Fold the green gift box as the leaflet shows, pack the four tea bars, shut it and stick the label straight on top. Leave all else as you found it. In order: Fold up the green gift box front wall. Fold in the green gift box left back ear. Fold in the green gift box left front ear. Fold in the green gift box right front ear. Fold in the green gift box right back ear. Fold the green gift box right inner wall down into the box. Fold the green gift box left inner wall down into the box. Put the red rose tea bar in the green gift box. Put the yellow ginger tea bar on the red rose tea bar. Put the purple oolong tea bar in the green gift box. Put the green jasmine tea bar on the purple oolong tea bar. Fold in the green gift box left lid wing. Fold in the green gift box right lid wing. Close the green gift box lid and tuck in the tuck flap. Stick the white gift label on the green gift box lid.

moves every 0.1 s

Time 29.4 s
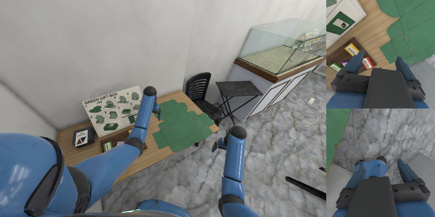C547 R598693330500600500596500474094e571653257 L485672385500600500596500474094e468639311 E516546

hold
B501498502
B504492508
B508485515
B512478522
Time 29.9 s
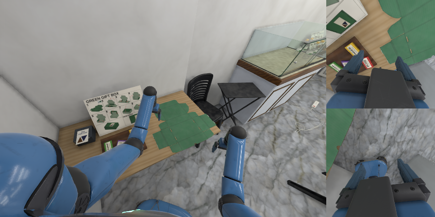C547 R598692330500600500596500474094e572654257 L485672386500600500596500474094e469639312 E516546

B517471530
B521464537
B524458542
B526453547
B529449552
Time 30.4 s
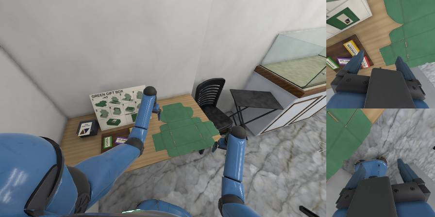C547 R598693330500600500596500474094e569653255 L485672386500600500596500474094e467639311 E516546

B532447556
B534444559
B534442560
B535441561
R500500500 L500500500 B536441562
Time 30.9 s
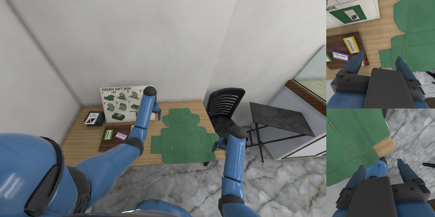C547 R598693330500600500596500474094e568653255 L484672386500600500596500474094e466639311 E516546

B535442561
B533444558
B531447555
B529450551
B526455547
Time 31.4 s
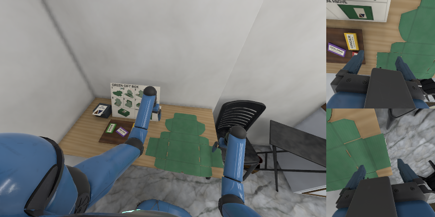C547 R597693330500600500596500474094e569653255 L484672385500600500596500474094e467639311 E516546

B522460541
B519466535
B515472528
B511479522
B507486514
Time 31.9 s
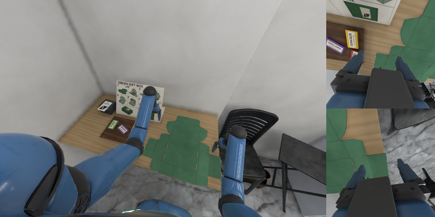C547 R597693330500600500596500474094e570653256 L484673385500600500596500474094e467639311 E516546

B504494506
hold
hold
hold
hold
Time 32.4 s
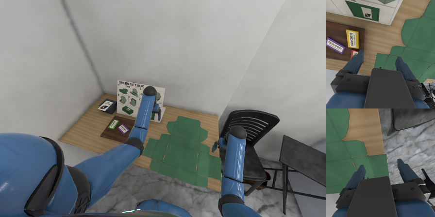C547 R598693330500600500596500474094e572653257 L485672385500600500596500474094e469639311 E516546

hold
hold
hold
hold
hold
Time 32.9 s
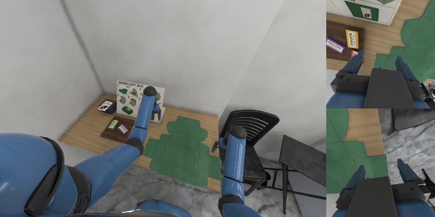C547 R598693330500600500596500474094e571653257 L485673385500600500596500474094e468639311 E516546

R500496500e500497500 L500496500e500497500
R500491500e500491500 L500491500e500491500
R500488500e500487500 L500488500e500488500
R500491499e500490500 L500491499e500490500
L500496499
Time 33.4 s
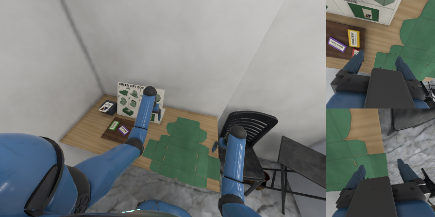C547 R598693330500600500596500474094e571654257 L484673385500600500596500474094e468639311 E516546

hold
hold
hold
hold
R500499500 E494507
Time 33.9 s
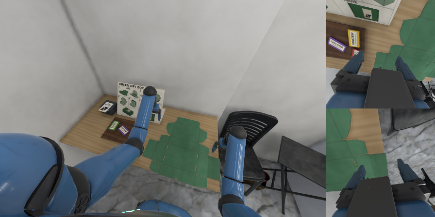C547 R598693330500600500596500474094e571653257 L484672385500600500596500474094e468639311 E516547

E474527
E451551
E439565
E448556
hold
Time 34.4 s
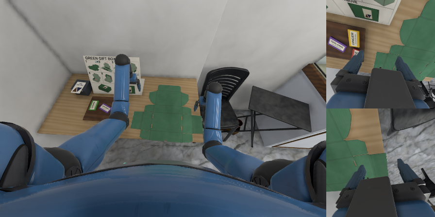C562 R570688353500600500600500498094e562648275 L447667379500600500600500498094e449633303 E502561

hold
hold
hold
hold
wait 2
R493501491502493498496 L508506494503493498460
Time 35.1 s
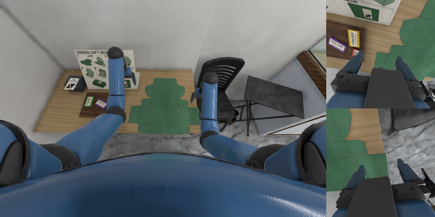C564 R566687355500600500600500502094e561648277 L443667377500600501600500502094e447633302 E500563

R485503482504486496500 L515511489505486496460
R482503479504484496500 L518513486502484495460
R483503479504484496500 L519512487499484494500
R483504480504484496500 L519513488496484494500
R483505481504484496500 L518514488494484494471
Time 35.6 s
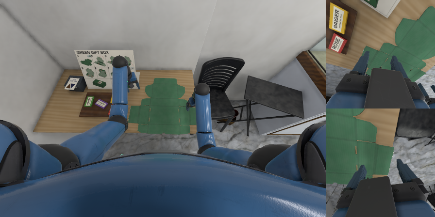C563 R558689345506599509595491529090e558652263 L453674372509600503595491529064e449639294 E500563

R483504481504483496500 L518514489493485494500
R482504481504483496500 L518513488493485494500
R482503480504484496500 L518512488493485495500
R482503480504484496500 L519512488492485495500
R482504480504484496500 L519513488492485495500
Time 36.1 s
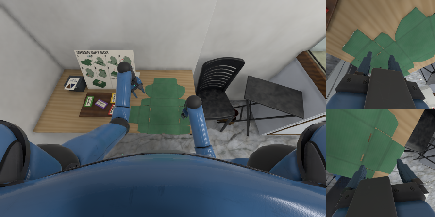C564 R547691333510597520578479559090e558654247 L464682365521598492579488560050e451641291 E500563

R483504481504484496500 L518513489492485495500
R482504481503484496500 L519513489493485495500
R482504480503484496500 L520513488495484496500
R482504480504484496500 L519513488496483496500
R482503480504484497500 L519513488496483495500
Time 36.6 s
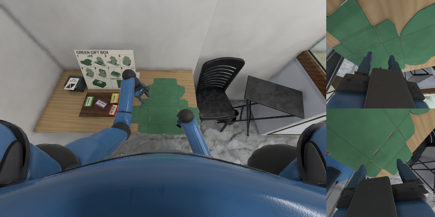C564 R537693322511595531555469578090e563653233 L474689358532594489556490582050e452644286 E500563

R481503480504484497500 L519513489496484495500
R481504480504484496500 L519513489495484495500
R482504481504484496500 L519514489495484495500
R482504481504483496500 L519514489496483496500
R481504480504483496500 L519513489496483496500
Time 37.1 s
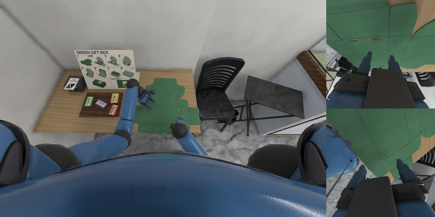C564 R527695311507591541525459587090e573651226 L485697352543590493526495596050e453647277 E500563

R481503480504484496500 L520513489496484495500
R481503480504484497500 L519513489496484495500
R482503482503485497500 L517512490496485496500
R489502488502491498500 L510507494497490497500
L503502498
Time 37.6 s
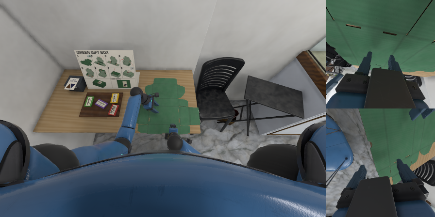C564 R519697302501588548502452588090e582649227 L493703348550587499502500600050e454650269 E500563

L500500500
R500500501499500500500
R500500500
L500501500
L500505500
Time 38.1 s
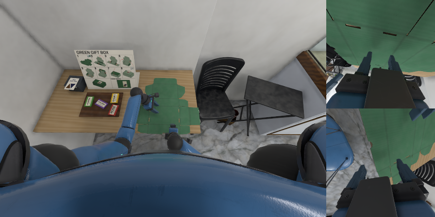C564 R519697302501588547502453588090e582649227 L493703348550586499502500600050e454650269 E500563

L500509500
L499512500
L499512500
L499512500
L500511500
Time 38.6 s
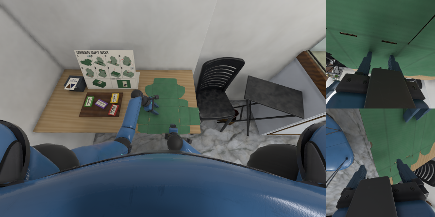C564 R519697302501588547502453588090e582649227 L493709348550586499502500600049e454650270 E500563

L500506500
R500502501 L500506498
R500510503 L499506492
R500518504 L499506483
R500520503 L499507477
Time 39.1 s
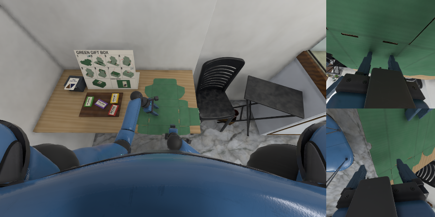C564 R519702303501588547502453588090e581649226 L493709344551586500502499600048e453651266 E500563

R500520502 L499507476
R500521502
R500520503
R500512503
hold
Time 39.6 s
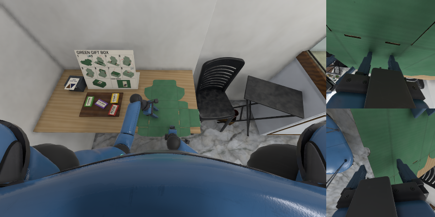C563 R519711305501588547502453588090e580650227 L492709341551586499502500600049e453652262 E500563

hold
hold
R502497509500499500500
R504492517500498500500
R502483515
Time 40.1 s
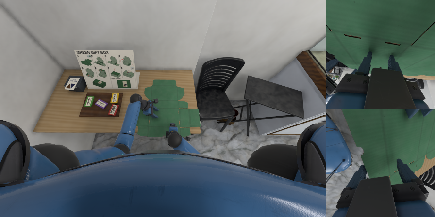C563 R520709309500588547501453588090e578650227 L492709341550586499502500600049e453652262 E500563

R500475510
R500473512
R499474516
R498476521
R498480525500500500460
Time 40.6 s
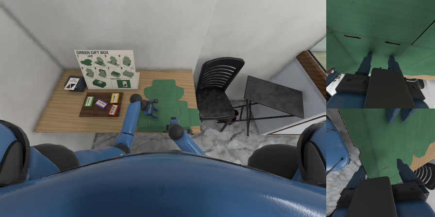C563 R520696316500589546500454589091e573651229 L492709341550586500502499600049e453652262 E500563

R498489527494500500460
R499497526488501501460
R499505525485501501500
R500511524485501500470
R500516523490500500500
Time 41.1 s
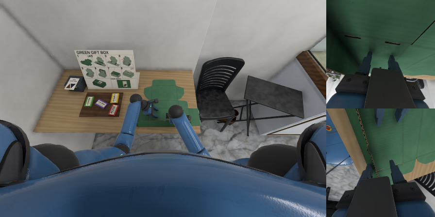C563 R520698328500597523500477597050e559654244 L493709341551586500502499600049e453652262 E500563

R500518520495500500500
R500513511
hold
hold
R500502500
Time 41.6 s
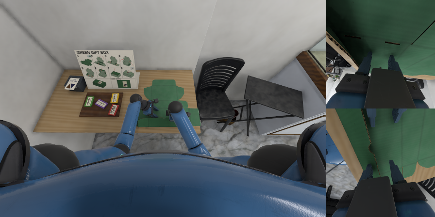C563 R520701332500598520500480598050e556654250 L492709341551586500502499600049e453652263 E500563

R500494489504500500500
R500488477506500500500
R500494471505500499500
R499505470502501499460
R499514472497500500460
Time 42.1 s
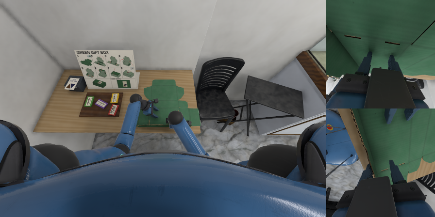C563 R520700319500597526501474597050e562654239 L492709341551586500502499600049e453652262 E500563

R500517477494500500460
R500511487
R499503495499500500464 L500503497500500501496
L500485500
L500465504499499500500
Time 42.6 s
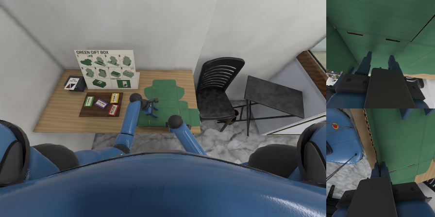C564 R520703314501598522500478598007e565653235 L493704341550587500501500600050e453652261 E500563

L497460509496495500500
R500499500 L492468509491492501500
R500490499 L488481508489490501500
R500480499501500501500 L487492506488488500500
R500476499 L486498506487488500500
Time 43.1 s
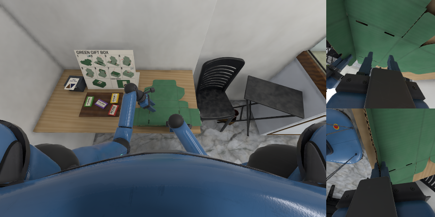C564 R520697313500597522500478597007e565653235 L487692345550586493483518597045e452650268 E500563

R500476498501500500500 L486498506487488500500
R499475498502500500500 L486498505487488501500
R500475498 L486498505488488501500
R500476499501499500500 L486497506488488501500
R500476499502499500500 L486497506487488501500
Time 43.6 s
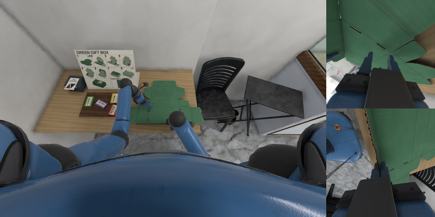C564 R520684312500597525500475597007e564653236 L479691348552584484462540583045e450648277 E500563

R499476499 L486498506487488500500
R499476498501500500500 L486498505488488500500
R499476498502500500500 L486497506488488501500
R500477499 L486497506488488501500
R500486499 L486497506489487501500
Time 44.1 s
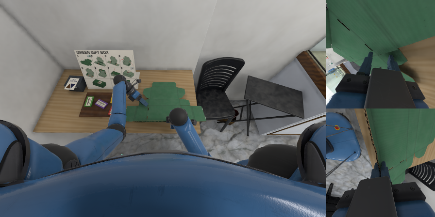C564 R520671312500596528499472596007e562654239 L471690351556579477444557561045e447644285 E500563

L486498506490487501500
L487498506490486500500
R500500500 L487497506491486500500
L486497506491486500500
L486497506490486500500
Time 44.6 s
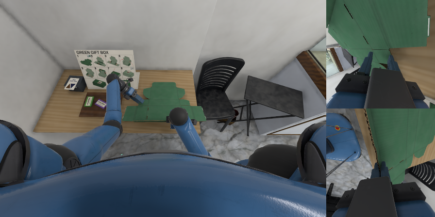C564 R519671311500596527500473596007e562654240 L464688355562575479432566532045e442642288 E500563

L487497507490486500500
L487497507489486500500
L487497506489487500500
L488497506490488500500
L493498504493493500500
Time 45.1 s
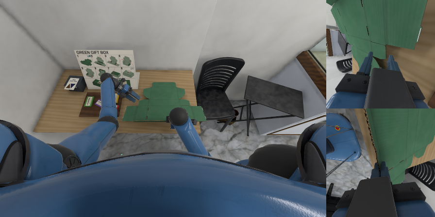C564 R520671311500596527500473596007e562654240 L457687358568571480428569501045e438639293 E500563

L497499501
hold
hold
hold
hold
L505511499498502500500
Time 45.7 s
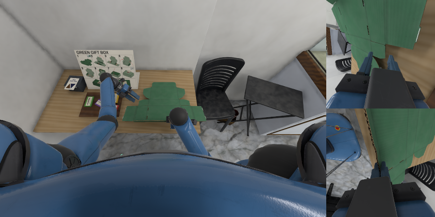C564 R520671311500596527500473596007e562654240 L457687358568571479428569500045e437638293 E500563

L511521498495504499500
L515522498494505498500
L516516499496504499460
L517507499498502500460
L517498499500500500460
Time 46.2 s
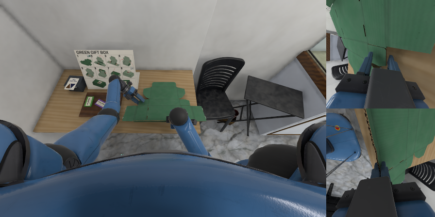C564 R520671311500596527500473596007e562654239 L465696357567567469429571500044e440633300 E500563

L513491500
L509486499500500499463
R498499501 L508485498501502499500
L505486499502503499500
L502490500
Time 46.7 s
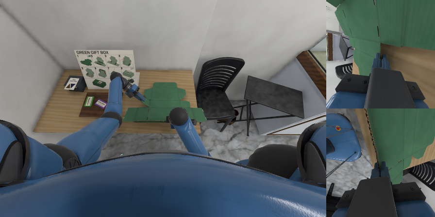C564 R519671311500596527500473596007e562654240 L470689358568567471430571501006e442636297 E500563

hold
hold
L499500497
hold
hold
R500509501 L499503497508503499500
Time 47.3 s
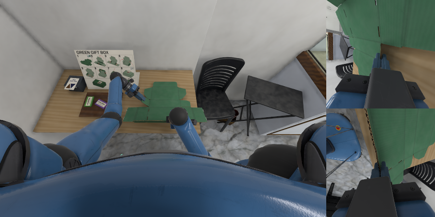C564 R520671311500596527500473596007e562654240 L470688358568567471430571500006e442636297 E500563

R500519501499499500500 L499506496515503497500
R500523500 L499507495517503496500
R499523500499500501500 L499508495517504497500
R499523500499500501500 L499509495517504497500
R499523501499499500500 L499509495517504497500
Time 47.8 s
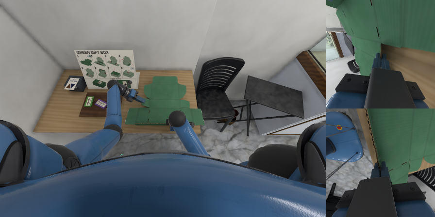C564 R519685311500597523500477597007e564653237 L469693357572569494434571523006e443644284 E500563

R500523502499499500500 L499509494517504498500
R500522502498499500500 L499510494517505498500
R499522502 L499510493518505498500
R499523502499499500500 L499510493518505499500
R499523502499499500500 L499511493517505499500
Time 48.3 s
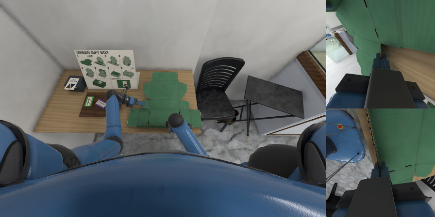C564 R519698312500598518500482598007e564653236 L469698355575565514437563546006e444650271 E500563

R500521502499499500500 L500511493517505499500
R500512502 L500508493517506499500
L499503493517507499500
R499499501500499499500 L499502493517507499500
L499502493517508499500
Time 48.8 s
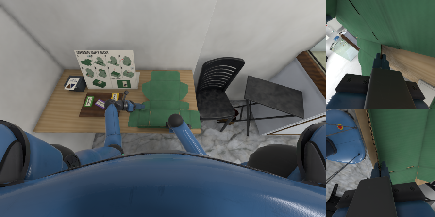C564 R519703312499599517501483599007e564653236 L468700352580554528444548567004e445652262 E500563

L499502494516509498500
L499503496515510498500
R500499500 L499503497515511498500
L499502497515512499500
L499502497514512499500
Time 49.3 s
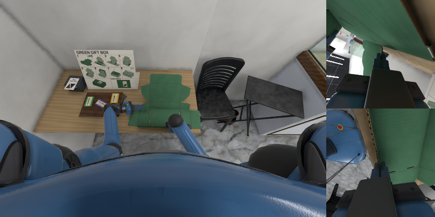C564 R519703312499599517501483599007e564653236 L467701351588540527459530586003e443651263 E500563

L499502498514512499500
L499502498514512500500
L500502498514512500500
L500502499513513500500
L500502500512514501500
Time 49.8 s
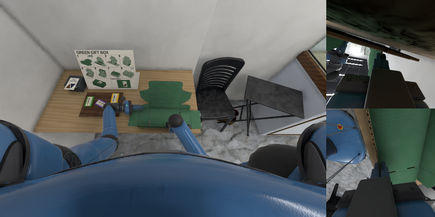C564 R519703312499599517501483599007e564653236 L466702351594530517479509597003e439648273 E500563

L501502500511514502500
R499499500501498499500 L501502500511514502500
R499499500504498499500 L501501499512514503500
R499499499507498499500 L502501498513513503500
R499499498509498499500 L502501498514513503500
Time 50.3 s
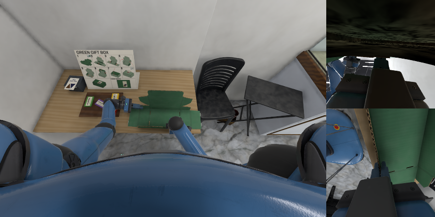C564 R520703311500597523501477597007e566653234 L466702351596529502502486599002e434642285 E500563

R498499498509498499500 L502501498514513504500
R498499499509498499500 L503501498513512505500
R498499499509498500500 L503501498513511505500
R498500499509498500500 L503501497514511506500
R498500499509499500500 L504502497514511506500
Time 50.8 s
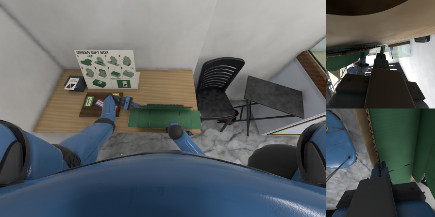C564 R520703310500592538501462592007e572651228 L466701351593536492523461589002e434639291 E500563

R498500499509499500500 L504502496514510506500
R498500500509498500500 L504501496514509506500
R497500500509499500500 L504502495514508506500
R497501500509499500500 L505501495515507506500
R497501500509499500500 L505502495514507507500
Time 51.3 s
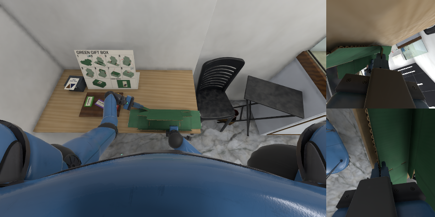C564 R520704309500586552501448586007e579650226 L466701350587548490540441570002e437643286 E500563

R497501500509499500500 L505502495513506507500
L505502495508504505500
hold
R497500503501499500500
hold
hold
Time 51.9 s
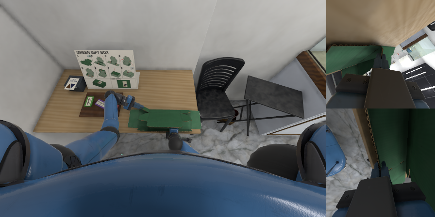C564 R520704308500583556500444583007e582649225 L467701349584553491547436562002e439645282 E500563

L504502497497499500500
L503503498492497498500
L503503499487494496500
L503502500484493495500
L503502500483493496500
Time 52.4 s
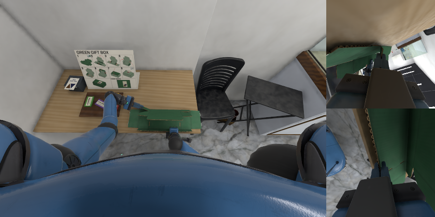C564 R520704308500583556501444583007e582649225 L466701350589545490536446576002e437642286 E500563

R497499504496499500500 L503503500484492496500
R497498505490499500500 L502503499484492496500
R497498506488499500500 L502503499484492497500
R497497506488499500500 L502502499484491497500
R497497506488498500500 L502502499485490497500
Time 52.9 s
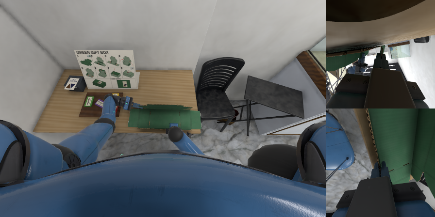C564 R520703310500592538501462592007e574651227 L466701351594534494518467593002e434639290 E500563

R498497506488498500500 L502502498486490498500
R498498505488498500500 L503502498486490498500
R498498505487499500500 L503501498485490498500
R498498505487499499500 L503501498486490499500
R498499505488498499500 L502501498486490500500
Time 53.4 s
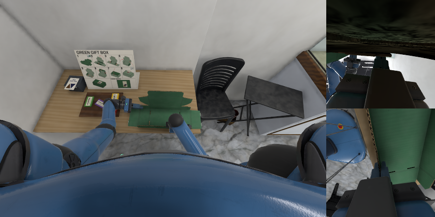C564 R520703312500599514501486599007e564653236 L466702351595530506497491600002e435643284 E500563

R498499505487498500500 L503501498486491501500
R498499504488498500500 L503499499487491502500
R498498503493498499500 L504499499487491502500
L504499499487492502500
L503499499487492503500
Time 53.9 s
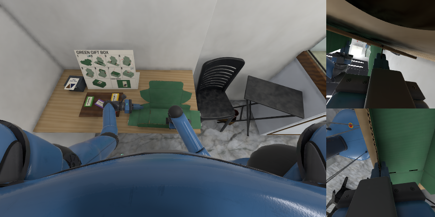C564 R519702313499600500502500600007e558654244 L466701351592535516478515596002e438647275 E500563

L503499499486491503500
L503499499487491503500
L503499499487491502500
L503500499487491502500
L503499500488492502500
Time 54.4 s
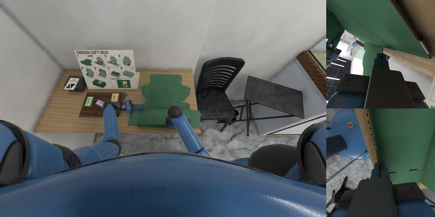C564 R519702314500600500501500600007e558654244 L467701351587545523460536584002e442650267 E500563

L502499499492495500500
L502499499
hold
L502499499500500499500
hold
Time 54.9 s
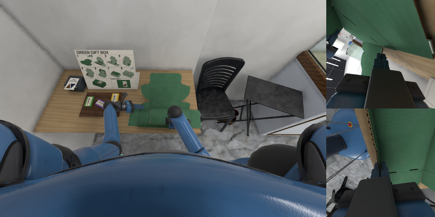C564 R519702314501600500501500600007e558654244 L467701352585546524456539581002e443651266 E500563

hold
L502499499500501499540
L502500499500501499540
L502500499500500498540
L501499500500500498540
L500500500499500500540
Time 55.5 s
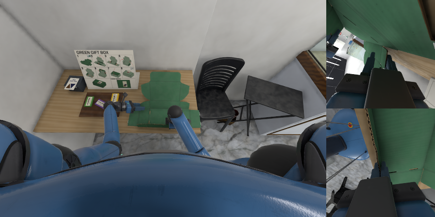C564 R519702314500600501501499600007e558654245 L467701352586545524457539581041e443651266 E500563

L500500500499500500537
hold
hold
L501499499
L502496495499502503500
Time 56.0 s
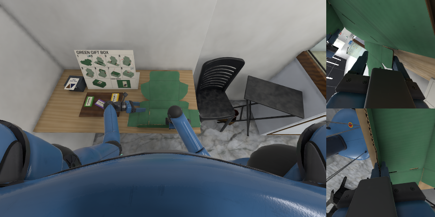C564 R519702314500600501500499600007e558654244 L468701351586546523457540581071e443651266 E500563

L504494490497503506500
L505493488497503507500
L505492488497504506500
L505493488496504506500
L506493487496504507500
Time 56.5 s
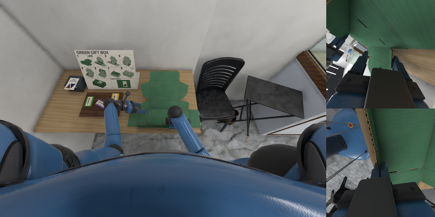C564 R519702314500600501500499600007e558654244 L470697345580558514457540581071e445652261 E500563

L512493482496504509500
R500500500 L518493478495505510500
L525494481494506510500
L529496490494506510500
L531501500495505509500
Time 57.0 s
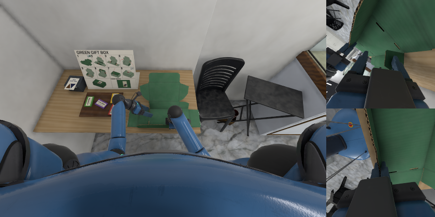C563 R519702314500600501500499600007e558654245 L482694337568573500457540581071e449653257 E500563

L530505508496504507500
L526510515498503504500
L521512518499501501500
L512508512
L501500504500500500490
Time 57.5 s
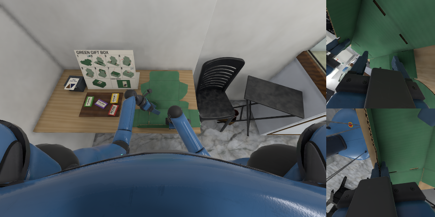C564 R519702314500600501500499600007e558654244 L493699343564577496457540581071e451651266 E500563

L486484498501500500500
L473469495
L467465489502502500500
L468469481503505501500
L473481471507508501500
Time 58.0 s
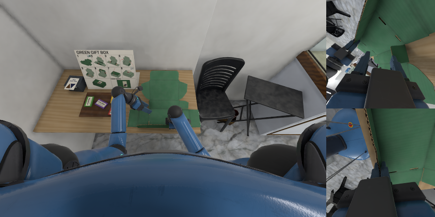C564 R519702314500600501500499600007e558654244 L478684337563578497461535585061e449652262 E500563

L479492463510512501500
L484499459511513502500
L486502459511513502500
L486503459512513502500
L487503460513512502500
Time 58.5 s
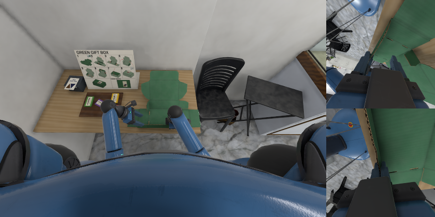C564 R519702314500600501500499600007e558654244 L470684315560580501481513597061e451654241 E500563

L487504461512512503500
L488507463511512503500
L492519471506510502500
L497531482502508501500
L501537492
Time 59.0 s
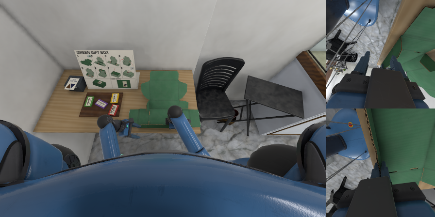C563 R519702314500600501499499600007e558654245 L466694300558582501499499600061e457652224 E500563

L503535500
L502524512
L501512523
L506504529
L512501529
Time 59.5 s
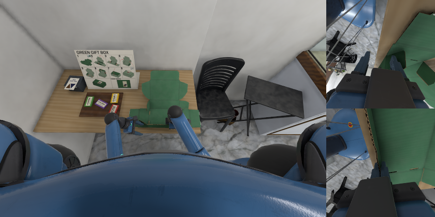C564 R519702314500600501500499600007e558654245 L467703308557582500499500600060e454653231 E500563

L520500524
L527499517
L531499506
L530499497
L519500495
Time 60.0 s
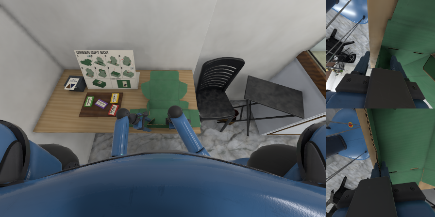C564 R519702314500600501500499600007e558654244 L483704315557582500499500600061e451654235 E500563

hold
hold
hold
L509500489
L517499480
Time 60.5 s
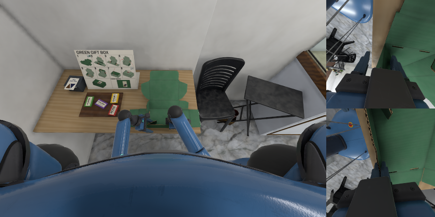C564 R519702313500600500499500600007e558654244 L485704313557582501499500600061e451653232 E500563

L512499484
L503496495500500500519
L493480506
L486464512500501500500
L485461513502504502500
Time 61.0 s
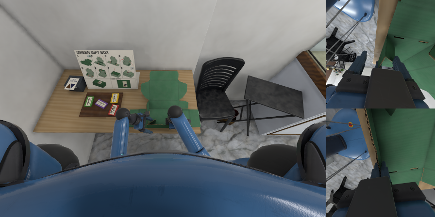C564 R519702314500600501499499600007e558654244 L485695312557582501499499600077e450653231 E500563

L488468512504507504500
L492483509506510506500
L496496506507512508500
L498501504508513509500
L499501504509513508500
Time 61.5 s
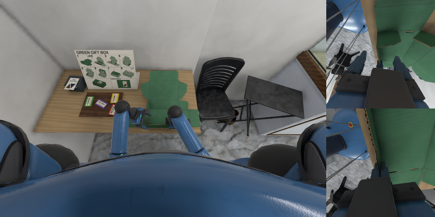C564 R519702314500600501499499600007e558654244 L481687316545589501522487597080e450654238 E500563

L498502505509513508500
L498502505508513509500
L498501505508513509500
L498501505509513508500
L499501505509513508500
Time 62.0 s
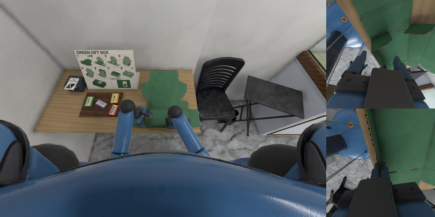C564 R519702314500600501499499600007e558654244 L479688319531595507548478585080e450654239 E500563

L499501505508512508500
L498501505508512509500
L498501505509513509500
L498501505509513508500
L499501506508513508500
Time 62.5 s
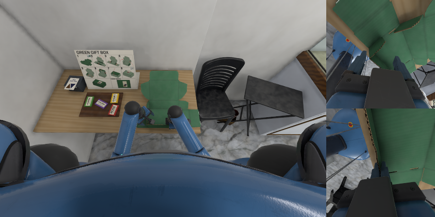C564 R519702314500600501499499600007e558654244 L479688322518597516571476566080e449654238 E500563

L499501506508513508500
L499500506509512508500
L499500505509513509500
L499500505509513509500
L499500506508513508500
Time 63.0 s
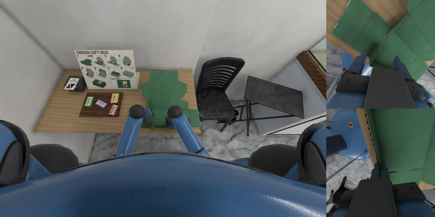C564 R519702314500600501499499600007e558654244 L478689325508595529588480542080e448654236 E500563

L499500506508513508500
L499500506509512508500
L499500506509512508500
L499500506509513509500
L500500506509513509500
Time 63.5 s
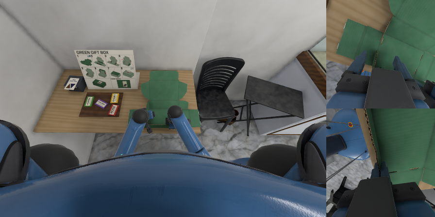C564 R519702314500600501499499600007e558654244 L478689329501590543598491517080e446653232 E500563

L500501506508513508500
L500505507508512507500
L500519509506508505500
L500534511503504503500
L499538511
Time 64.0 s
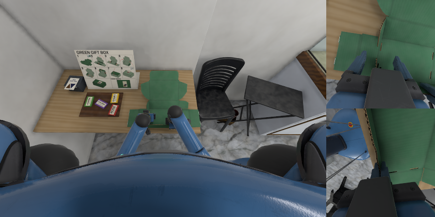C564 R519702314500600501499499600007e558654245 L477700334500585552600500501080e444653230 E500563

L500536510
L500528508
L500518506
L500508503
hold
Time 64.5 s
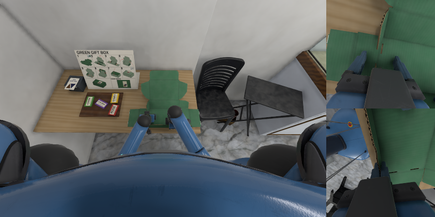C563 R519703314500600501500499600007e558654245 L478709337500585553600499500079e446653233 E500563

hold
hold
R500499500499500500540
R500499500499500500540
R500499500499500500540
R500499500499500500540
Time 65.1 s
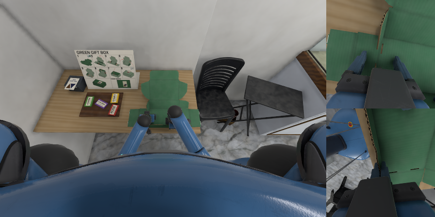C563 R519702314500600500500500600014e558654245 L478709337500585553600500500079e446653233 E500563

R500500500500500500540
R500500501500500500540
R499500501500500500527
hold
hold
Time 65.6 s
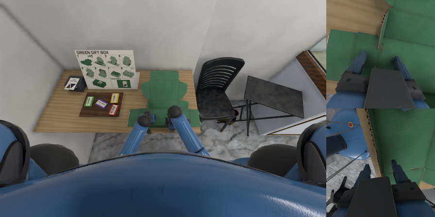C563 R519702314500600501500499600069e558654245 L478709337500585553600500500079e446653234 E500563

hold
hold
hold
R508501503500500502500
R520501506500500505500
R528502508500500506500
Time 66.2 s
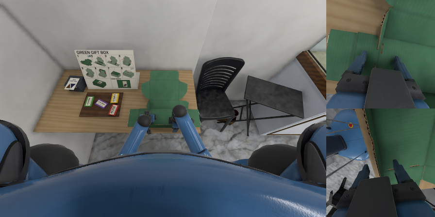C563 R523702315497600500500500600070e559654243 L478709337500585553600500500079e446653233 E500563

R531502510500499506500
R531502509500499507500
R531502509500500507500
R531502509500501506500
R531501510500500506500
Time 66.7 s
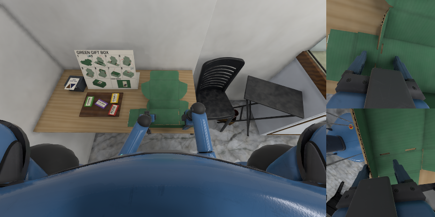C563 R540703320483599500499500600070e559654241 L478709337500585553600500500079e446653233 E500563

R523501515500500504500
R510500525
R496499531500500500500
R486499531
R478499525 L499506500
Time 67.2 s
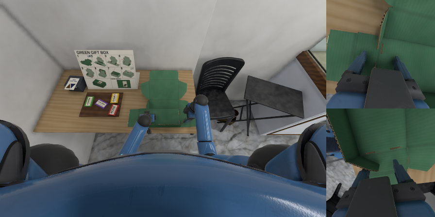C563 R542703333479598500499500600070e558654253 L477709337500585553600500501080e446653233 E500563

R472499518
R469499508
R468500498
R470501489
R475501480
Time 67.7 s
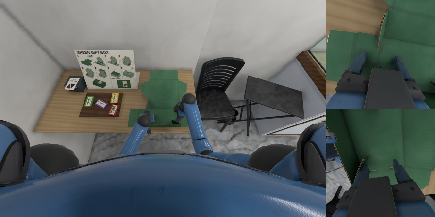C563 R526703333480598500499499600069e556653256 L478709337500585553600500501080e446653233 E500563

R484501481
R493500491
hold
hold
hold
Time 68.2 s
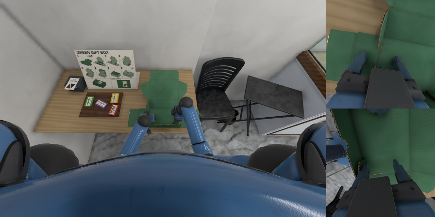C563 R523703329479598501499499600069e556654252 L478709337500585553600500500080e446653233 E500563

R507480505499500500460
R515460509499500500460
R520456514500500502460
R524464519500500504500
R529481527500500508460
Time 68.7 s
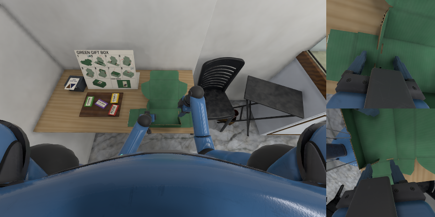C563 R533685336474597501499499600046e556653259 L478709337500585553600500500080e446653234 E500563

R533499532500500512460
R534509534500500514462
R534511534500500514500
R534512535500500513500
R533513534500500513500
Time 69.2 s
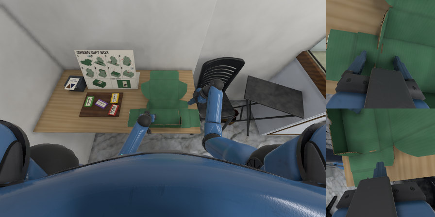C563 R552690355450586499499500600000e564649275 L478709337500585552600500500080e446653233 E500563

R528515532500500513500
R523518530500500512500
R509527524501500508500
R491536516501501504500
R473531503500501502500
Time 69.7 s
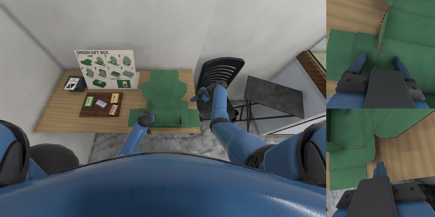C563 R557702366436577499499500600000e572639292 L477709337500585552600500500080e446653233 E500563

R461517492
R470501484503500499500
R488489478506500499500
R495487474508500500500 L499506500500500500500
R493488475509500500500
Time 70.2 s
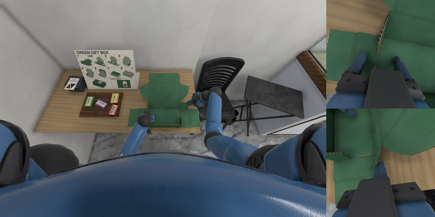C563 R546701356436576507499490599000e566648277 L477709337500585553600500500080e446653234 E500563

R487488479509500500500
R480489483509500500500
R475492488509499501500
R471495493509499501500
R470500500509500500500
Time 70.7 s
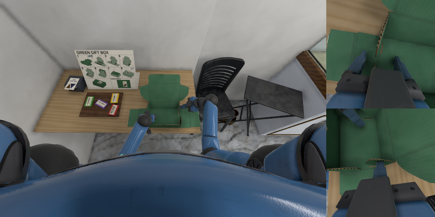C563 R534697349436574521499472596000e561653259 L477709337500585553600500500080e446653234 E500563

R471506507509500500500
R474512511506500501500
R478516514
R486513511
R495505505
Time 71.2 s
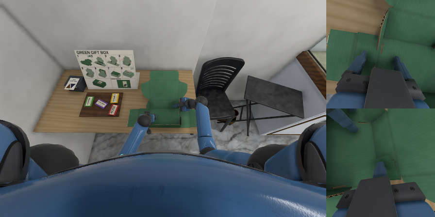C563 R523703354435572526500466594000e559653259 L477709337500585552600500500080e446653233 E500563

R502494499497504498500
R506482494492510497500
R507476492490513496500
R507476492490514496500
R507478492490515496500
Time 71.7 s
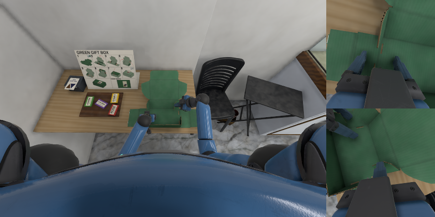C563 R527692350446580527518479596000e558653255 L478709337500585553600500500080e446653234 E500563

R507478493490516496500
R507480495491516497500
R506483496492516497500
R505490498491515497500
R504497502489514498500
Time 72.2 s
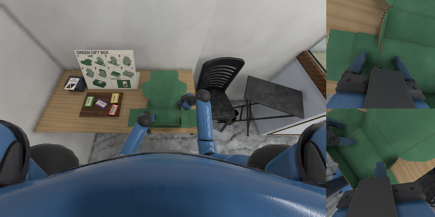C563 R530683347459587527545494589000e558653254 L478709337500585553600500500080e446653234 E500563

R503501505489514498500
R502503506489515498500
R502504506489515498500
R503503506489514498540
R503503505489514497540
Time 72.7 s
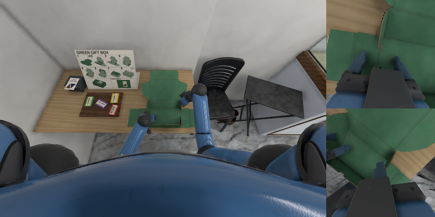C563 R532685350469593518568509572000e557652262 L478709337500585553600500500080e446653233 E500563

R502503505490515497540
R502503505491515497540
R503503505490515496534
R503503505490515496500
R502503505491515496500
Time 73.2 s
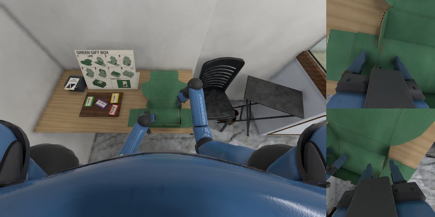C563 R533686352480598508587514547050e555650271 L478709337500585553600500500080e446653233 E500563

R502503504491514495500
R502502504491514494500
R503502504491515494500
R503502504491515494500
R502503504492515494500
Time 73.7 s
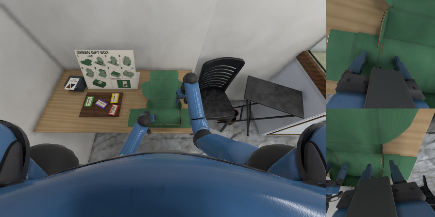C563 R535688354491599495598510518050e553647279 L478709337500585553600500500080e446653233 E500563

R502503504493515494500
R502501503495510495500
R501500502
hold
hold
hold
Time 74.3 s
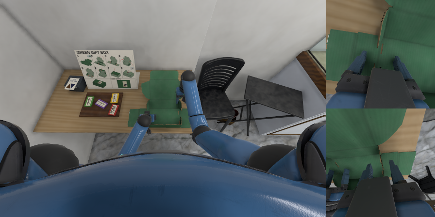C563 R535688355496599490600505506050e551645284 L478709337500585553600500500080e446653234 E500563

hold
hold
R500501502
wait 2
R499512501497499501500
R499523501494498502480
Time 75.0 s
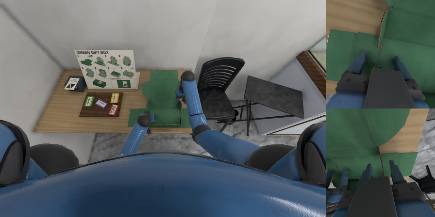C563 R535692355495599487600506507050e551645285 L478709337500585553600500500080e446653234 E500563

R500526502494498503500
R500523502495498503500
R500514500
R500504501499499500500
hold
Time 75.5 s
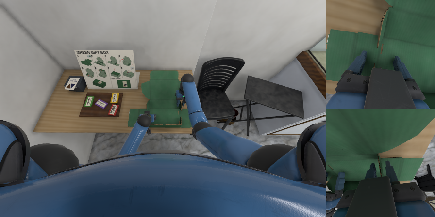C563 R535699355493598480599510510030e552643288 L477709337500585553600500500080e446653233 E500563

R499500501500500500470
hold
hold
hold
R500500500501500500500
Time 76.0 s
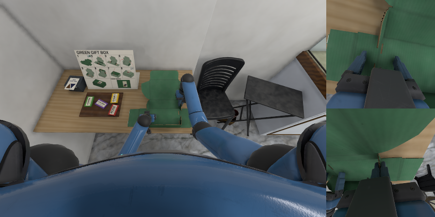C563 R535700355492598481599510509006e552643288 L477709337500585553600500500080e446653233 E500563

R500500498507500500500
R500500496514500500500
R499501494517500500500
R499501494517500500500
R500502494516500500500
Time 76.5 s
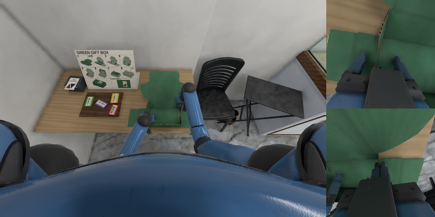C563 R535699352492599509599507511006e553650272 L477709338500585553600500500080e446653234 E500563

R500502494516500500500
R500503494516500500500
R500504493516500500500
R500505493516500500500
R500505494516500500500
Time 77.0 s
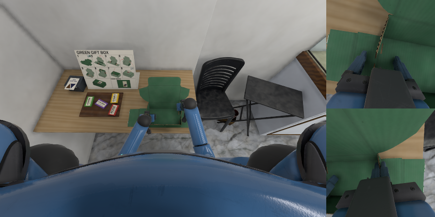C563 R535700349492592538599503513006e557654249 L478709337500585553600500500080e446653234 E500563

R500506494515500500500
R500506494514500500500
R500505496508500500500
hold
hold
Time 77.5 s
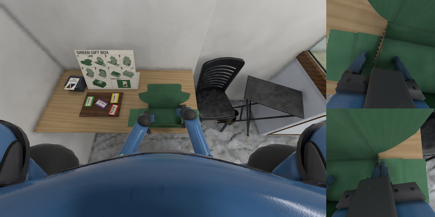C563 R535701347491582557599501513006e560654236 L478709337500585553600500500080e446653234 E500563

R500503500500500499500 L499501505506499500500
R500503499501500499500 L499496509512499500500
R500503500501500500500 L499496507510500500460
R500503500 L499499502504500500460
L500501500501500500460
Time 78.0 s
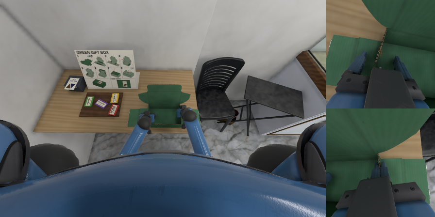C563 R535701347492580559599500514006e561653235 L477707340499579562600500501077e445653231 E500563

hold
L500501500501500500460
L500501500501500500460
L500501499500499500460
L499502499
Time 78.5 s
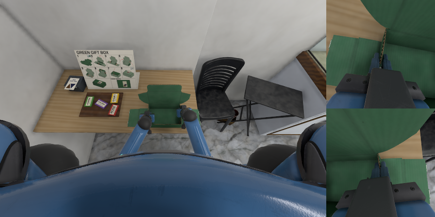C563 R535701346492580559599500514006e561653235 L477707340499579562600500501008e445653231 E500563

hold
hold
R500503500499500500534
hold
hold
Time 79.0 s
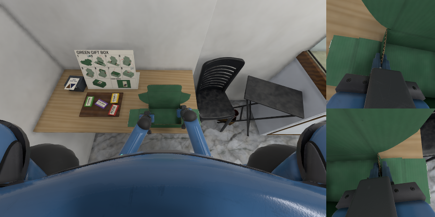C564 R535702346492581558599500513020e561653235 L477707340500579562600500501007e445653231 E500563

hold
hold
hold
R501489498498500501500
R504469493494500504500
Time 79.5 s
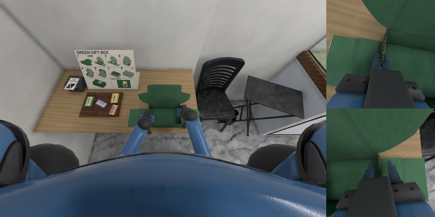C564 R536698345491582556599502513040e561653235 L477707340500579562600500501007e445653231 E500563

R514464490490500506500
R529474489487500507500
R541488490487500507460
R547498491488501508500
R549503492489500509500
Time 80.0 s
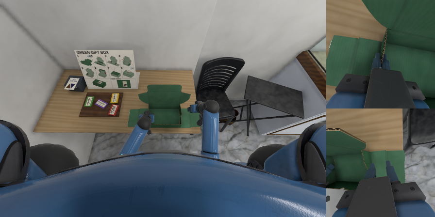C564 R555689340478590537598519511025e558654240 L477707339500579562600500501007e445653231 E500563

R549505492490499510500
R547507494490498512500
R543511495490497513500
R534518496489497512500 L500502500501500498500
R522527499486498510500 L499501500501500493500
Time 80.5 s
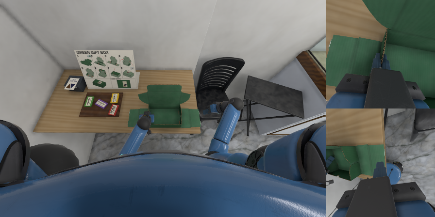C564 R577696337457588518590542509000e563653255 L477707339501578562600498501007e444653230 E500563

R511532502484499507500 L499501500500500490500
R503533503483499505500 L498501500500500489500
R493526502487499504500 L498501500501500489500
R483512501494500504500 L498501500501500489500
R477502500499500505500 L498501500501500491500
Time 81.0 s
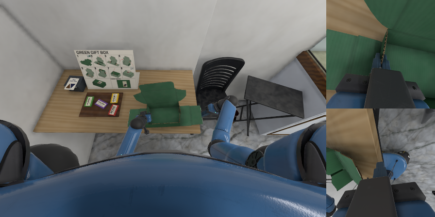C564 R573708338447585498585553500000e570650268 L476707339516577562598478501007e445652226 E500563

R475500499500500505500
R481500500500500504500 L500502500501500501500
R491500501 L501502500501500506500
L502502500501501509500
R499499500 L502502500500501510500
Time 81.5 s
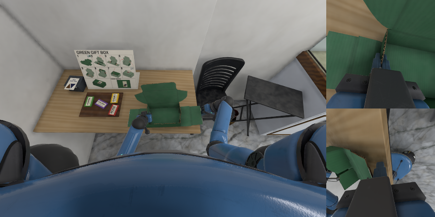C564 R567708338443582498582557500000e568651266 L477707339510578562599487501007e445652227 E500563

R497496500 L501502500500500510500
R493493501 L501502500500500510500
R491488502500500501500 L501502500500500508500
R491482503500500503500
R491478504501501503500
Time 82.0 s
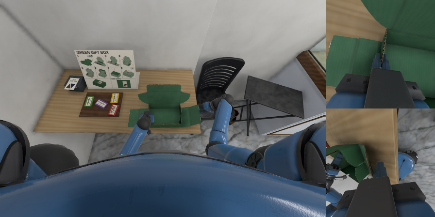C564 R563702339441581499581559500000e567651266 L477707339501578562600499500007e445653230 E500563

R490478504502502503500 L500501500500499501500
R487479503503502503540
R485480503505503503540
R483481501507506502540
R480481498510508501540
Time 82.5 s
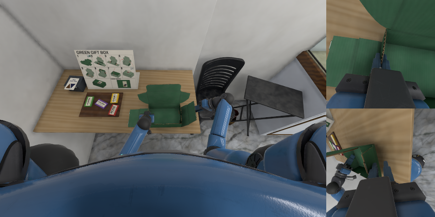C564 R555690340439578511579562500026e564652260 L477707339500578562600500500007e444653230 E500563

R475482496512509501540
R471487496512510501537
R468494496512509500500
R467500497511508500500
R470506498510508499500
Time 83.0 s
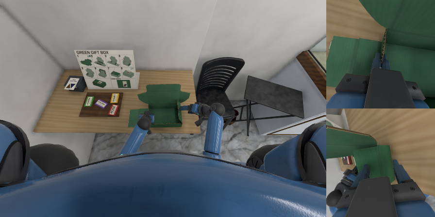C564 R539686338443573538579562500070e557654240 L477707340500578562600499500007e445653231 E500563

R476510499511508497500
R482512499511508495500
R488512499511507492500
R493509500508505492500
R497505500504502496500
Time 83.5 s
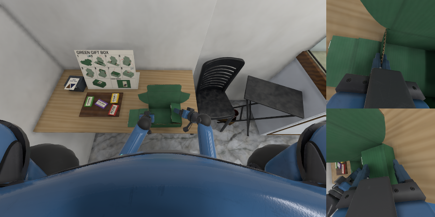C563 R532691338456570557585553500070e559652225 L477707340499578562600500501007e445653231 E500563

hold
hold
hold
R499509502501500492500
R498515504503499484500
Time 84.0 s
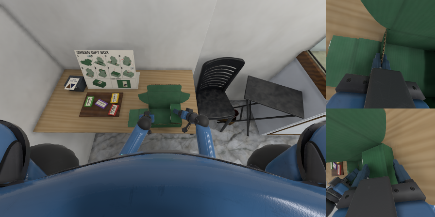C563 R531694338463572559589546501070e560652224 L477707340499578562600500501007e445653231 E500563

R499516503503499481500
R501514502501500481500
R501515500500500482500
R502515500500500482470
R504515500500500482500
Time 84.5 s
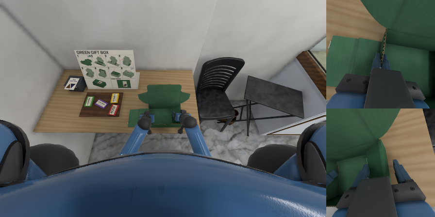C564 R532702339489579560599513503070e564652227 L477707340499578562600500501007e445653231 E500563

R507514501500500483500
R508510502500500489500
R507505502
R505501501
hold
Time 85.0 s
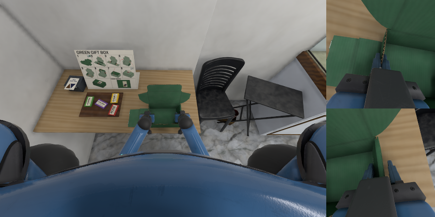C564 R534705339499580561600500503041e564652229 L477707340499578562600500501007e445653231 E500563

R501500500
R501500500500500499460
hold
hold
R502502500
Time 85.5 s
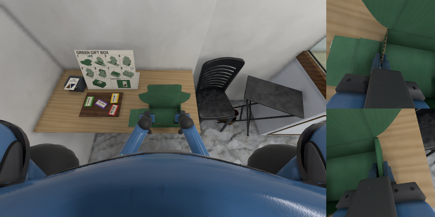C563 R534705339497579561600501503017e564652229 L477707340499578562600500501007e444653231 E500563

R501502500500501499500
R501501501500500503500
R501500501500500506500
R501500500500500505500
hold
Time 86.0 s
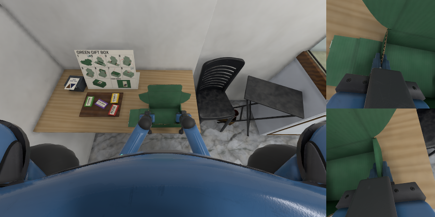C564 R535705339494579561600506502014e564652228 L478707340498578562600501502007e445653231 E500563

R500500500500499498500
R499500500500499494500
R498500500500499496500
hold
hold
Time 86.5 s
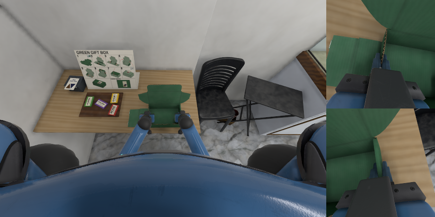C564 R535705339499579561600500502013e564652229 L477707339499578562600500501007e444653231 E500563

R499504500500500499507
R499507500
R500510500
R500513500
R499513500499499500507
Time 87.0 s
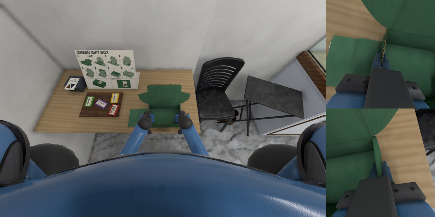C563 R535706340499580561600499502014e564653230 L477707340499578562600500501007e445653232 E500563

R500515500
R500514500
hold
R500513501502500500500
R500512501
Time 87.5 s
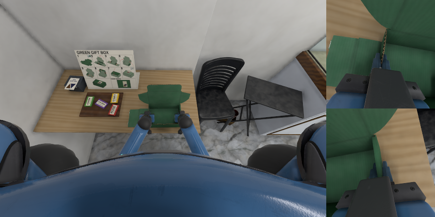C563 R535707340499581559600499502014e564653231 L477707340499578562600500501007e445653232 E500563

hold
R500512501503500500490 L500501501500501500534
R500509501
R500507501
R499504501
R499501501 L499498501500500499500
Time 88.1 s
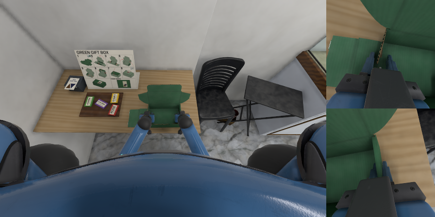C563 R535707339499581559600499502013e564653230 L477707339499579562600500501041e445653231 E500563

L498481497498500497500
L496463492495500496500
R499501501502500500500 L491457490492501495500
L483462490490502494460
L470478494488501494500
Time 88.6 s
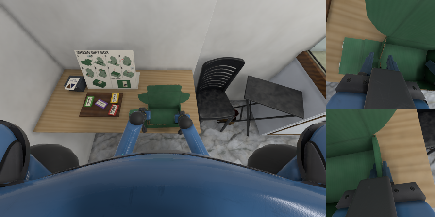C563 R534707339499580560600499503013e564653230 L473690335507585553600492500041e446653229 E500563

L458494498487500493500
L453502500488501492500
L453503500489502491500
L454502500491503489500
L455503500493505488500
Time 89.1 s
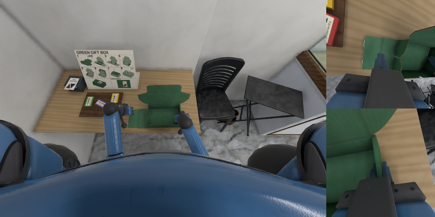C564 R534707339499580560600499503013e564653230 L449690334524591534597475499000e452654238 E500563

L460508501493506488500
L467514502492506488500
R500501501501500504500 L477522503489505489500
R501501501501501509500 L487528503487503491500
R502501501502501511500 L496531503485502493500
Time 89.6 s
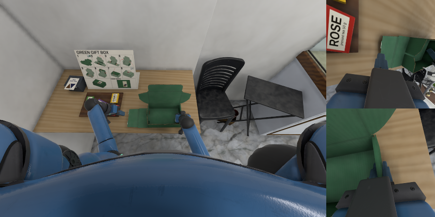C564 R535707339494580559600506503013e564652229 L434699335547587515588453497000e444653256 E500563

R502501501502500511500 L502530503485502495500
R502501501501500510500 L512518503491501496500
R502501501501501509500 L520506501497500496500
R502501501502501506500 L524501500500500495500
L523500500501500495500
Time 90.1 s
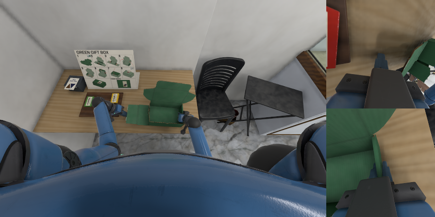C564 R536707339482579559598522502013e562652226 L440708336554584501584446502000e442651263 E500563

R499501501502500496500 L514500500
R498502501502499492500
R498502501502499490500 L501499501
R498502501502500490500 L502498501
R498501501502499490500 L505495501
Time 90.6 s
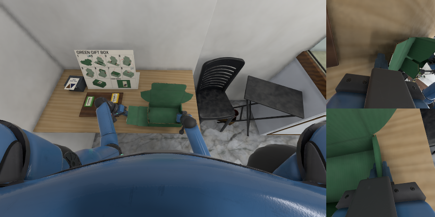C564 R535707339492580559600508502013e564652228 L445707336557582502582443502000e443652262 E500563

R498501501502499491500 L508491501500500499500
R498501501502499494500 L509484502500500498500
L509479504500500497500
L510478505501499497500
L511478504502498497540
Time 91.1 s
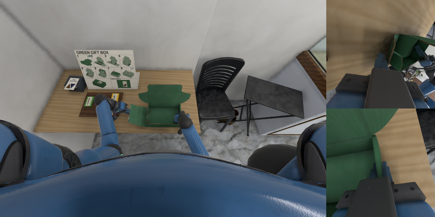C564 R534707339499580560600500502013e564653230 L450699338560580503580440502000e444652262 E500563

L514479503504497497540
L516480502506496498540
L519481500509493498540
L522482498511491499540
L527485496512490500540
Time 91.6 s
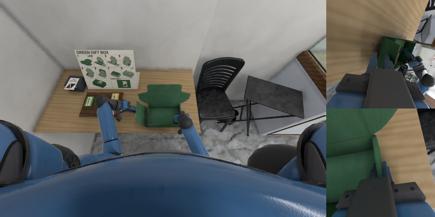C564 R534707339498580560600500503013e564653230 L459688338561577520578437502029e448654251 E500563

L531489496512490500540
L532497497511491499527
L532503499510492500500
L528508500510492502500
L521511500511492504500
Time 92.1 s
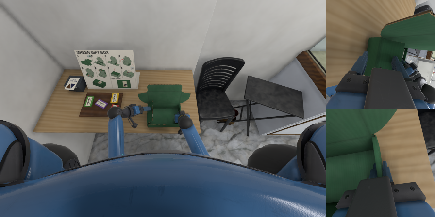C564 R534707339498580560600500503013e564653230 L476687337554571546579439502070e452653231 E500563

L515513499511493507500
L510512499510494509500
L505507500506496506500
hold
L500502500500500501500
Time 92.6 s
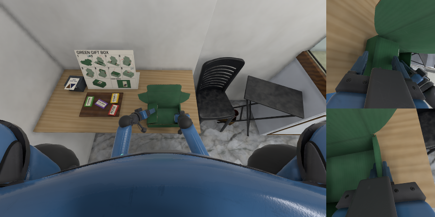C563 R534707339499580560600499502013e564653230 L480690337542568560584446502070e449651222 E500563

L500502500
hold
hold
L500509501501500508500
L500515503503499516500
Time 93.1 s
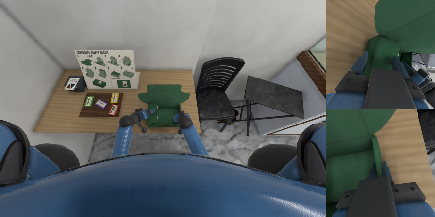C563 R534707339499580560600499502013e564653230 L480692337538570561587451502071e448651222 E500563

L500516502502499519500
L499514501500500519500
L498514501500500518500
L498514501500500518470
L496515500499500519500
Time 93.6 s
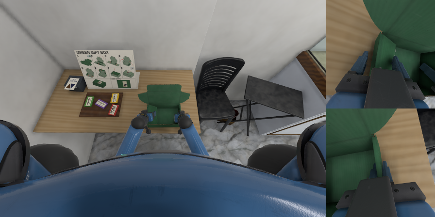C564 R534707339499580559600500502013e564653230 L480700338512578562599483502071e444652227 E500563

L494514501499500517500
L493509501500500510500
L493505501500500504500
L495502501
hold
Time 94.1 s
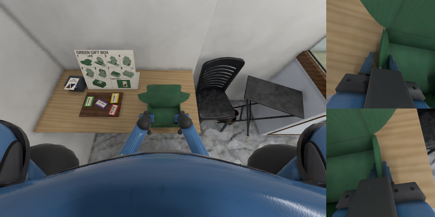C564 R534707339499580560600500503013e564653230 L477705338499579561600500502041e444653230 E500563

hold
L499500500500499500460
hold
L496500500
L496501500
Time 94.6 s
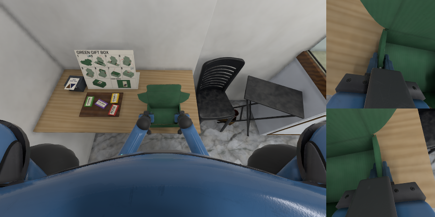C564 R534707339498580559600500503013e564653230 L477704338501579562600498502020e444653229 E500563

L498501500500500502500
L499501500500500497500
L498500500500500493500
L498500500500500495500
hold
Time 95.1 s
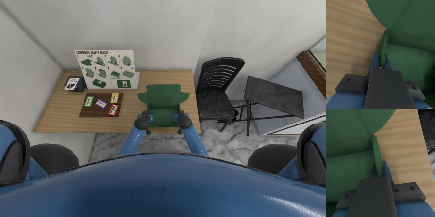C564 R533707339499580560600500503013e564653230 L476704338503579562600494502014e444652228 E500563

L499501500500500502500
L500501500500500506500
hold
L500500500500500502500
hold
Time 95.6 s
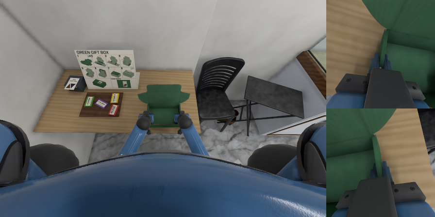C564 R534707339499580560600500502013e564653230 L477704338499579562600499502014e444653229 E500563

hold
L500504500500500501507
L500507500
L500510500
R501501501 L500512500500500500500
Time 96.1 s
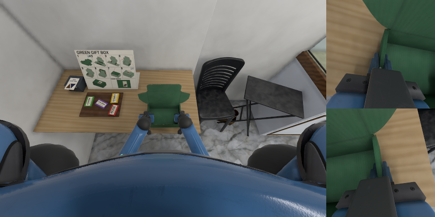C563 R534707339499581559600500502013e564653231 L477706338499578562600500502014e444653230 E500563

L500513500499500500507
L500514500
hold
hold
hold
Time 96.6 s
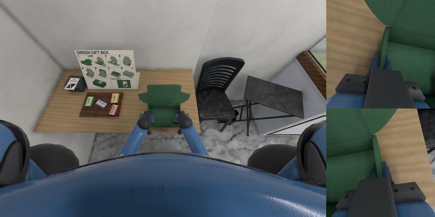C563 R534707339499581559600500502013e564653231 L477707339499580560600500502014e445653231 E500563

R500500502 L499504501
R500499502 L499499501
L500497501
hold
L500499501
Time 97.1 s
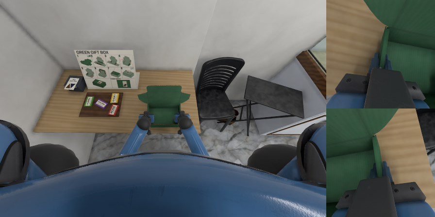C564 R534706339499579561600500502013e564653229 L477706338499579561600500502014e444653230 E500563

hold
hold
B500507500
B500519500
B500531500
B500540500
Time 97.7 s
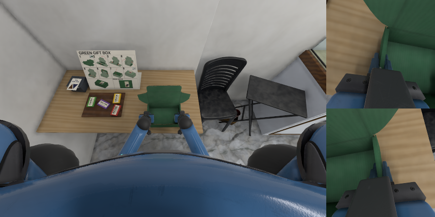C564 R533706339498579561600500502013e562653230 L475706338498579561600501502014e442653230 E500563

B500547499
B500548499
B500544500
B500536500
B500525499
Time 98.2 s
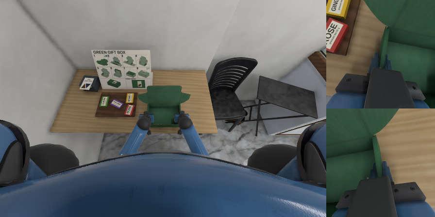C564 R535706339499579561600499502013e566653230 L477706338499579561600500502014e446653230 E500563

B500513500
hold
R503501500
hold
hold
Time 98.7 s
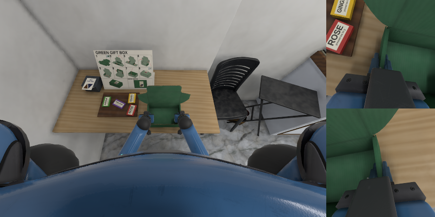C564 R534706339499579561600500502013e564653230 L476706338499579561600500502014e444653230 E500563

hold
R499500502500500500500 L499500502500500500490
R498500509500501500500 L498500512500501500500
R497499517500503500500 L497500523501503500500
R497499522501503500500 L496500529501503500500
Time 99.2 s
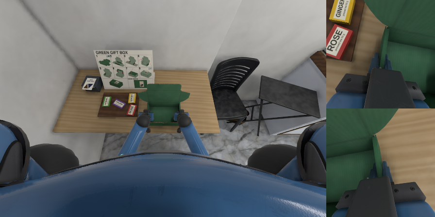C563 R534706343500579561600500500013e563653234 L476706343501579561600500499014e446653233 E500563

R497500522501503500500 L496501529501503500500
R496499521501503500500 L496501528501503500500
R496499519501502500527 L495501526501502500527
R498500512501501500500 L497502517
hold
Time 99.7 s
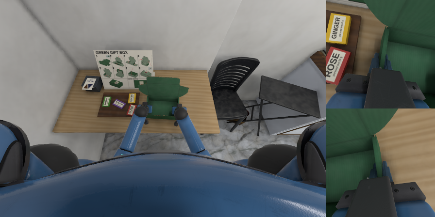C564 R532706353503579561600500494013e559654243 L474706356504579561600500494013e451654243 E500563

hold
hold
R500501500
hold
hold
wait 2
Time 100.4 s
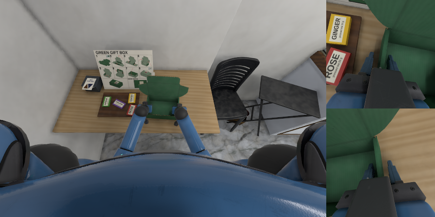C563 R532706353503579561600500495040e559654243 L474706357503579561600500495040e451654244 E500563

R501498499 L500500499
R501480497 L499483497
R502458495 L497464494
R505449494499498499500 L494455493500501500500
R507452497497495499500 L488458494498501500500
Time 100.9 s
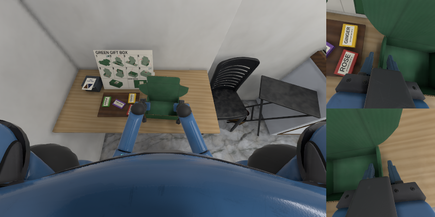C564 R533689351502580560600499497040e560654241 L472691354504579561600500494040e450654242 E500563

R510465504496490500500 L474473497496501501500
R514480511494485500500 L462489500493501501532
R515488513494483499500 L456500501490502501500
R513489513496482499500 L456506500489503502500
R512489511498482500500 L464510496487503502500
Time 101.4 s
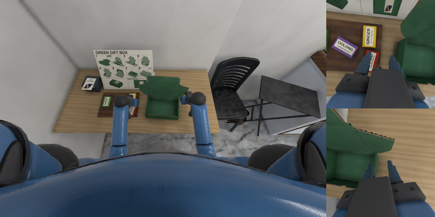C564 R540679356486585551596499527040e558654249 L451688353505588547599500490060e451654246 E500563

R512489510499482501510 L474511493485503503500
R511490509500482501500 L485512491484503503500
R511491509501482501500 L492513490484504502500
R511491509501482501500 L495513490484504502500
R510491509502482501500 L495512490485503502500
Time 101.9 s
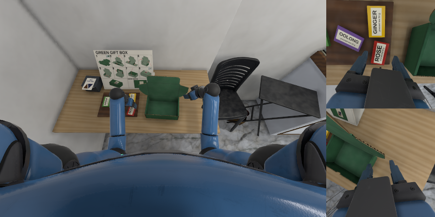C564 R546673361467584544581501558050e559653260 L444695348504598519598500483072e449653258 E500563

R509490508503483502500 L497507494491502502500
R509491507503483502500
R509491507504482502500
R508491507505483503500
R508491507505483504500
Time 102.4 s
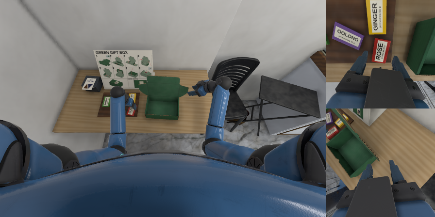C564 R551668366450578536557499582050e564650270 L444696347502599514598500481072e449652261 E500563

R508492507504484503500
R505495504503491502500
R501498501
R499499499500500500500
hold
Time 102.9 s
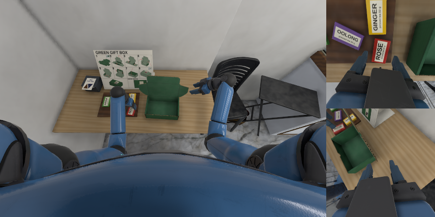C564 R553666367444576533547497588050e566648275 L444696347502599514598500481072e449652261 E500563

L500502500
L500513501
L500524502
L500527501
R500500500 L500523500
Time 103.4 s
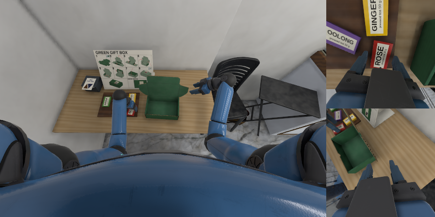C564 R553667367444576533548497588050e566648275 L444706348503599514598500481072e449652260 E500563

L500513499
hold
hold
L500499500500500500475
hold
hold
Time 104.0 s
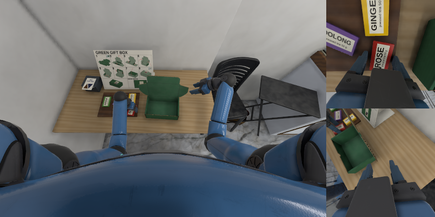C564 R553667367444576533548497588050e566648275 L444708348502599514598500481072e449652260 E500563

hold
hold
hold
L500497500
L500482500500500500492
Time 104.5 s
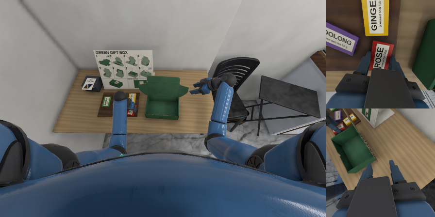C564 R553667367444576533548497588050e566648275 L444706348503599514598500481054e449652260 E500563

L500466501
L502459504500497500500
L507459507499495500500
L521467508499494500500
L536478507500494500500
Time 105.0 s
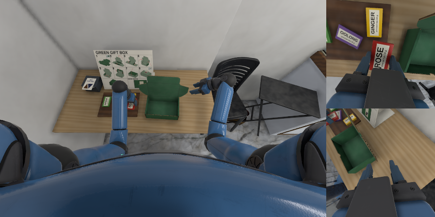C564 R553667367444576533548497588050e567648275 L448688350502599514599500488054e450651265 E500563

L544488503500496500500
L547494499500498499500
L548497497500499499500
L548498496
L548498496
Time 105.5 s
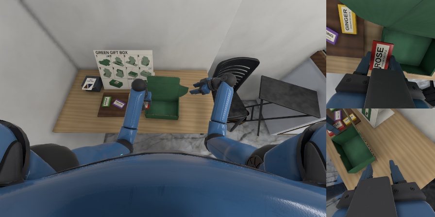C564 R553667367444576533548497588050e566648275 L476684350501599514600500492054e456650268 E500563

L548499497500499499500
L548499497
L548498497
L547500497500500500500
L545503496
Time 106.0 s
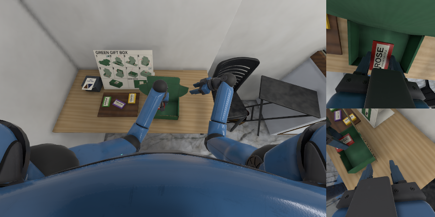C564 R553667367444576533548497588050e566648275 L503684349500599514600501494054e465648272 E500563

L541508497
L534511498
L519508498
hold
hold
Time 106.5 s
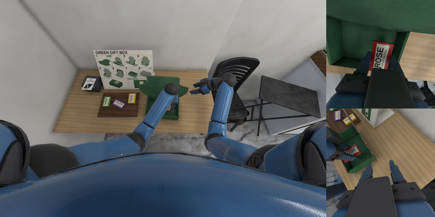C564 R553667367444576533548497588050e566648275 L515688348501599514600500494054e471646274 E500563

hold
hold
L500500500500499500500
L500509500
L500524500
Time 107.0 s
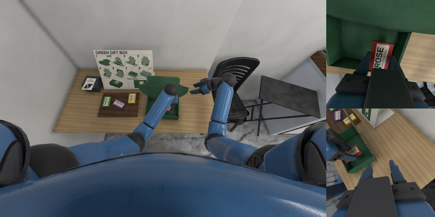C564 R553667367444576533548497588050e566648275 L514691348501599514600500494054e471646274 E500563

L499536499
L499539500
L500534500
L500525500
L500515500501501500516
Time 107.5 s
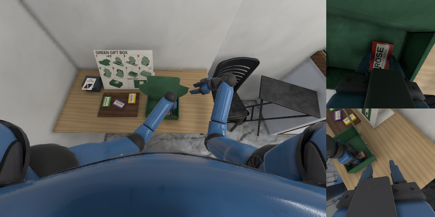C564 R553667367444576533548497588050e566648275 L514709348501599514600500494054e470647273 E500563

hold
L500500499500500500500
hold
hold
hold
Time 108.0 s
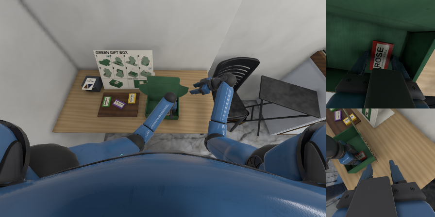C564 R553667367444576533548497588050e566648275 L514709348501599514600500494070e470647273 E500563

L500488500
L500468500
L499454500
L497451500
L486460501
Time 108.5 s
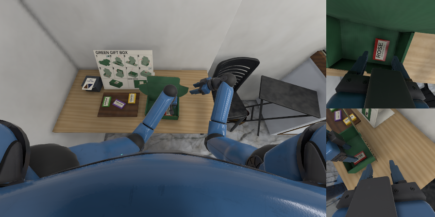C564 R553667367444576533548497588050e566648275 L513689348501599515600500494070e470647273 E500563

L468475502
L455489503499499500500
L450498503
L450502503500499500503
L450503503
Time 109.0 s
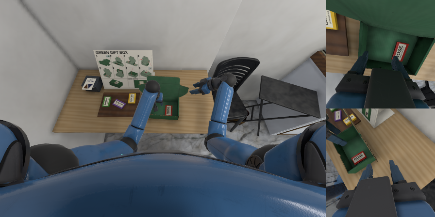C564 R553667367444576533548497588050e567648275 L488686349502599514600499495070e461649270 E500563

L450502503
L451502503
L451502503
L450502504
L451504507500499501500
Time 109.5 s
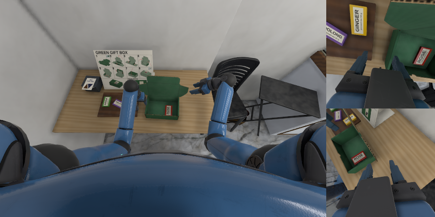C564 R553667367444576533548497588050e566648275 L461687351501599514600499495073e453651266 E500563

L453506513500498501500
L460508522500498501500
L469512532500498500500
L478515540500497500500
L485516544500496501500
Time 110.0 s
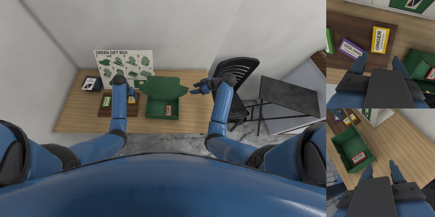C564 R553667367444576533548497588050e567648275 L442694367501599513600499500073e448647278 E500563

L491512535501497501500
L497504517
hold
hold
hold
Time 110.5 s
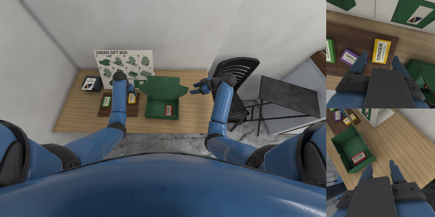C564 R553667367444576533548497588050e566648275 L441696374500599514600500502073e447643286 E500563

hold
L501501501
L501501501
hold
hold
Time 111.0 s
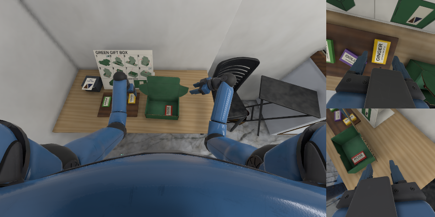C564 R553667367444576533548497588050e566648275 L441696374500599514600500502073e447643286 E500563

L501513500
L501526501
L500528501
L500522500
L500513500
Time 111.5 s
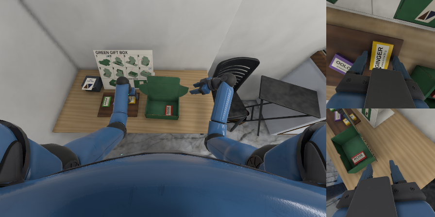C564 R553667367444576533548497588050e567648275 L441708374500599514600500502073e447643286 E500563

hold
hold
L500499499500500500474
hold
hold
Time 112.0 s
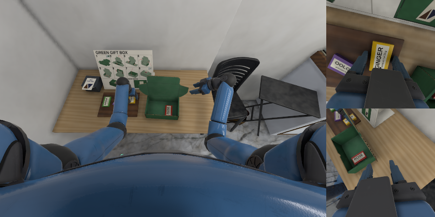C564 R553667367444576533548497588050e566648275 L441708374500599514600500502065e447643287 E500563

hold
hold
hold
L500496500
L500480499500500500492
L501463496
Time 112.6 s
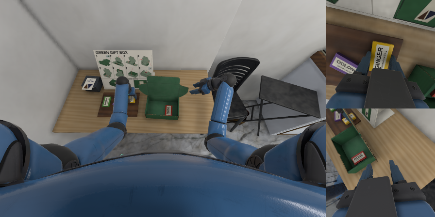C564 R553667367444576533548497588050e567648275 L441704374500599514600500502054e447643286 E500563

L504460484500501500500
L507465470500502500500
L512473460499503500500
L520480456499504500500
L532486464
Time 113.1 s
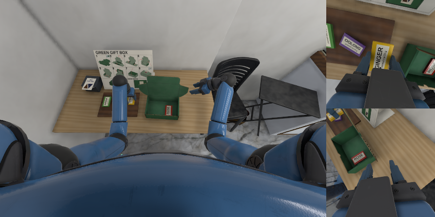C564 R553667367444576533548497588050e567648275 L447687358500599515600500497054e450649272 E500563

L544491475499502500500
L551495486
L554498493
L555499496500501499500
L555498496
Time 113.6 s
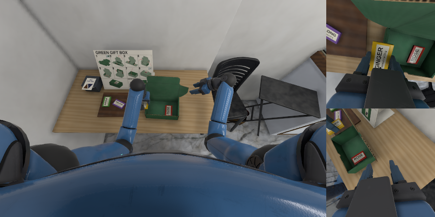C564 R553667367444576533548497588050e566648275 L471684351500599514600501495054e456650268 E500563

L555498496
L555498496
L553499496
L552502496500501500500
L547508497
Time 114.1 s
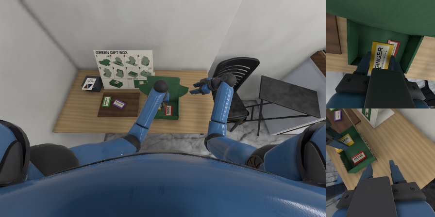C564 R553667367444576533548497588050e566648275 L504684349500599514600501494054e467648273 E500563

L539512497
L523509498
hold
hold
hold
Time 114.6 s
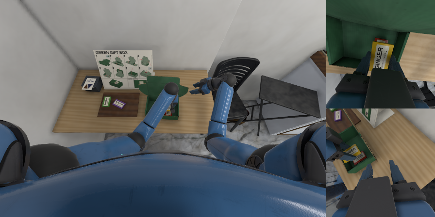C564 R553667367444576533548497588050e566648275 L515688348501599514600500494054e471646274 E500563

hold
hold
hold
L499499499
hold
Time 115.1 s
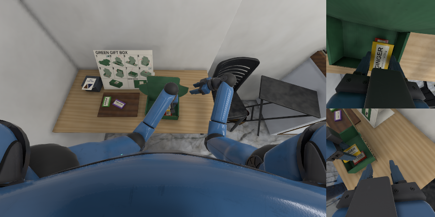C564 R553667367444576533548497588050e566648275 L514688348501599514600500494054e471646274 E500563

hold
hold
hold
L501514500
L501529500
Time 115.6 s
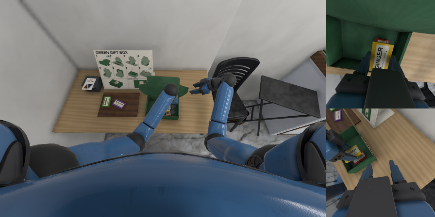C564 R553667367444576533548497588050e566648275 L514692348500599514600500494054e471646274 E500563

L500535500
L500533500
L500526500
L500517499500500499516
L500507499
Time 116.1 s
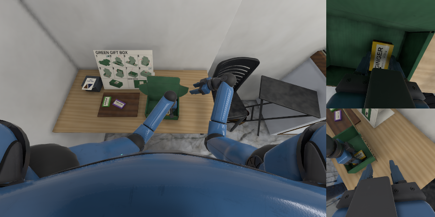C564 R553667367444576533548497588050e566648275 L515706348501599513600500494054e470647273 E500563

L500501500
hold
hold
hold
L500496500
L500477500
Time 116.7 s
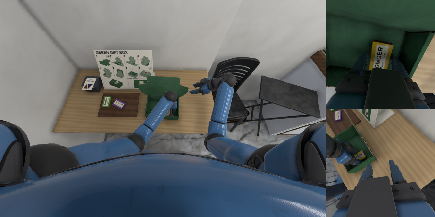C564 R553667367444576533548497588050e566648275 L515706348501599514600500494070e470647273 E500563

L498458500
L491452500500499500500
L482457500500497500500
L467474502500495501500
L453492503500493501500
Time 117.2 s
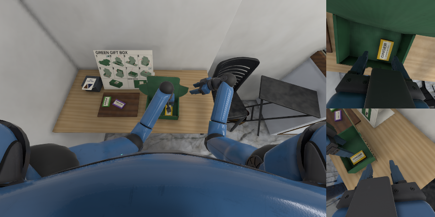C564 R553667367444576533548497588050e566648275 L506685348501599514600500498070e467647273 E500563

L447501504500492500500
L446502504500492500500
L447502503500493501500
L447503503500493501500
L447502503500492500500
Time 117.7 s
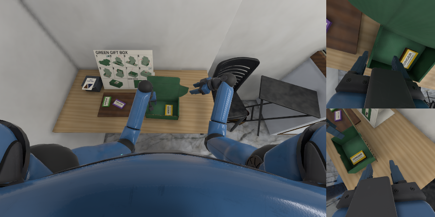C564 R553667367444576533548497588050e567648275 L477686350499599514599500512070e457650268 E500563

L448502503500492500503
L448503504500491501500
L448503504499490501500
L451504505500487501500
L455505507500484501500
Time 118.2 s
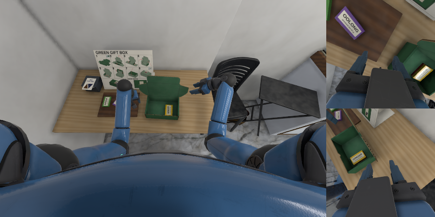C564 R553667367444576533548497588050e567648275 L449688352496599513595499531073e451651267 E500563

L464506508500482501500
L472506507500482500500
L476506507500482500500
L478506507500482501500
L479505507500482501500
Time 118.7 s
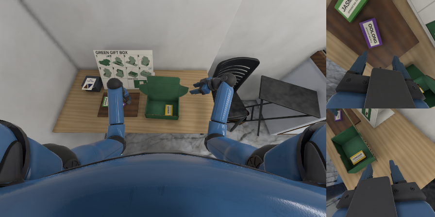C564 R553667367444576533548497588050e566648275 L432692356492599511579500561073e447649272 E500563

L479505507500482500500
L479506507501482500500
L478506507501482501500
L478506506500482500500
L480505507500484500500
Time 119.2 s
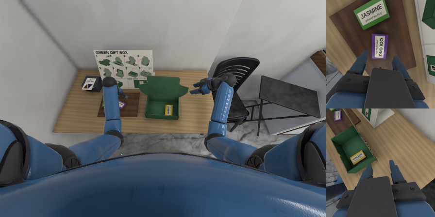C564 R553667367444576533548497588050e566648275 L420695360489599508553500585073e443647278 E500563

L488503504500490500500
hold
hold
L501500499
hold
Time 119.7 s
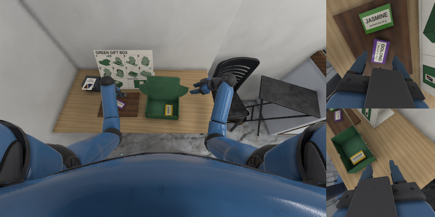C564 R553667367444576533548497588050e566648275 L417696361488599506545500589073e442646280 E500563

hold
L500513499
L500525498
L500527498
L500522500
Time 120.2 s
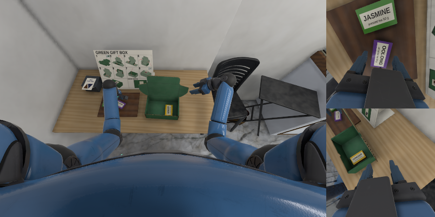C564 R553667367444576533548497588050e567648275 L417704360488599506545500589073e442647279 E500563

L500513500
hold
hold
L500499499500500500474
hold
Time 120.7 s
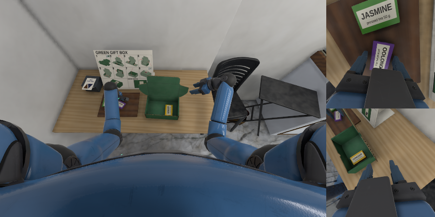C564 R553667367444576533548497588050e566648275 L417708360488599506545500589073e442647279 E500563

hold
hold
hold
hold
L500497500
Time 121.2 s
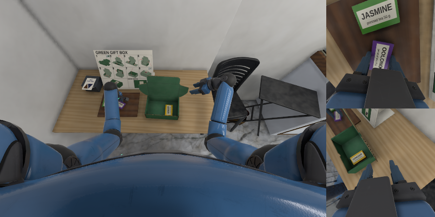C564 R553667367444576533548497588050e566648275 L417708360488599506545500589054e442647278 E500563

L500481500500501500492
L502464500500502500500
L508463498500507500500
L515472495500513500500
L519482494500517500500
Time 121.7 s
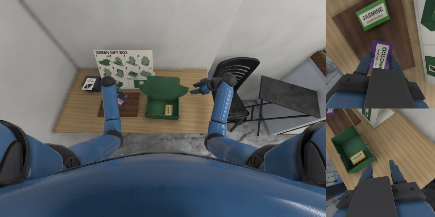C564 R553667367444576533548497588050e566648275 L422692359489599509558499582054e444647277 E500563

L520490494499518500500
L521494494499518500500
L521494494500518500500
L521494493500518500500
L520494493500518500500
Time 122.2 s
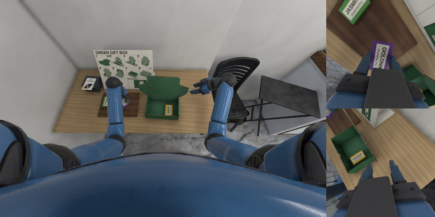C564 R553667367444576533548497588050e567648275 L433689356492599511582500557054e447649272 E500563

L520494493500518500500
L522493494500518500500
L526494494500518500500
L531495494500519499500
L539495494500518499500
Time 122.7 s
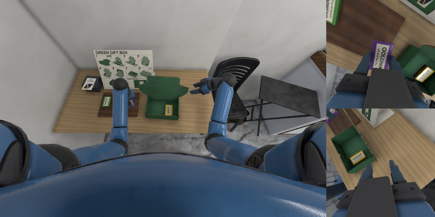C564 R553667367444576533548497588050e567648275 L448685352497599514597500524054e450651268 E500563

L547494494500516500500
L551496495500515500500
L553497496500513500500
L553499496500511499500
L551501496500510499500
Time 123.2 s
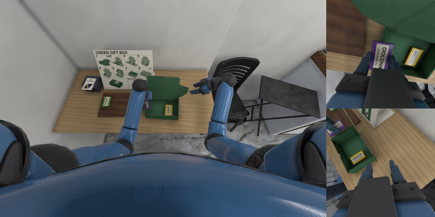C564 R553667367444576533548497588050e566648275 L477684350500599514600500499054e456650268 E500563

L545507497500507499500
L538512498500503500500
L522509499500501500500
hold
L500499500500500499500
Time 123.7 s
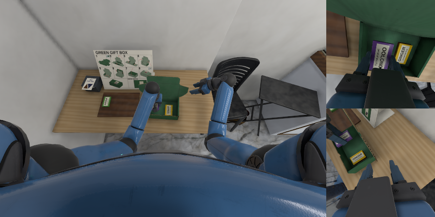C564 R553667367444576533548497588050e566648275 L490688349501599514600500494054e461650269 E500563

hold
hold
hold
L500517500
L500533500
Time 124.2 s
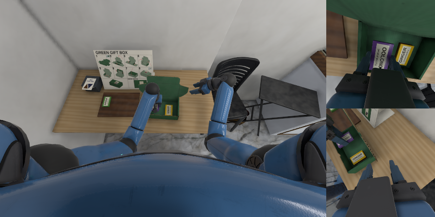C564 R553667367444576533548497588050e566648275 L490693349501599514600500494054e460650269 E500563

L500539499
L500538500
L500531500
L500520500500500500516
L500510499
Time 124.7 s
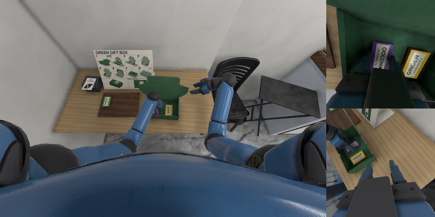C564 R553667367444576533548497588050e566648275 L490709349501599514600500494054e460650267 E500563

hold
hold
hold
hold
L500496500
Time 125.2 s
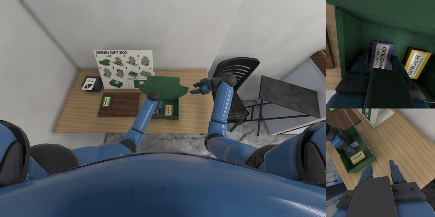C564 R553667367444576533548497588050e566648275 L490709349501599514600500494070e460650267 E500563

L500478500
L499459500
L497451500
L493453500
L477468502
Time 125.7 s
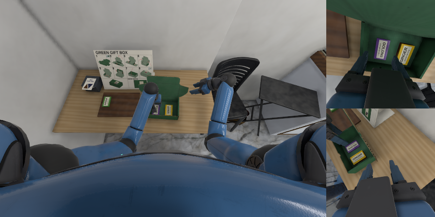C564 R553667367444576533548497588050e566648275 L487688350501599514600500494070e460650269 E500563

L461485503
L452496503
L450501503500499500500
L450503503
L450503503500499501503
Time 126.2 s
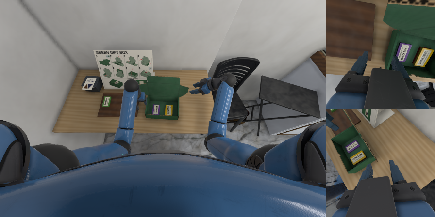C564 R553667367444576533548497588050e567648275 L461687351501599514600499495070e454651267 E500563

L451504505
L451505506500499500500
L451505508
L451505510500499501500
L452506511500499501500
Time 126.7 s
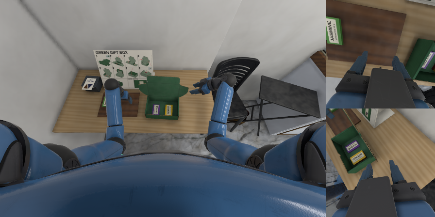C564 R553667367444576533548497588050e567648275 L434689355501599514600499497073e447650270 E500563

L452507512
L452507512500498501500
L452507512
L452507512
L453507512501499500500
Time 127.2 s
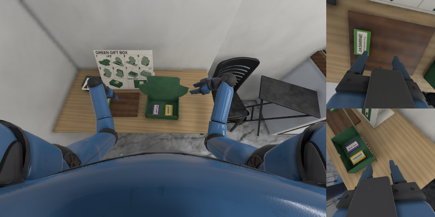C564 R553667367444576533548497588050e566648275 L410693361501599513600500498073e437646279 E500563

L453507513501498500500
L456506512
L473503507
L491500502
hold
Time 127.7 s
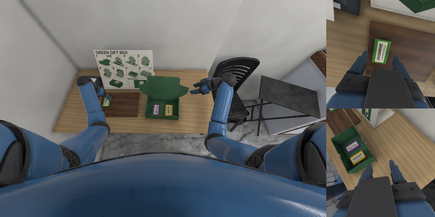C564 R553667367444576533548497588050e567648275 L392696365501599514600499500073e429640286 E500563

hold
hold
hold
L500513501
L500525501
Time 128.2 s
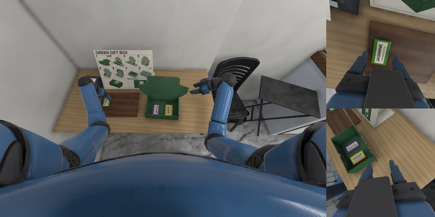C564 R553667367444576533548497588050e567648275 L392700366501599514600499500073e429640286 E500563

L500527501
L500522501
L501512500
hold
hold
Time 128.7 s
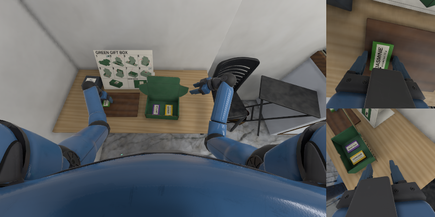C564 R553667367444576533548497588050e566648275 L392708366500599514600500500073e428640287 E500563

L500500499500500500474
hold
hold
hold
hold
hold
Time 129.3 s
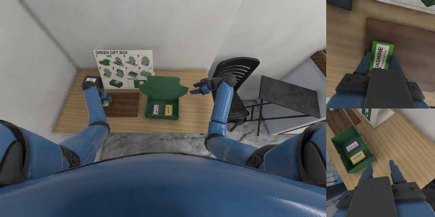C564 R553667367444576533548497588050e566648275 L392708366500599514600500500054e428640287 E500563

L500496500
L500480500500500500492
L504464499
L518463495
L533471491
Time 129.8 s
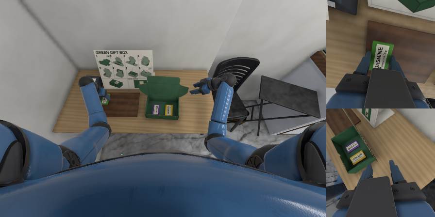C564 R553667367444576533548497588050e567648275 L394697366500599515600500500054e431642285 E500563

L544482488499501500500
L549489486499502500500
L551492486
L552493486500501499500
L552493486500502499500
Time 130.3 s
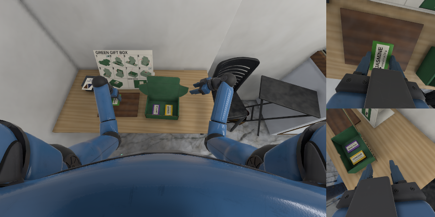C564 R553667367444576533548497588050e566648275 L422688358500599514600500498054e442648275 E500563

L552493487
L553493488
L553494489499501500500
L553495491500502500500
L553496492
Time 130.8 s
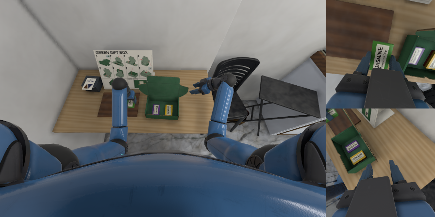C564 R553667367444576533548497588050e566648275 L450685352500599514600501496054e450651268 E500563

L554497494500501499500
L554498495
L552499496499501499500
L551501497
L547507497
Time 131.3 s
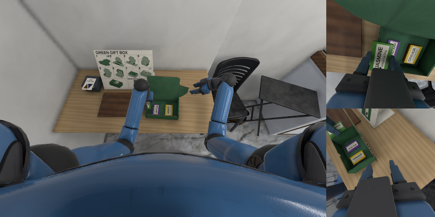C564 R553667367444576533548497588050e566648275 L479684350501599514600500494054e458650269 E500563

L539513497
L522509498
L507502500
hold
L499500500
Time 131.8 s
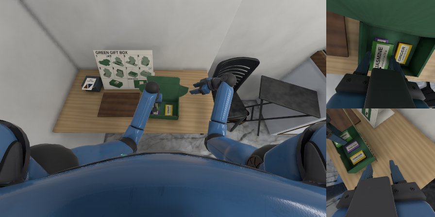C564 R553667367444576533548497588050e566648275 L490688349501599514600500494054e461650269 E500563

hold
hold
L500514500
L499529500
L499535500
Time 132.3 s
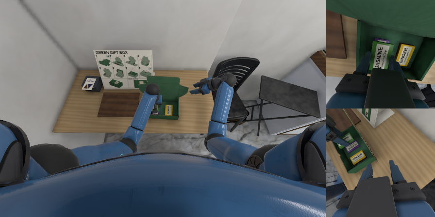C564 R553667367444576533548497588050e566648275 L490694349501599513600500494054e460650268 E500563

L500533500
L500526499
L500517499501500500516
L500508500
hold
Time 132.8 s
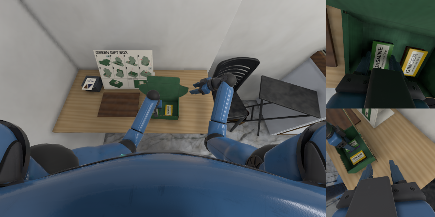C564 R553667367444576533548497588050e566648275 L490707349501599514600500494055e460650267 E500563

hold
hold
hold
L500496499500500500480
L500478499
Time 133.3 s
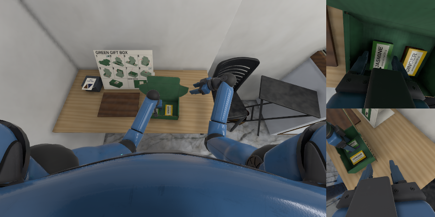C564 R553667367444576533548497588050e566648275 L490705349501599514600500494069e460650267 E500563

L499458500500501500500
L497450501500503499500
L493453502500505497500
L486467503501510495500
L480481504502514494500
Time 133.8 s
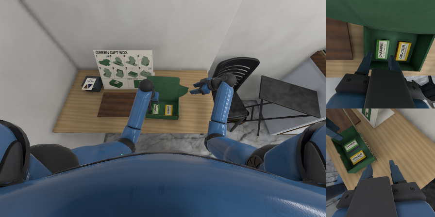C564 R553667367444576533548497588050e566648275 L485683350508598515598494482050e459650269 E500563

L478488504502515493500
L478489504503516493500
L478489505505516493500
L479489505506515494500
L479490505506515494500
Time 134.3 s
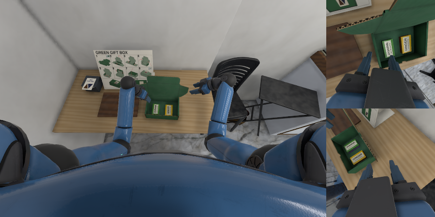C564 R553667367444576533548497588050e566648275 L474677353526595518587485453050e453651268 E500563

L479490505507515495500
L478489505508514495500
L478490505509514495500
L479490505510514496500
L480490506510514496500
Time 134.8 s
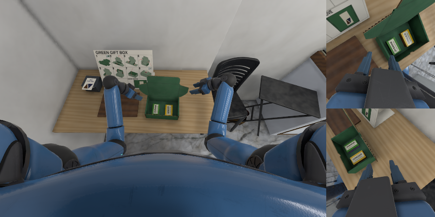C564 R553667367444576533548497588050e567648275 L462671356541588525569488429050e448651268 E500563

L483490509510514496500
L487490512509514496500
L493491518509514496500
L500492525509514496500
L507493531508515496500
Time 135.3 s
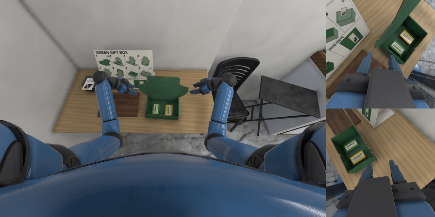C564 R553667367444576533548497588050e567648275 L458666366555580526546498411050e443648276 E500563

L511493534507514495500
L508495522504508497500
L503498507
L500500499500500500500
hold
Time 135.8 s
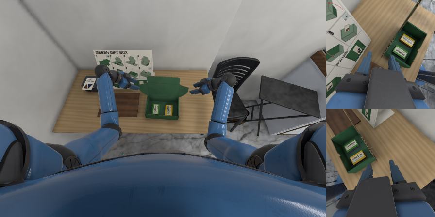C564 R553667367444576533548497588050e566648275 L460665373560576524536500407050e441643285 E500563

hold
R482504502498500500500 L509510500
R466510504497500500500 L518520499
R467517503 L519522498
R476520501 L516518498
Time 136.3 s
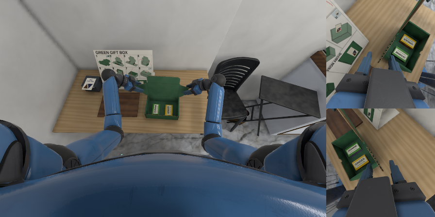C564 R541672368444577530547500588050e563649274 L467672373560576524536500407050e444645282 E500563

R488513500 L510511498
R497504500
hold
R500499500500500500460 L500500500500500500460
R500499500500500500460 L499500500500500500460
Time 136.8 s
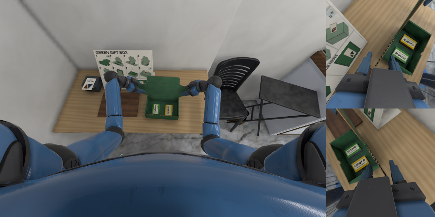C564 R539674368444577531548499588050e562649273 L468675373560576524536500407050e445646281 E500563

R500499500500500500460 L499499500500500500460
L500499500
hold
R500500500500500500461 L500500500500500500464
hold
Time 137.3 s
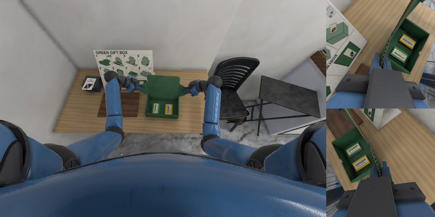C564 R539674369444577531547500588011e562649274 L468674373560576523536500407011e445645282 E500563

hold
hold
hold
R502500500
hold
R502500498 L499500498
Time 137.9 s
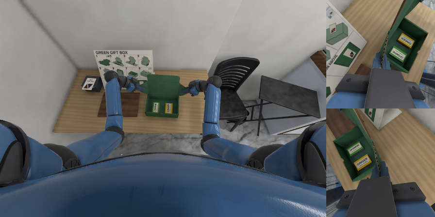C564 R538674368443577530547500588007e562649274 L469674373560576523536500407007e445645282 E500563

R501500490500503500500 L498500490500497500500
R500500481500506500500 L498500481500494500500
R499500482500511500500 L499500482500489500500
R498500488500516500500 L500500488500484500500
R498500493500518500500 L501500493501482500500
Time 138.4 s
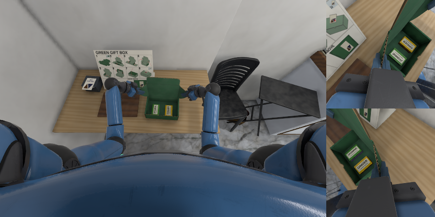C563 R537674362449576539560499580007e560652263 L469674366556576533549501413007e447650271 E500563

R498501495501518500500 L502500495501482500500
R497501496501518500500 L502500495501482500500
R496501496501519500500 L503500495501482500500
R496501495501519500500 L504501495501482500500
R496501495501518501500 L504501495501482499500
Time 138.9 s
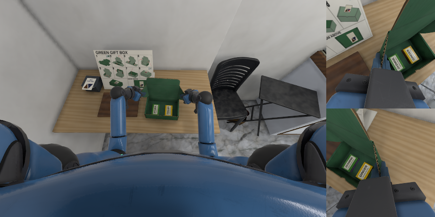C564 R535674360465575556583498555007e558654250 L471675364542575551575502434007e450653257 E500563

R495501496501517501500 L504501496501482499500
R495501497501517500500 L504501496500482499500
R495501497501517501500 L505501496500483499500
R494501498501518501500 L505501497501483499500
R494501498501518501500 L505501497501483499500
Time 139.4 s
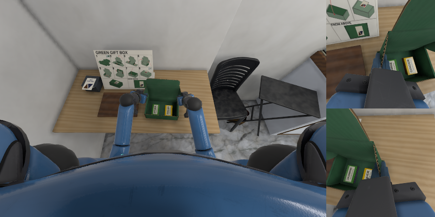C564 R533675358485573567597498525006e559654244 L473675361524573564593502463007e451654247 E500563

R494501498501517501500 L505501498501483499500
R494502498502516501500 L505501497502483499500
R494503497504515501500 L505502496504484498500
R495505495508513501500 L504504494508486498500
R496506493511511501500 L503505493511489498500
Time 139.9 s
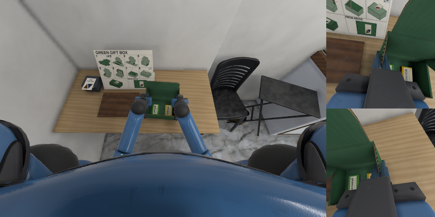C564 R529676355506565576600500492006e560654241 L476676359504565576600500496006e450654241 E500563

R497508492513507500500 L502507491513493498500
R498509491515504500500 L501508491515496498500
R499510491516502499500 L500509491516498498500
R500511491516501499500 L499509492516499499500
R500511492515500499500 L499509493516500499500
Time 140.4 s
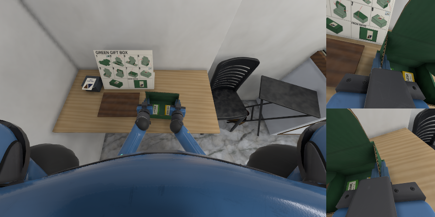C564 R529680352511541591599503487006e567653232 L476680355501541591600497501006e444652228 E500563

R500511493514500499500 L499509493515500499500
R500511494513500499500 L499509494514499500500
R500510494512500499500 L500508495512499500500
R500510495511500499500 L500508496511500499500
R500507497507500499500 L501505498508500500500
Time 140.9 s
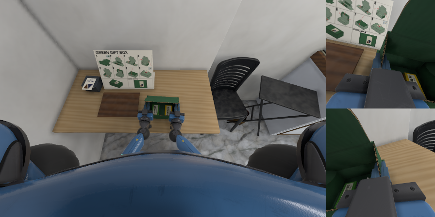C564 R528685348511514598599504489006e569652231 L476685352501515599600495499006e442652225 E500563

R500504499502500500500 L501502499503500500500
hold
hold
L501499500499500500520
hold
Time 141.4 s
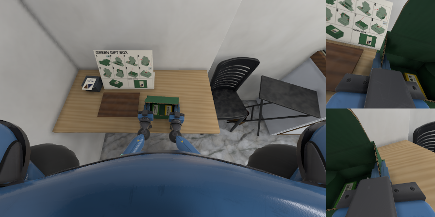C564 R528685348511513599599505489006e569652231 L476686352501514599600495500006e442652226 E500563

hold
hold
hold
hold
L499499499
L496497482
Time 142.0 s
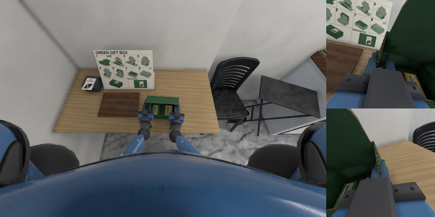C564 R528685348510513599599504489006e569652231 L476685351501514599600495499026e441652225 E500563

L494493462
L492490460500503504500
L491487472499506509500
L491487488498507513500
L492488500497508515500
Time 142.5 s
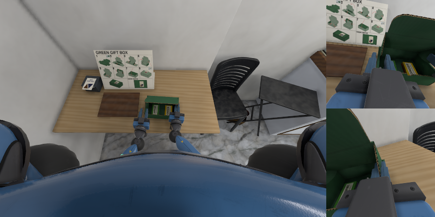C563 R528685349511513599599504489006e569652231 L472680336507517598599507492026e433646211 E500563

L494490504498508513500
L496492503499506509500
L497494503499505508500
L497494503499504507500
L496494503499504507500
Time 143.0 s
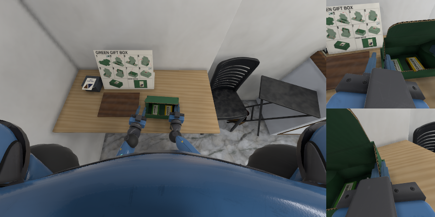C564 R528685348510513599599504489006e569652231 L470676337514522597595524481026e439645206 E500563

L497496503499504506500
L497496503499504506500
L496495503499504507500
L496495503499504507500
L496494503498505509500
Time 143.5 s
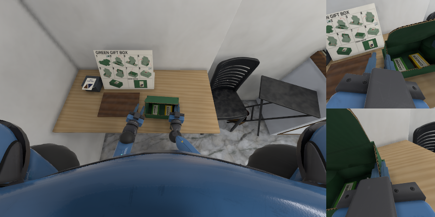C564 R528685348510513599599504489006e569652231 L468673339518526595590535474026e444645205 E500563

L495492504497508512500
L495488505498509514500
L496486506498510515500
L497486507497510516532
L499484508497509516500
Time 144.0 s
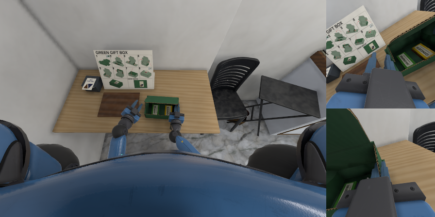C564 R528685348510513599599504489006e569652231 L465667341525536590572555458026e451647209 E500563

L501483509497509516500
L502482510497510516500
L502482510497510516500
L502482510497509515500
L502482510498509515500
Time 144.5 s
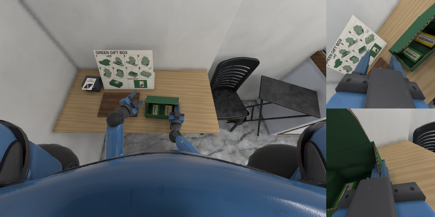C564 R528685348510513599599504489006e569652231 L466657346528549582544570444058e451651222 E500563

L501482510498509516500
L504482509497509516500
L512483506497510516500
L523487502497509515500
L538493497497508513500
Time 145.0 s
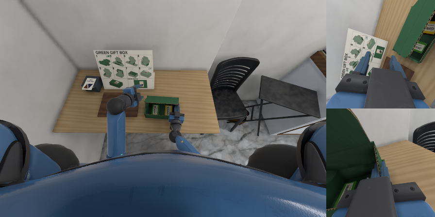C564 R528685348511513599599504489006e569652231 L472648350525561575510575435058e450654238 E500563

L549497494498507511500
L553499492498507511500
L553499491498507511500
L552499492498507510500
L544502490498506508500
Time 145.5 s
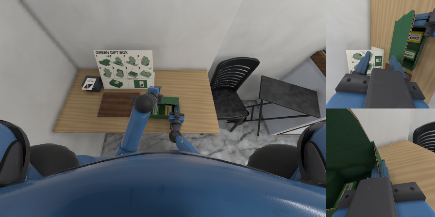C564 R528685348510513599599504489006e569652231 L500647346520569569485572432058e455654250 E500563

L522512484499503504500
L504522481
L498527484
L498531492
R501500501 L499534501
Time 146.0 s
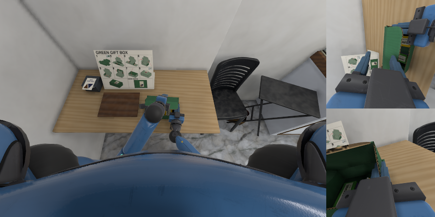C563 R528685349510513599599504489006e569652231 L506658339520570569481571433058e450654244 E500563

L500530506
L500517505
L499510503
hold
hold
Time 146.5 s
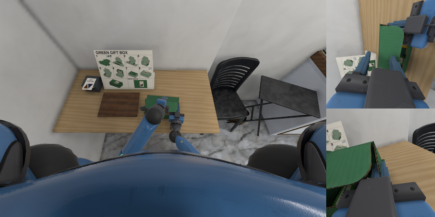C563 R528686349511512599599503489006e569652232 L506664339519570568481571432057e449654242 E500563

L499519511
L499528516
L500522513
L499507503
L499495495500500500500
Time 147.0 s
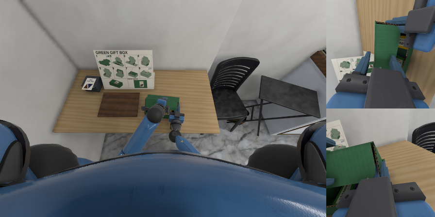C564 R528685349511514598599503488007e569652231 L506670342519571568481571432058e449654242 E500563

L499485490
L500476490
R499500499501499501519 L500475492
R500500499 L500484496
L500494499
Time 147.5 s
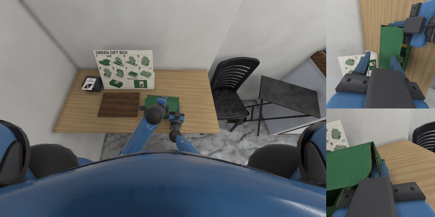C564 R528685348511514598599504489006e569652231 L506660338519571568481571432058e449654242 E500563

hold
hold
hold
R500500496499500500500
R498499478493498499500
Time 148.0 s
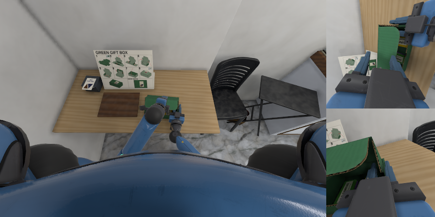C564 R528685346510516598599504489026e570652230 L506660338519571568481571432058e449654242 E500563

R497497459487497499500
R499497454485496499500
R502498462484495500500
R509501481484493503500
R515502498484492505500
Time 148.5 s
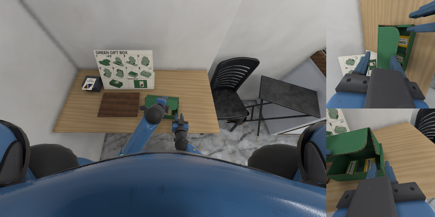C564 R530685329500544590600503499026e583647219 L506660338519571568481571432058e449654242 E500563

R516501505486493506500
R514499505488494506500
R515500504488494505500
R515500503488494505500
R514500505487493505500
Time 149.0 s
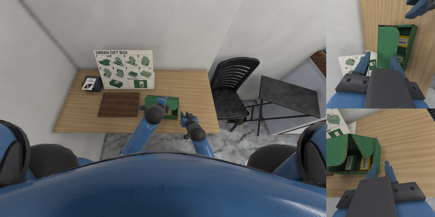C564 R539685331485564576599514508026e569646209 L506660338519571568481571432058e449654242 E500563

R512500509487490506500
R508500514488488506500
R502501523490486505500
R497501530492484504500
R496501532493483503500
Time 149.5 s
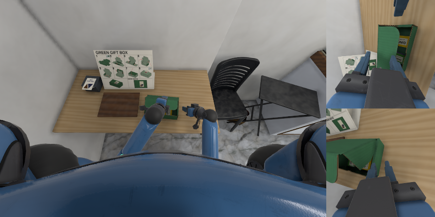C564 R541685343461574555592527529026e557653228 L506660338519571568481571432058e449654242 E500563

R495501532493484503474
R495501533493484503500
R495501533493484503500
R495501532493484504500
R495500532493483504500
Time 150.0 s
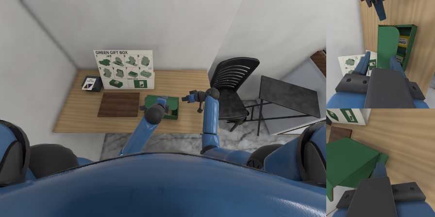C564 R538686361443576530577538551000e561652261 L506660338519571568481571432058e449654242 E500563

R496500532494483503500
R492502531494485503500
R481508528493486503500
R470514524493487502500
R461519517495491501500
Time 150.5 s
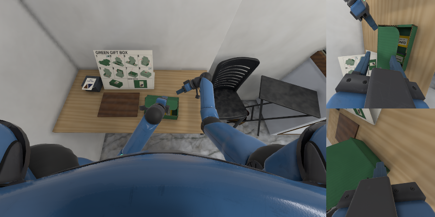C564 R530690375434575505559548565000e562640293 L506660338519571568481571432058e449654242 E500563

R457521511496495500500
R457522507496497500500
R461520506497497500500
R476513504
hold
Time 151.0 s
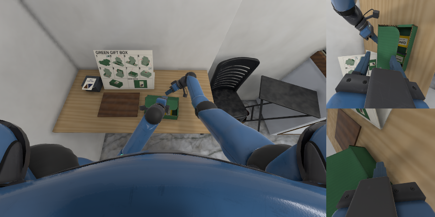C564 R509700380433574495554553566000e554628308 L506660338519571568481571432058e450654242 E500563

hold
R501500499500500500500
hold
hold
hold
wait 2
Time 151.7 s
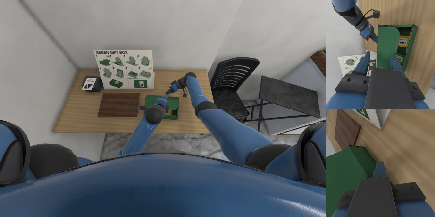C564 R510700380433574495554553566000e554628308 L506660338519571568481571432058e449654242 E500563

R500499499
hold
hold
R500500495 L500498504500501500500
R501500490500501500500 L500498507500502500500
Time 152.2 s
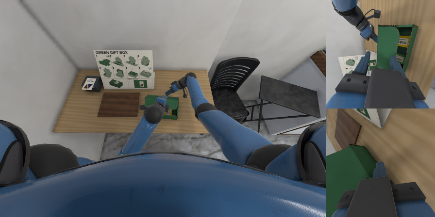C564 R510700378433574495554553566000e554629306 L506660339520571568480571432058e450654242 E500563

R501501487 L500509507
R501500488500501500500 L500521504
R500500492 L500527500
L499527498
L499527501
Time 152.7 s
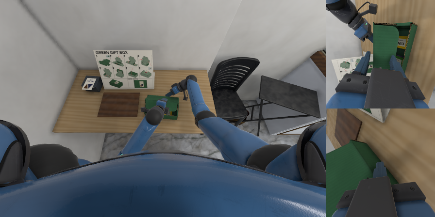C564 R510700374433574496555552565000e555635299 L506671340521571568480571432058e448654240 E500563

L499526504500500500485
L499522502
L499517499
L499515497
L499516495
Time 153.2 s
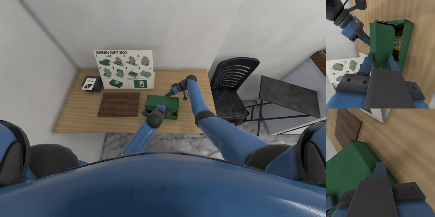C564 R510700374433574496555552565000e555635300 L505682340521570568480571432045e446654237 E500563

L499514493
L499511492
L499506494
R500499500500501500500
R500499500 L500500499
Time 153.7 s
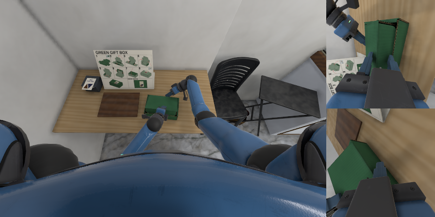C564 R510700374433574496555553565000e555636299 L505686337520571568480571432045e443653235 E500563

hold
hold
R512483499504496499500
R524466496508492498500
R526462493511491498500
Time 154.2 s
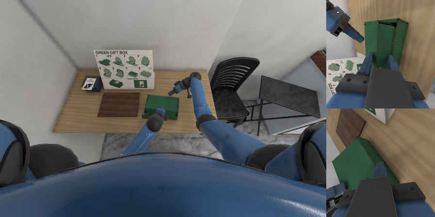C564 R517690373435576498551546573000e557638295 L505686337521571568480571432044e443653234 E500563

R522467490511490498540
R514477486511488497540
R506485483511488497540
R501490482511488498540
R500492481512487498540
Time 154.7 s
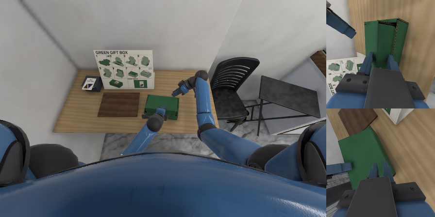C564 R522680365439579502535525590025e558644286 L505686337520571568480571432044e444653235 E500563

R500492481512487498540
R501492481511488498540
R501492481511488498534
R500494481511489498500
R499506482508491498500
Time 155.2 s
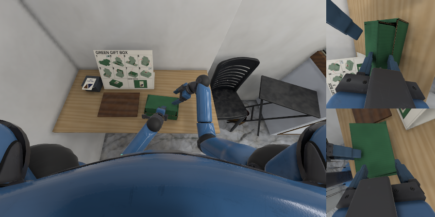C564 R522676354441581506515503599080e558649275 L505686337520571568480571432044e443653235 E500563

R499519483505494499500 L500498499
R500522488 L498486495
R500518493501499500500 L497474489
R500511496 L497480491
L499493497
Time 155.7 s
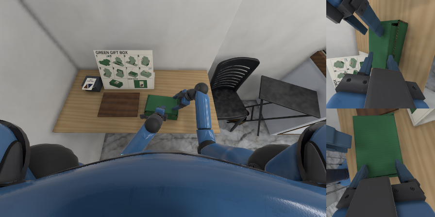C564 R522685350441581507511500599080e558651267 L504678333521571568480571432043e442653233 E500563

hold
L500500500
R501509500 L492496500
R501523499 L481488499501499500500
R501523499 L475484499501498500500
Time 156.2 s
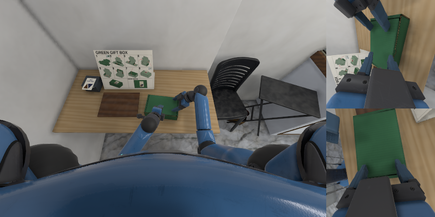C564 R522691349441581506511500599080e558651266 L498674333520570569480571433043e441653231 E500563

R501511500 L473484500501498501500
L466490504502498501500
L457498511503497501500
L451503515503496501500
L449504515502496501500
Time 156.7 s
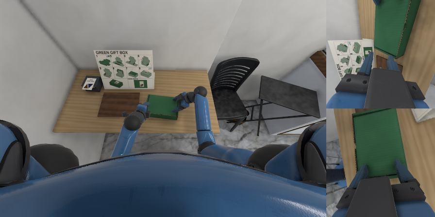C563 R522691350441581508510498599080e558651266 L476672337516567572483574435043e443651222 E500563

L449504514503496501500
L449504514503496501500
L449504515503496501500
L449504516503496501487
L448504515502496501500
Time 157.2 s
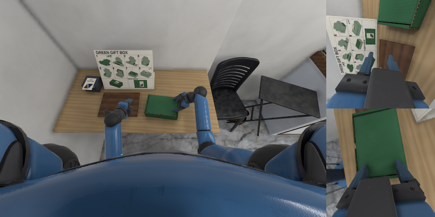C563 R522691350441580508510498599080e558651266 L447674345510563577486577438043e453651221 E500563

L448504515502496501500
L449504515503496501500
L449504515503496501500
L449504515502496501500
L449504515502496501500
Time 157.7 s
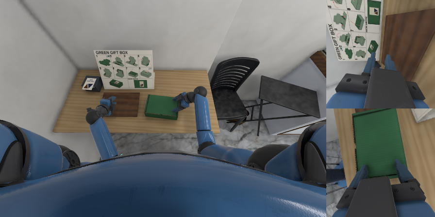C563 R522691350441581508510498599080e558652266 L419676352504559580490580441030e456653235 E500563

L449504514503496501500
L449503514503496501500
L449503515502496501500
L449504515502496501500
L449504514503496501500
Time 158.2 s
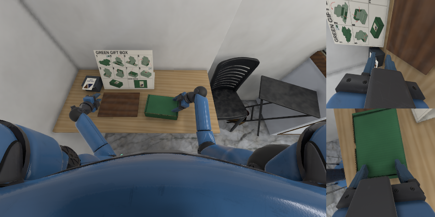C563 R522691350441581508510498599080e558651266 L390678359498555584492583445030e446654250 E500563

L450503514503496501500
L450503514502496501500
L449504514502496501500
L452507517502496501500
L456513521502496501500
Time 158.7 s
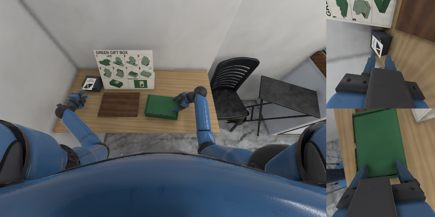C563 R522691350441581508510498599080e558652266 L362680367492550586495586449030e429649263 E500563

L468522527
L483531532501498500500
L495527525
L500513511
hold
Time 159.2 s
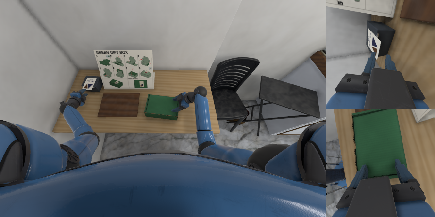C563 R522691350441581508510498599080e558651266 L355691378490549587496587451030e418642275 E500563

hold
hold
hold
L501501502
L501502503
hold
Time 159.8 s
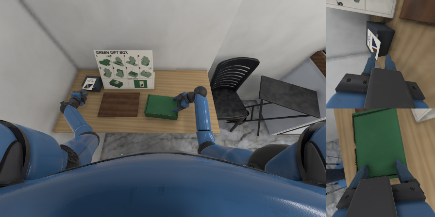C563 R522691350441581508510498599080e558651266 L355691378490549587496587450030e418642275 E500563

hold
L500500503
L501501510
L502503517
L502503520
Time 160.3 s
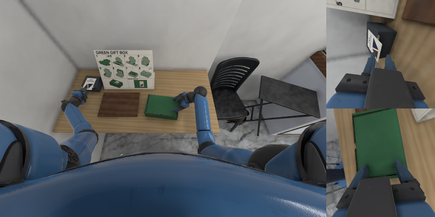C563 R522692350441581508510498599080e558651266 L356692382490549587496587450030e416640278 E500563

L502503519
L500502512
hold
hold
L501500501500500500470
hold
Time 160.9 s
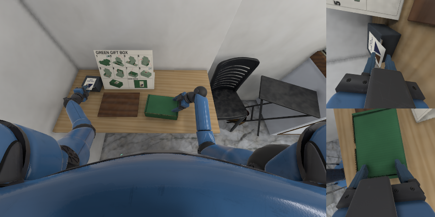C563 R522691350441581508510498599080e558651266 L356693387490549587496587450030e414637283 E500563

hold
hold
hold
hold
L500507499
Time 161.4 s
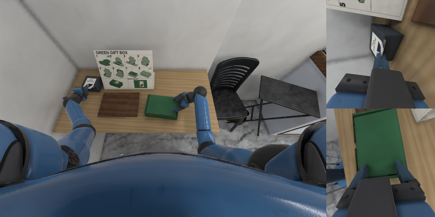C563 R521692350441580508510498599080e557651267 L355690388490547588496588452002e413637283 E500563

L499503493
L499496486
L499486481
L499476483
L500472484
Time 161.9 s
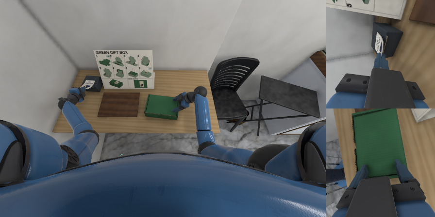C563 R522691350441581508510498599080e558651266 L355686382490549587496587451000e418642276 E500563

L503469486
L513471486
L526476486
L540486488500501500500
L549495490
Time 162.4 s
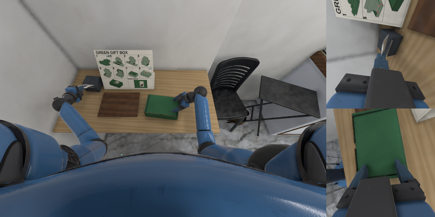C563 R522691350441581508510498599080e558651266 L366670373490549586496587450000e429648266 E500563

L553500491
L553501491
L553501492500501500500
L553501492
L552501491
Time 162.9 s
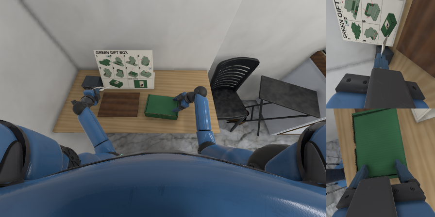C563 R522692350441581508510498599080e558651266 L395670367490549586495586450000e445654252 E500563

L552501491500501500500
L552501491
L552500491
L552500491
L552501492
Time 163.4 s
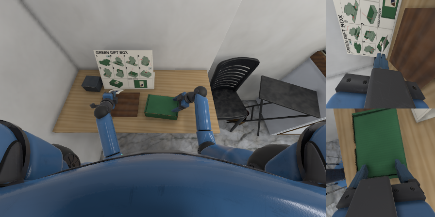C563 R522692350441581508510498599080e558651266 L421670362490549586495586450000e453654236 E500563

L552501492500501500500
L553501491500502500500
L552500491
L552501491
L552501491
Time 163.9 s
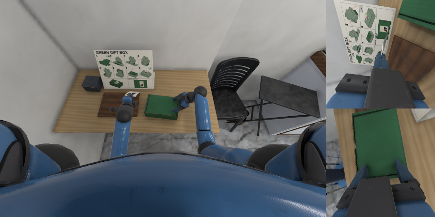C563 R522692350441581508510498599080e558651266 L453670356491549587494587450000e449652227 E500563

L552501492500501499500
L552501492
L553501492
L553501491
L552502491
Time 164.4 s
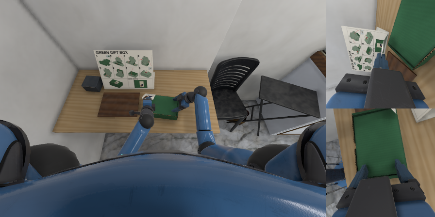C563 R522692350441581508510498599080e558651266 L482670351492549587494587451000e444653233 E500563

L550503492499501500500
L547505494
L541508495
L533510496
L518507498
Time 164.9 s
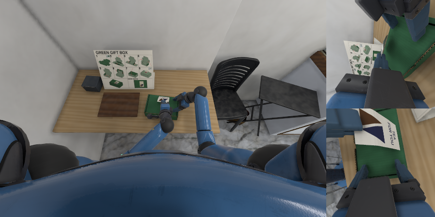C563 R522691350441581508510498599080e558651266 L505673347492549587494587451000e450654244 E500563

L505502501
hold
L500501501
L500501501500501500500
L501504501
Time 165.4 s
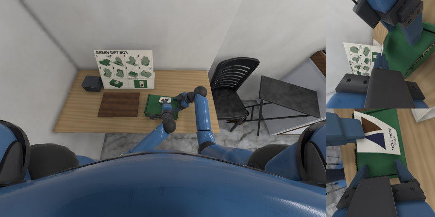C563 R522691350441581508510498599080e558651266 L507674347493549587494587450000e451654244 E500563

L502507502500501500500
L501507502
L500507501
L499510497
L499513493
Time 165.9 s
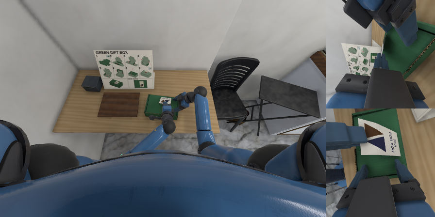C563 R522691350441581508510498599080e558651266 L507678346494549587493587451000e450654244 E500563

L499514491
L499515492
L499516494
L500516495
L500516496
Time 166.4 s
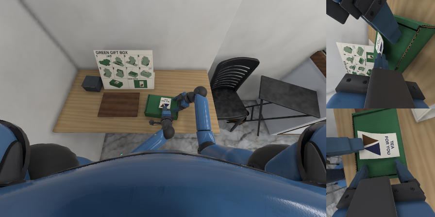C563 R522692350441581508510498599080e558651266 L506686342494549587493587451000e448654242 E500563

L500515497500500500516
L499510498
hold
L500501500
hold
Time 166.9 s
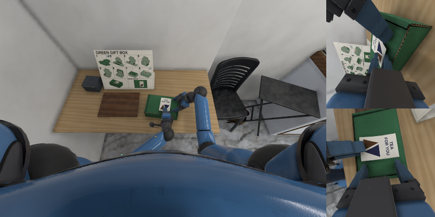C563 R522692350441581508510498599080e558651266 L506690341494548587493587451016e447654241 E500563

hold
L498501490494504498500
L496499480489508496500
L496490486486508496500
L500481500486507497500
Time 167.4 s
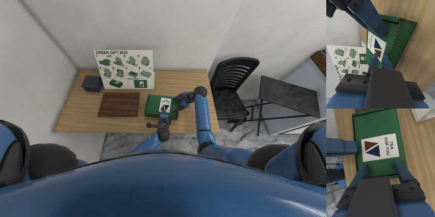C563 R522691350441581508510498599080e558651266 L505688335503560580493580440016e442653237 E500563

L504483518487505498500
L506489533488503499484
L506499541490502500500
L506509543492501501500
L506513543493500501500
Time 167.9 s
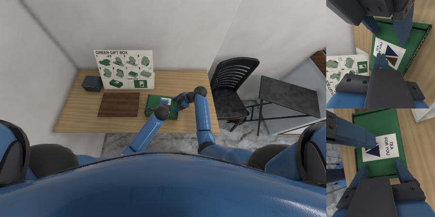C563 R522691350441581508510498599080e558651266 L508685352509575566490566426000e455654250 E500563

L505513540494499501500
L503514527496499501500
L502514512
L500512497
L498508486
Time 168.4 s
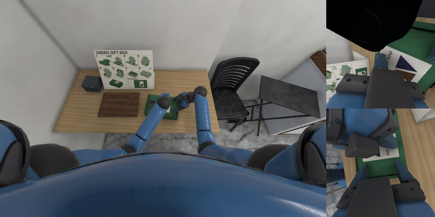C563 R522692350441581508510498599080e558651266 L509692363508579561490562422000e461652261 E500563

L496506476
L495505470
L495505468
L496505469
L495504469
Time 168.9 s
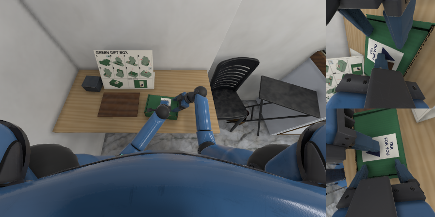C563 R522691350441581508510498599080e558651266 L507692349508578563490563423000e455654250 E500563

L495504470
L497504481
hold
hold
hold
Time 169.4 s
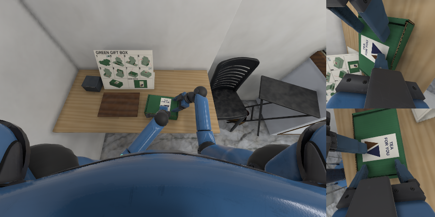C563 R522691350441581508510498599080e558651266 L506692341508578562490562422000e451654244 E500563

R504486500501500499500 L497483500
R508470498505500499514 L492466500499500500540
R513471496510500499500 L478467503500500500540
R518484493514500498500 L463481504500500500540
R519489493517500498500 L455488506500500500540
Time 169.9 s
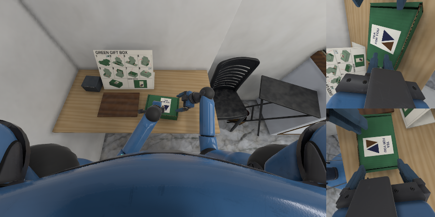C564 R529681347443580522510480598094e559653258 L494680342508579561490561422026e449654241 E500563

R519490493517500497500 L453491506500500500540
R520490493517500497500 L454492507500500500540
R519491494516500498500 L454493507500500501540
R512495497510501499500 L454493507500500501532
L457494506
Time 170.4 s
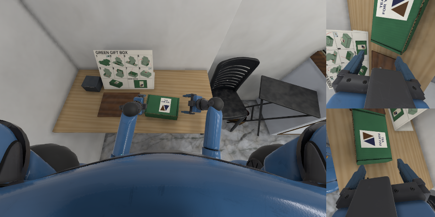C564 R538677344446573542510456589094e558654244 L468676346509579561489561422094e449654236 E500563

R500500500500500500500 L474496504
L491499502
hold
R500500500
hold
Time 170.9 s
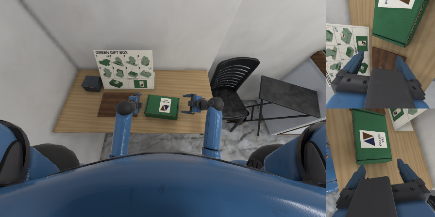C564 R537677344446573542510456589094e558654243 L464675347508579561489561422094e449654236 E500563

hold
L499500499
L499499498
hold
hold
hold
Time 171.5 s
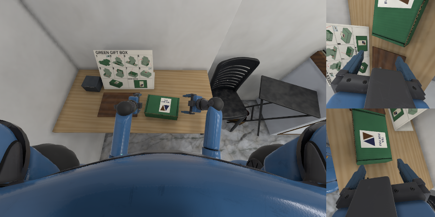C564 R537677344446573542510456589094e558654243 L464675346508579561489561422094e449654235 E500563

hold
hold
hold
hold
hold
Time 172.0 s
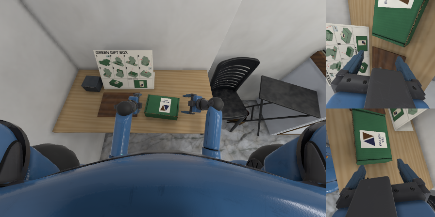C564 R537677344446573542510456589094e558654243 L464675346508579561489561422094e450654235 E500563

done
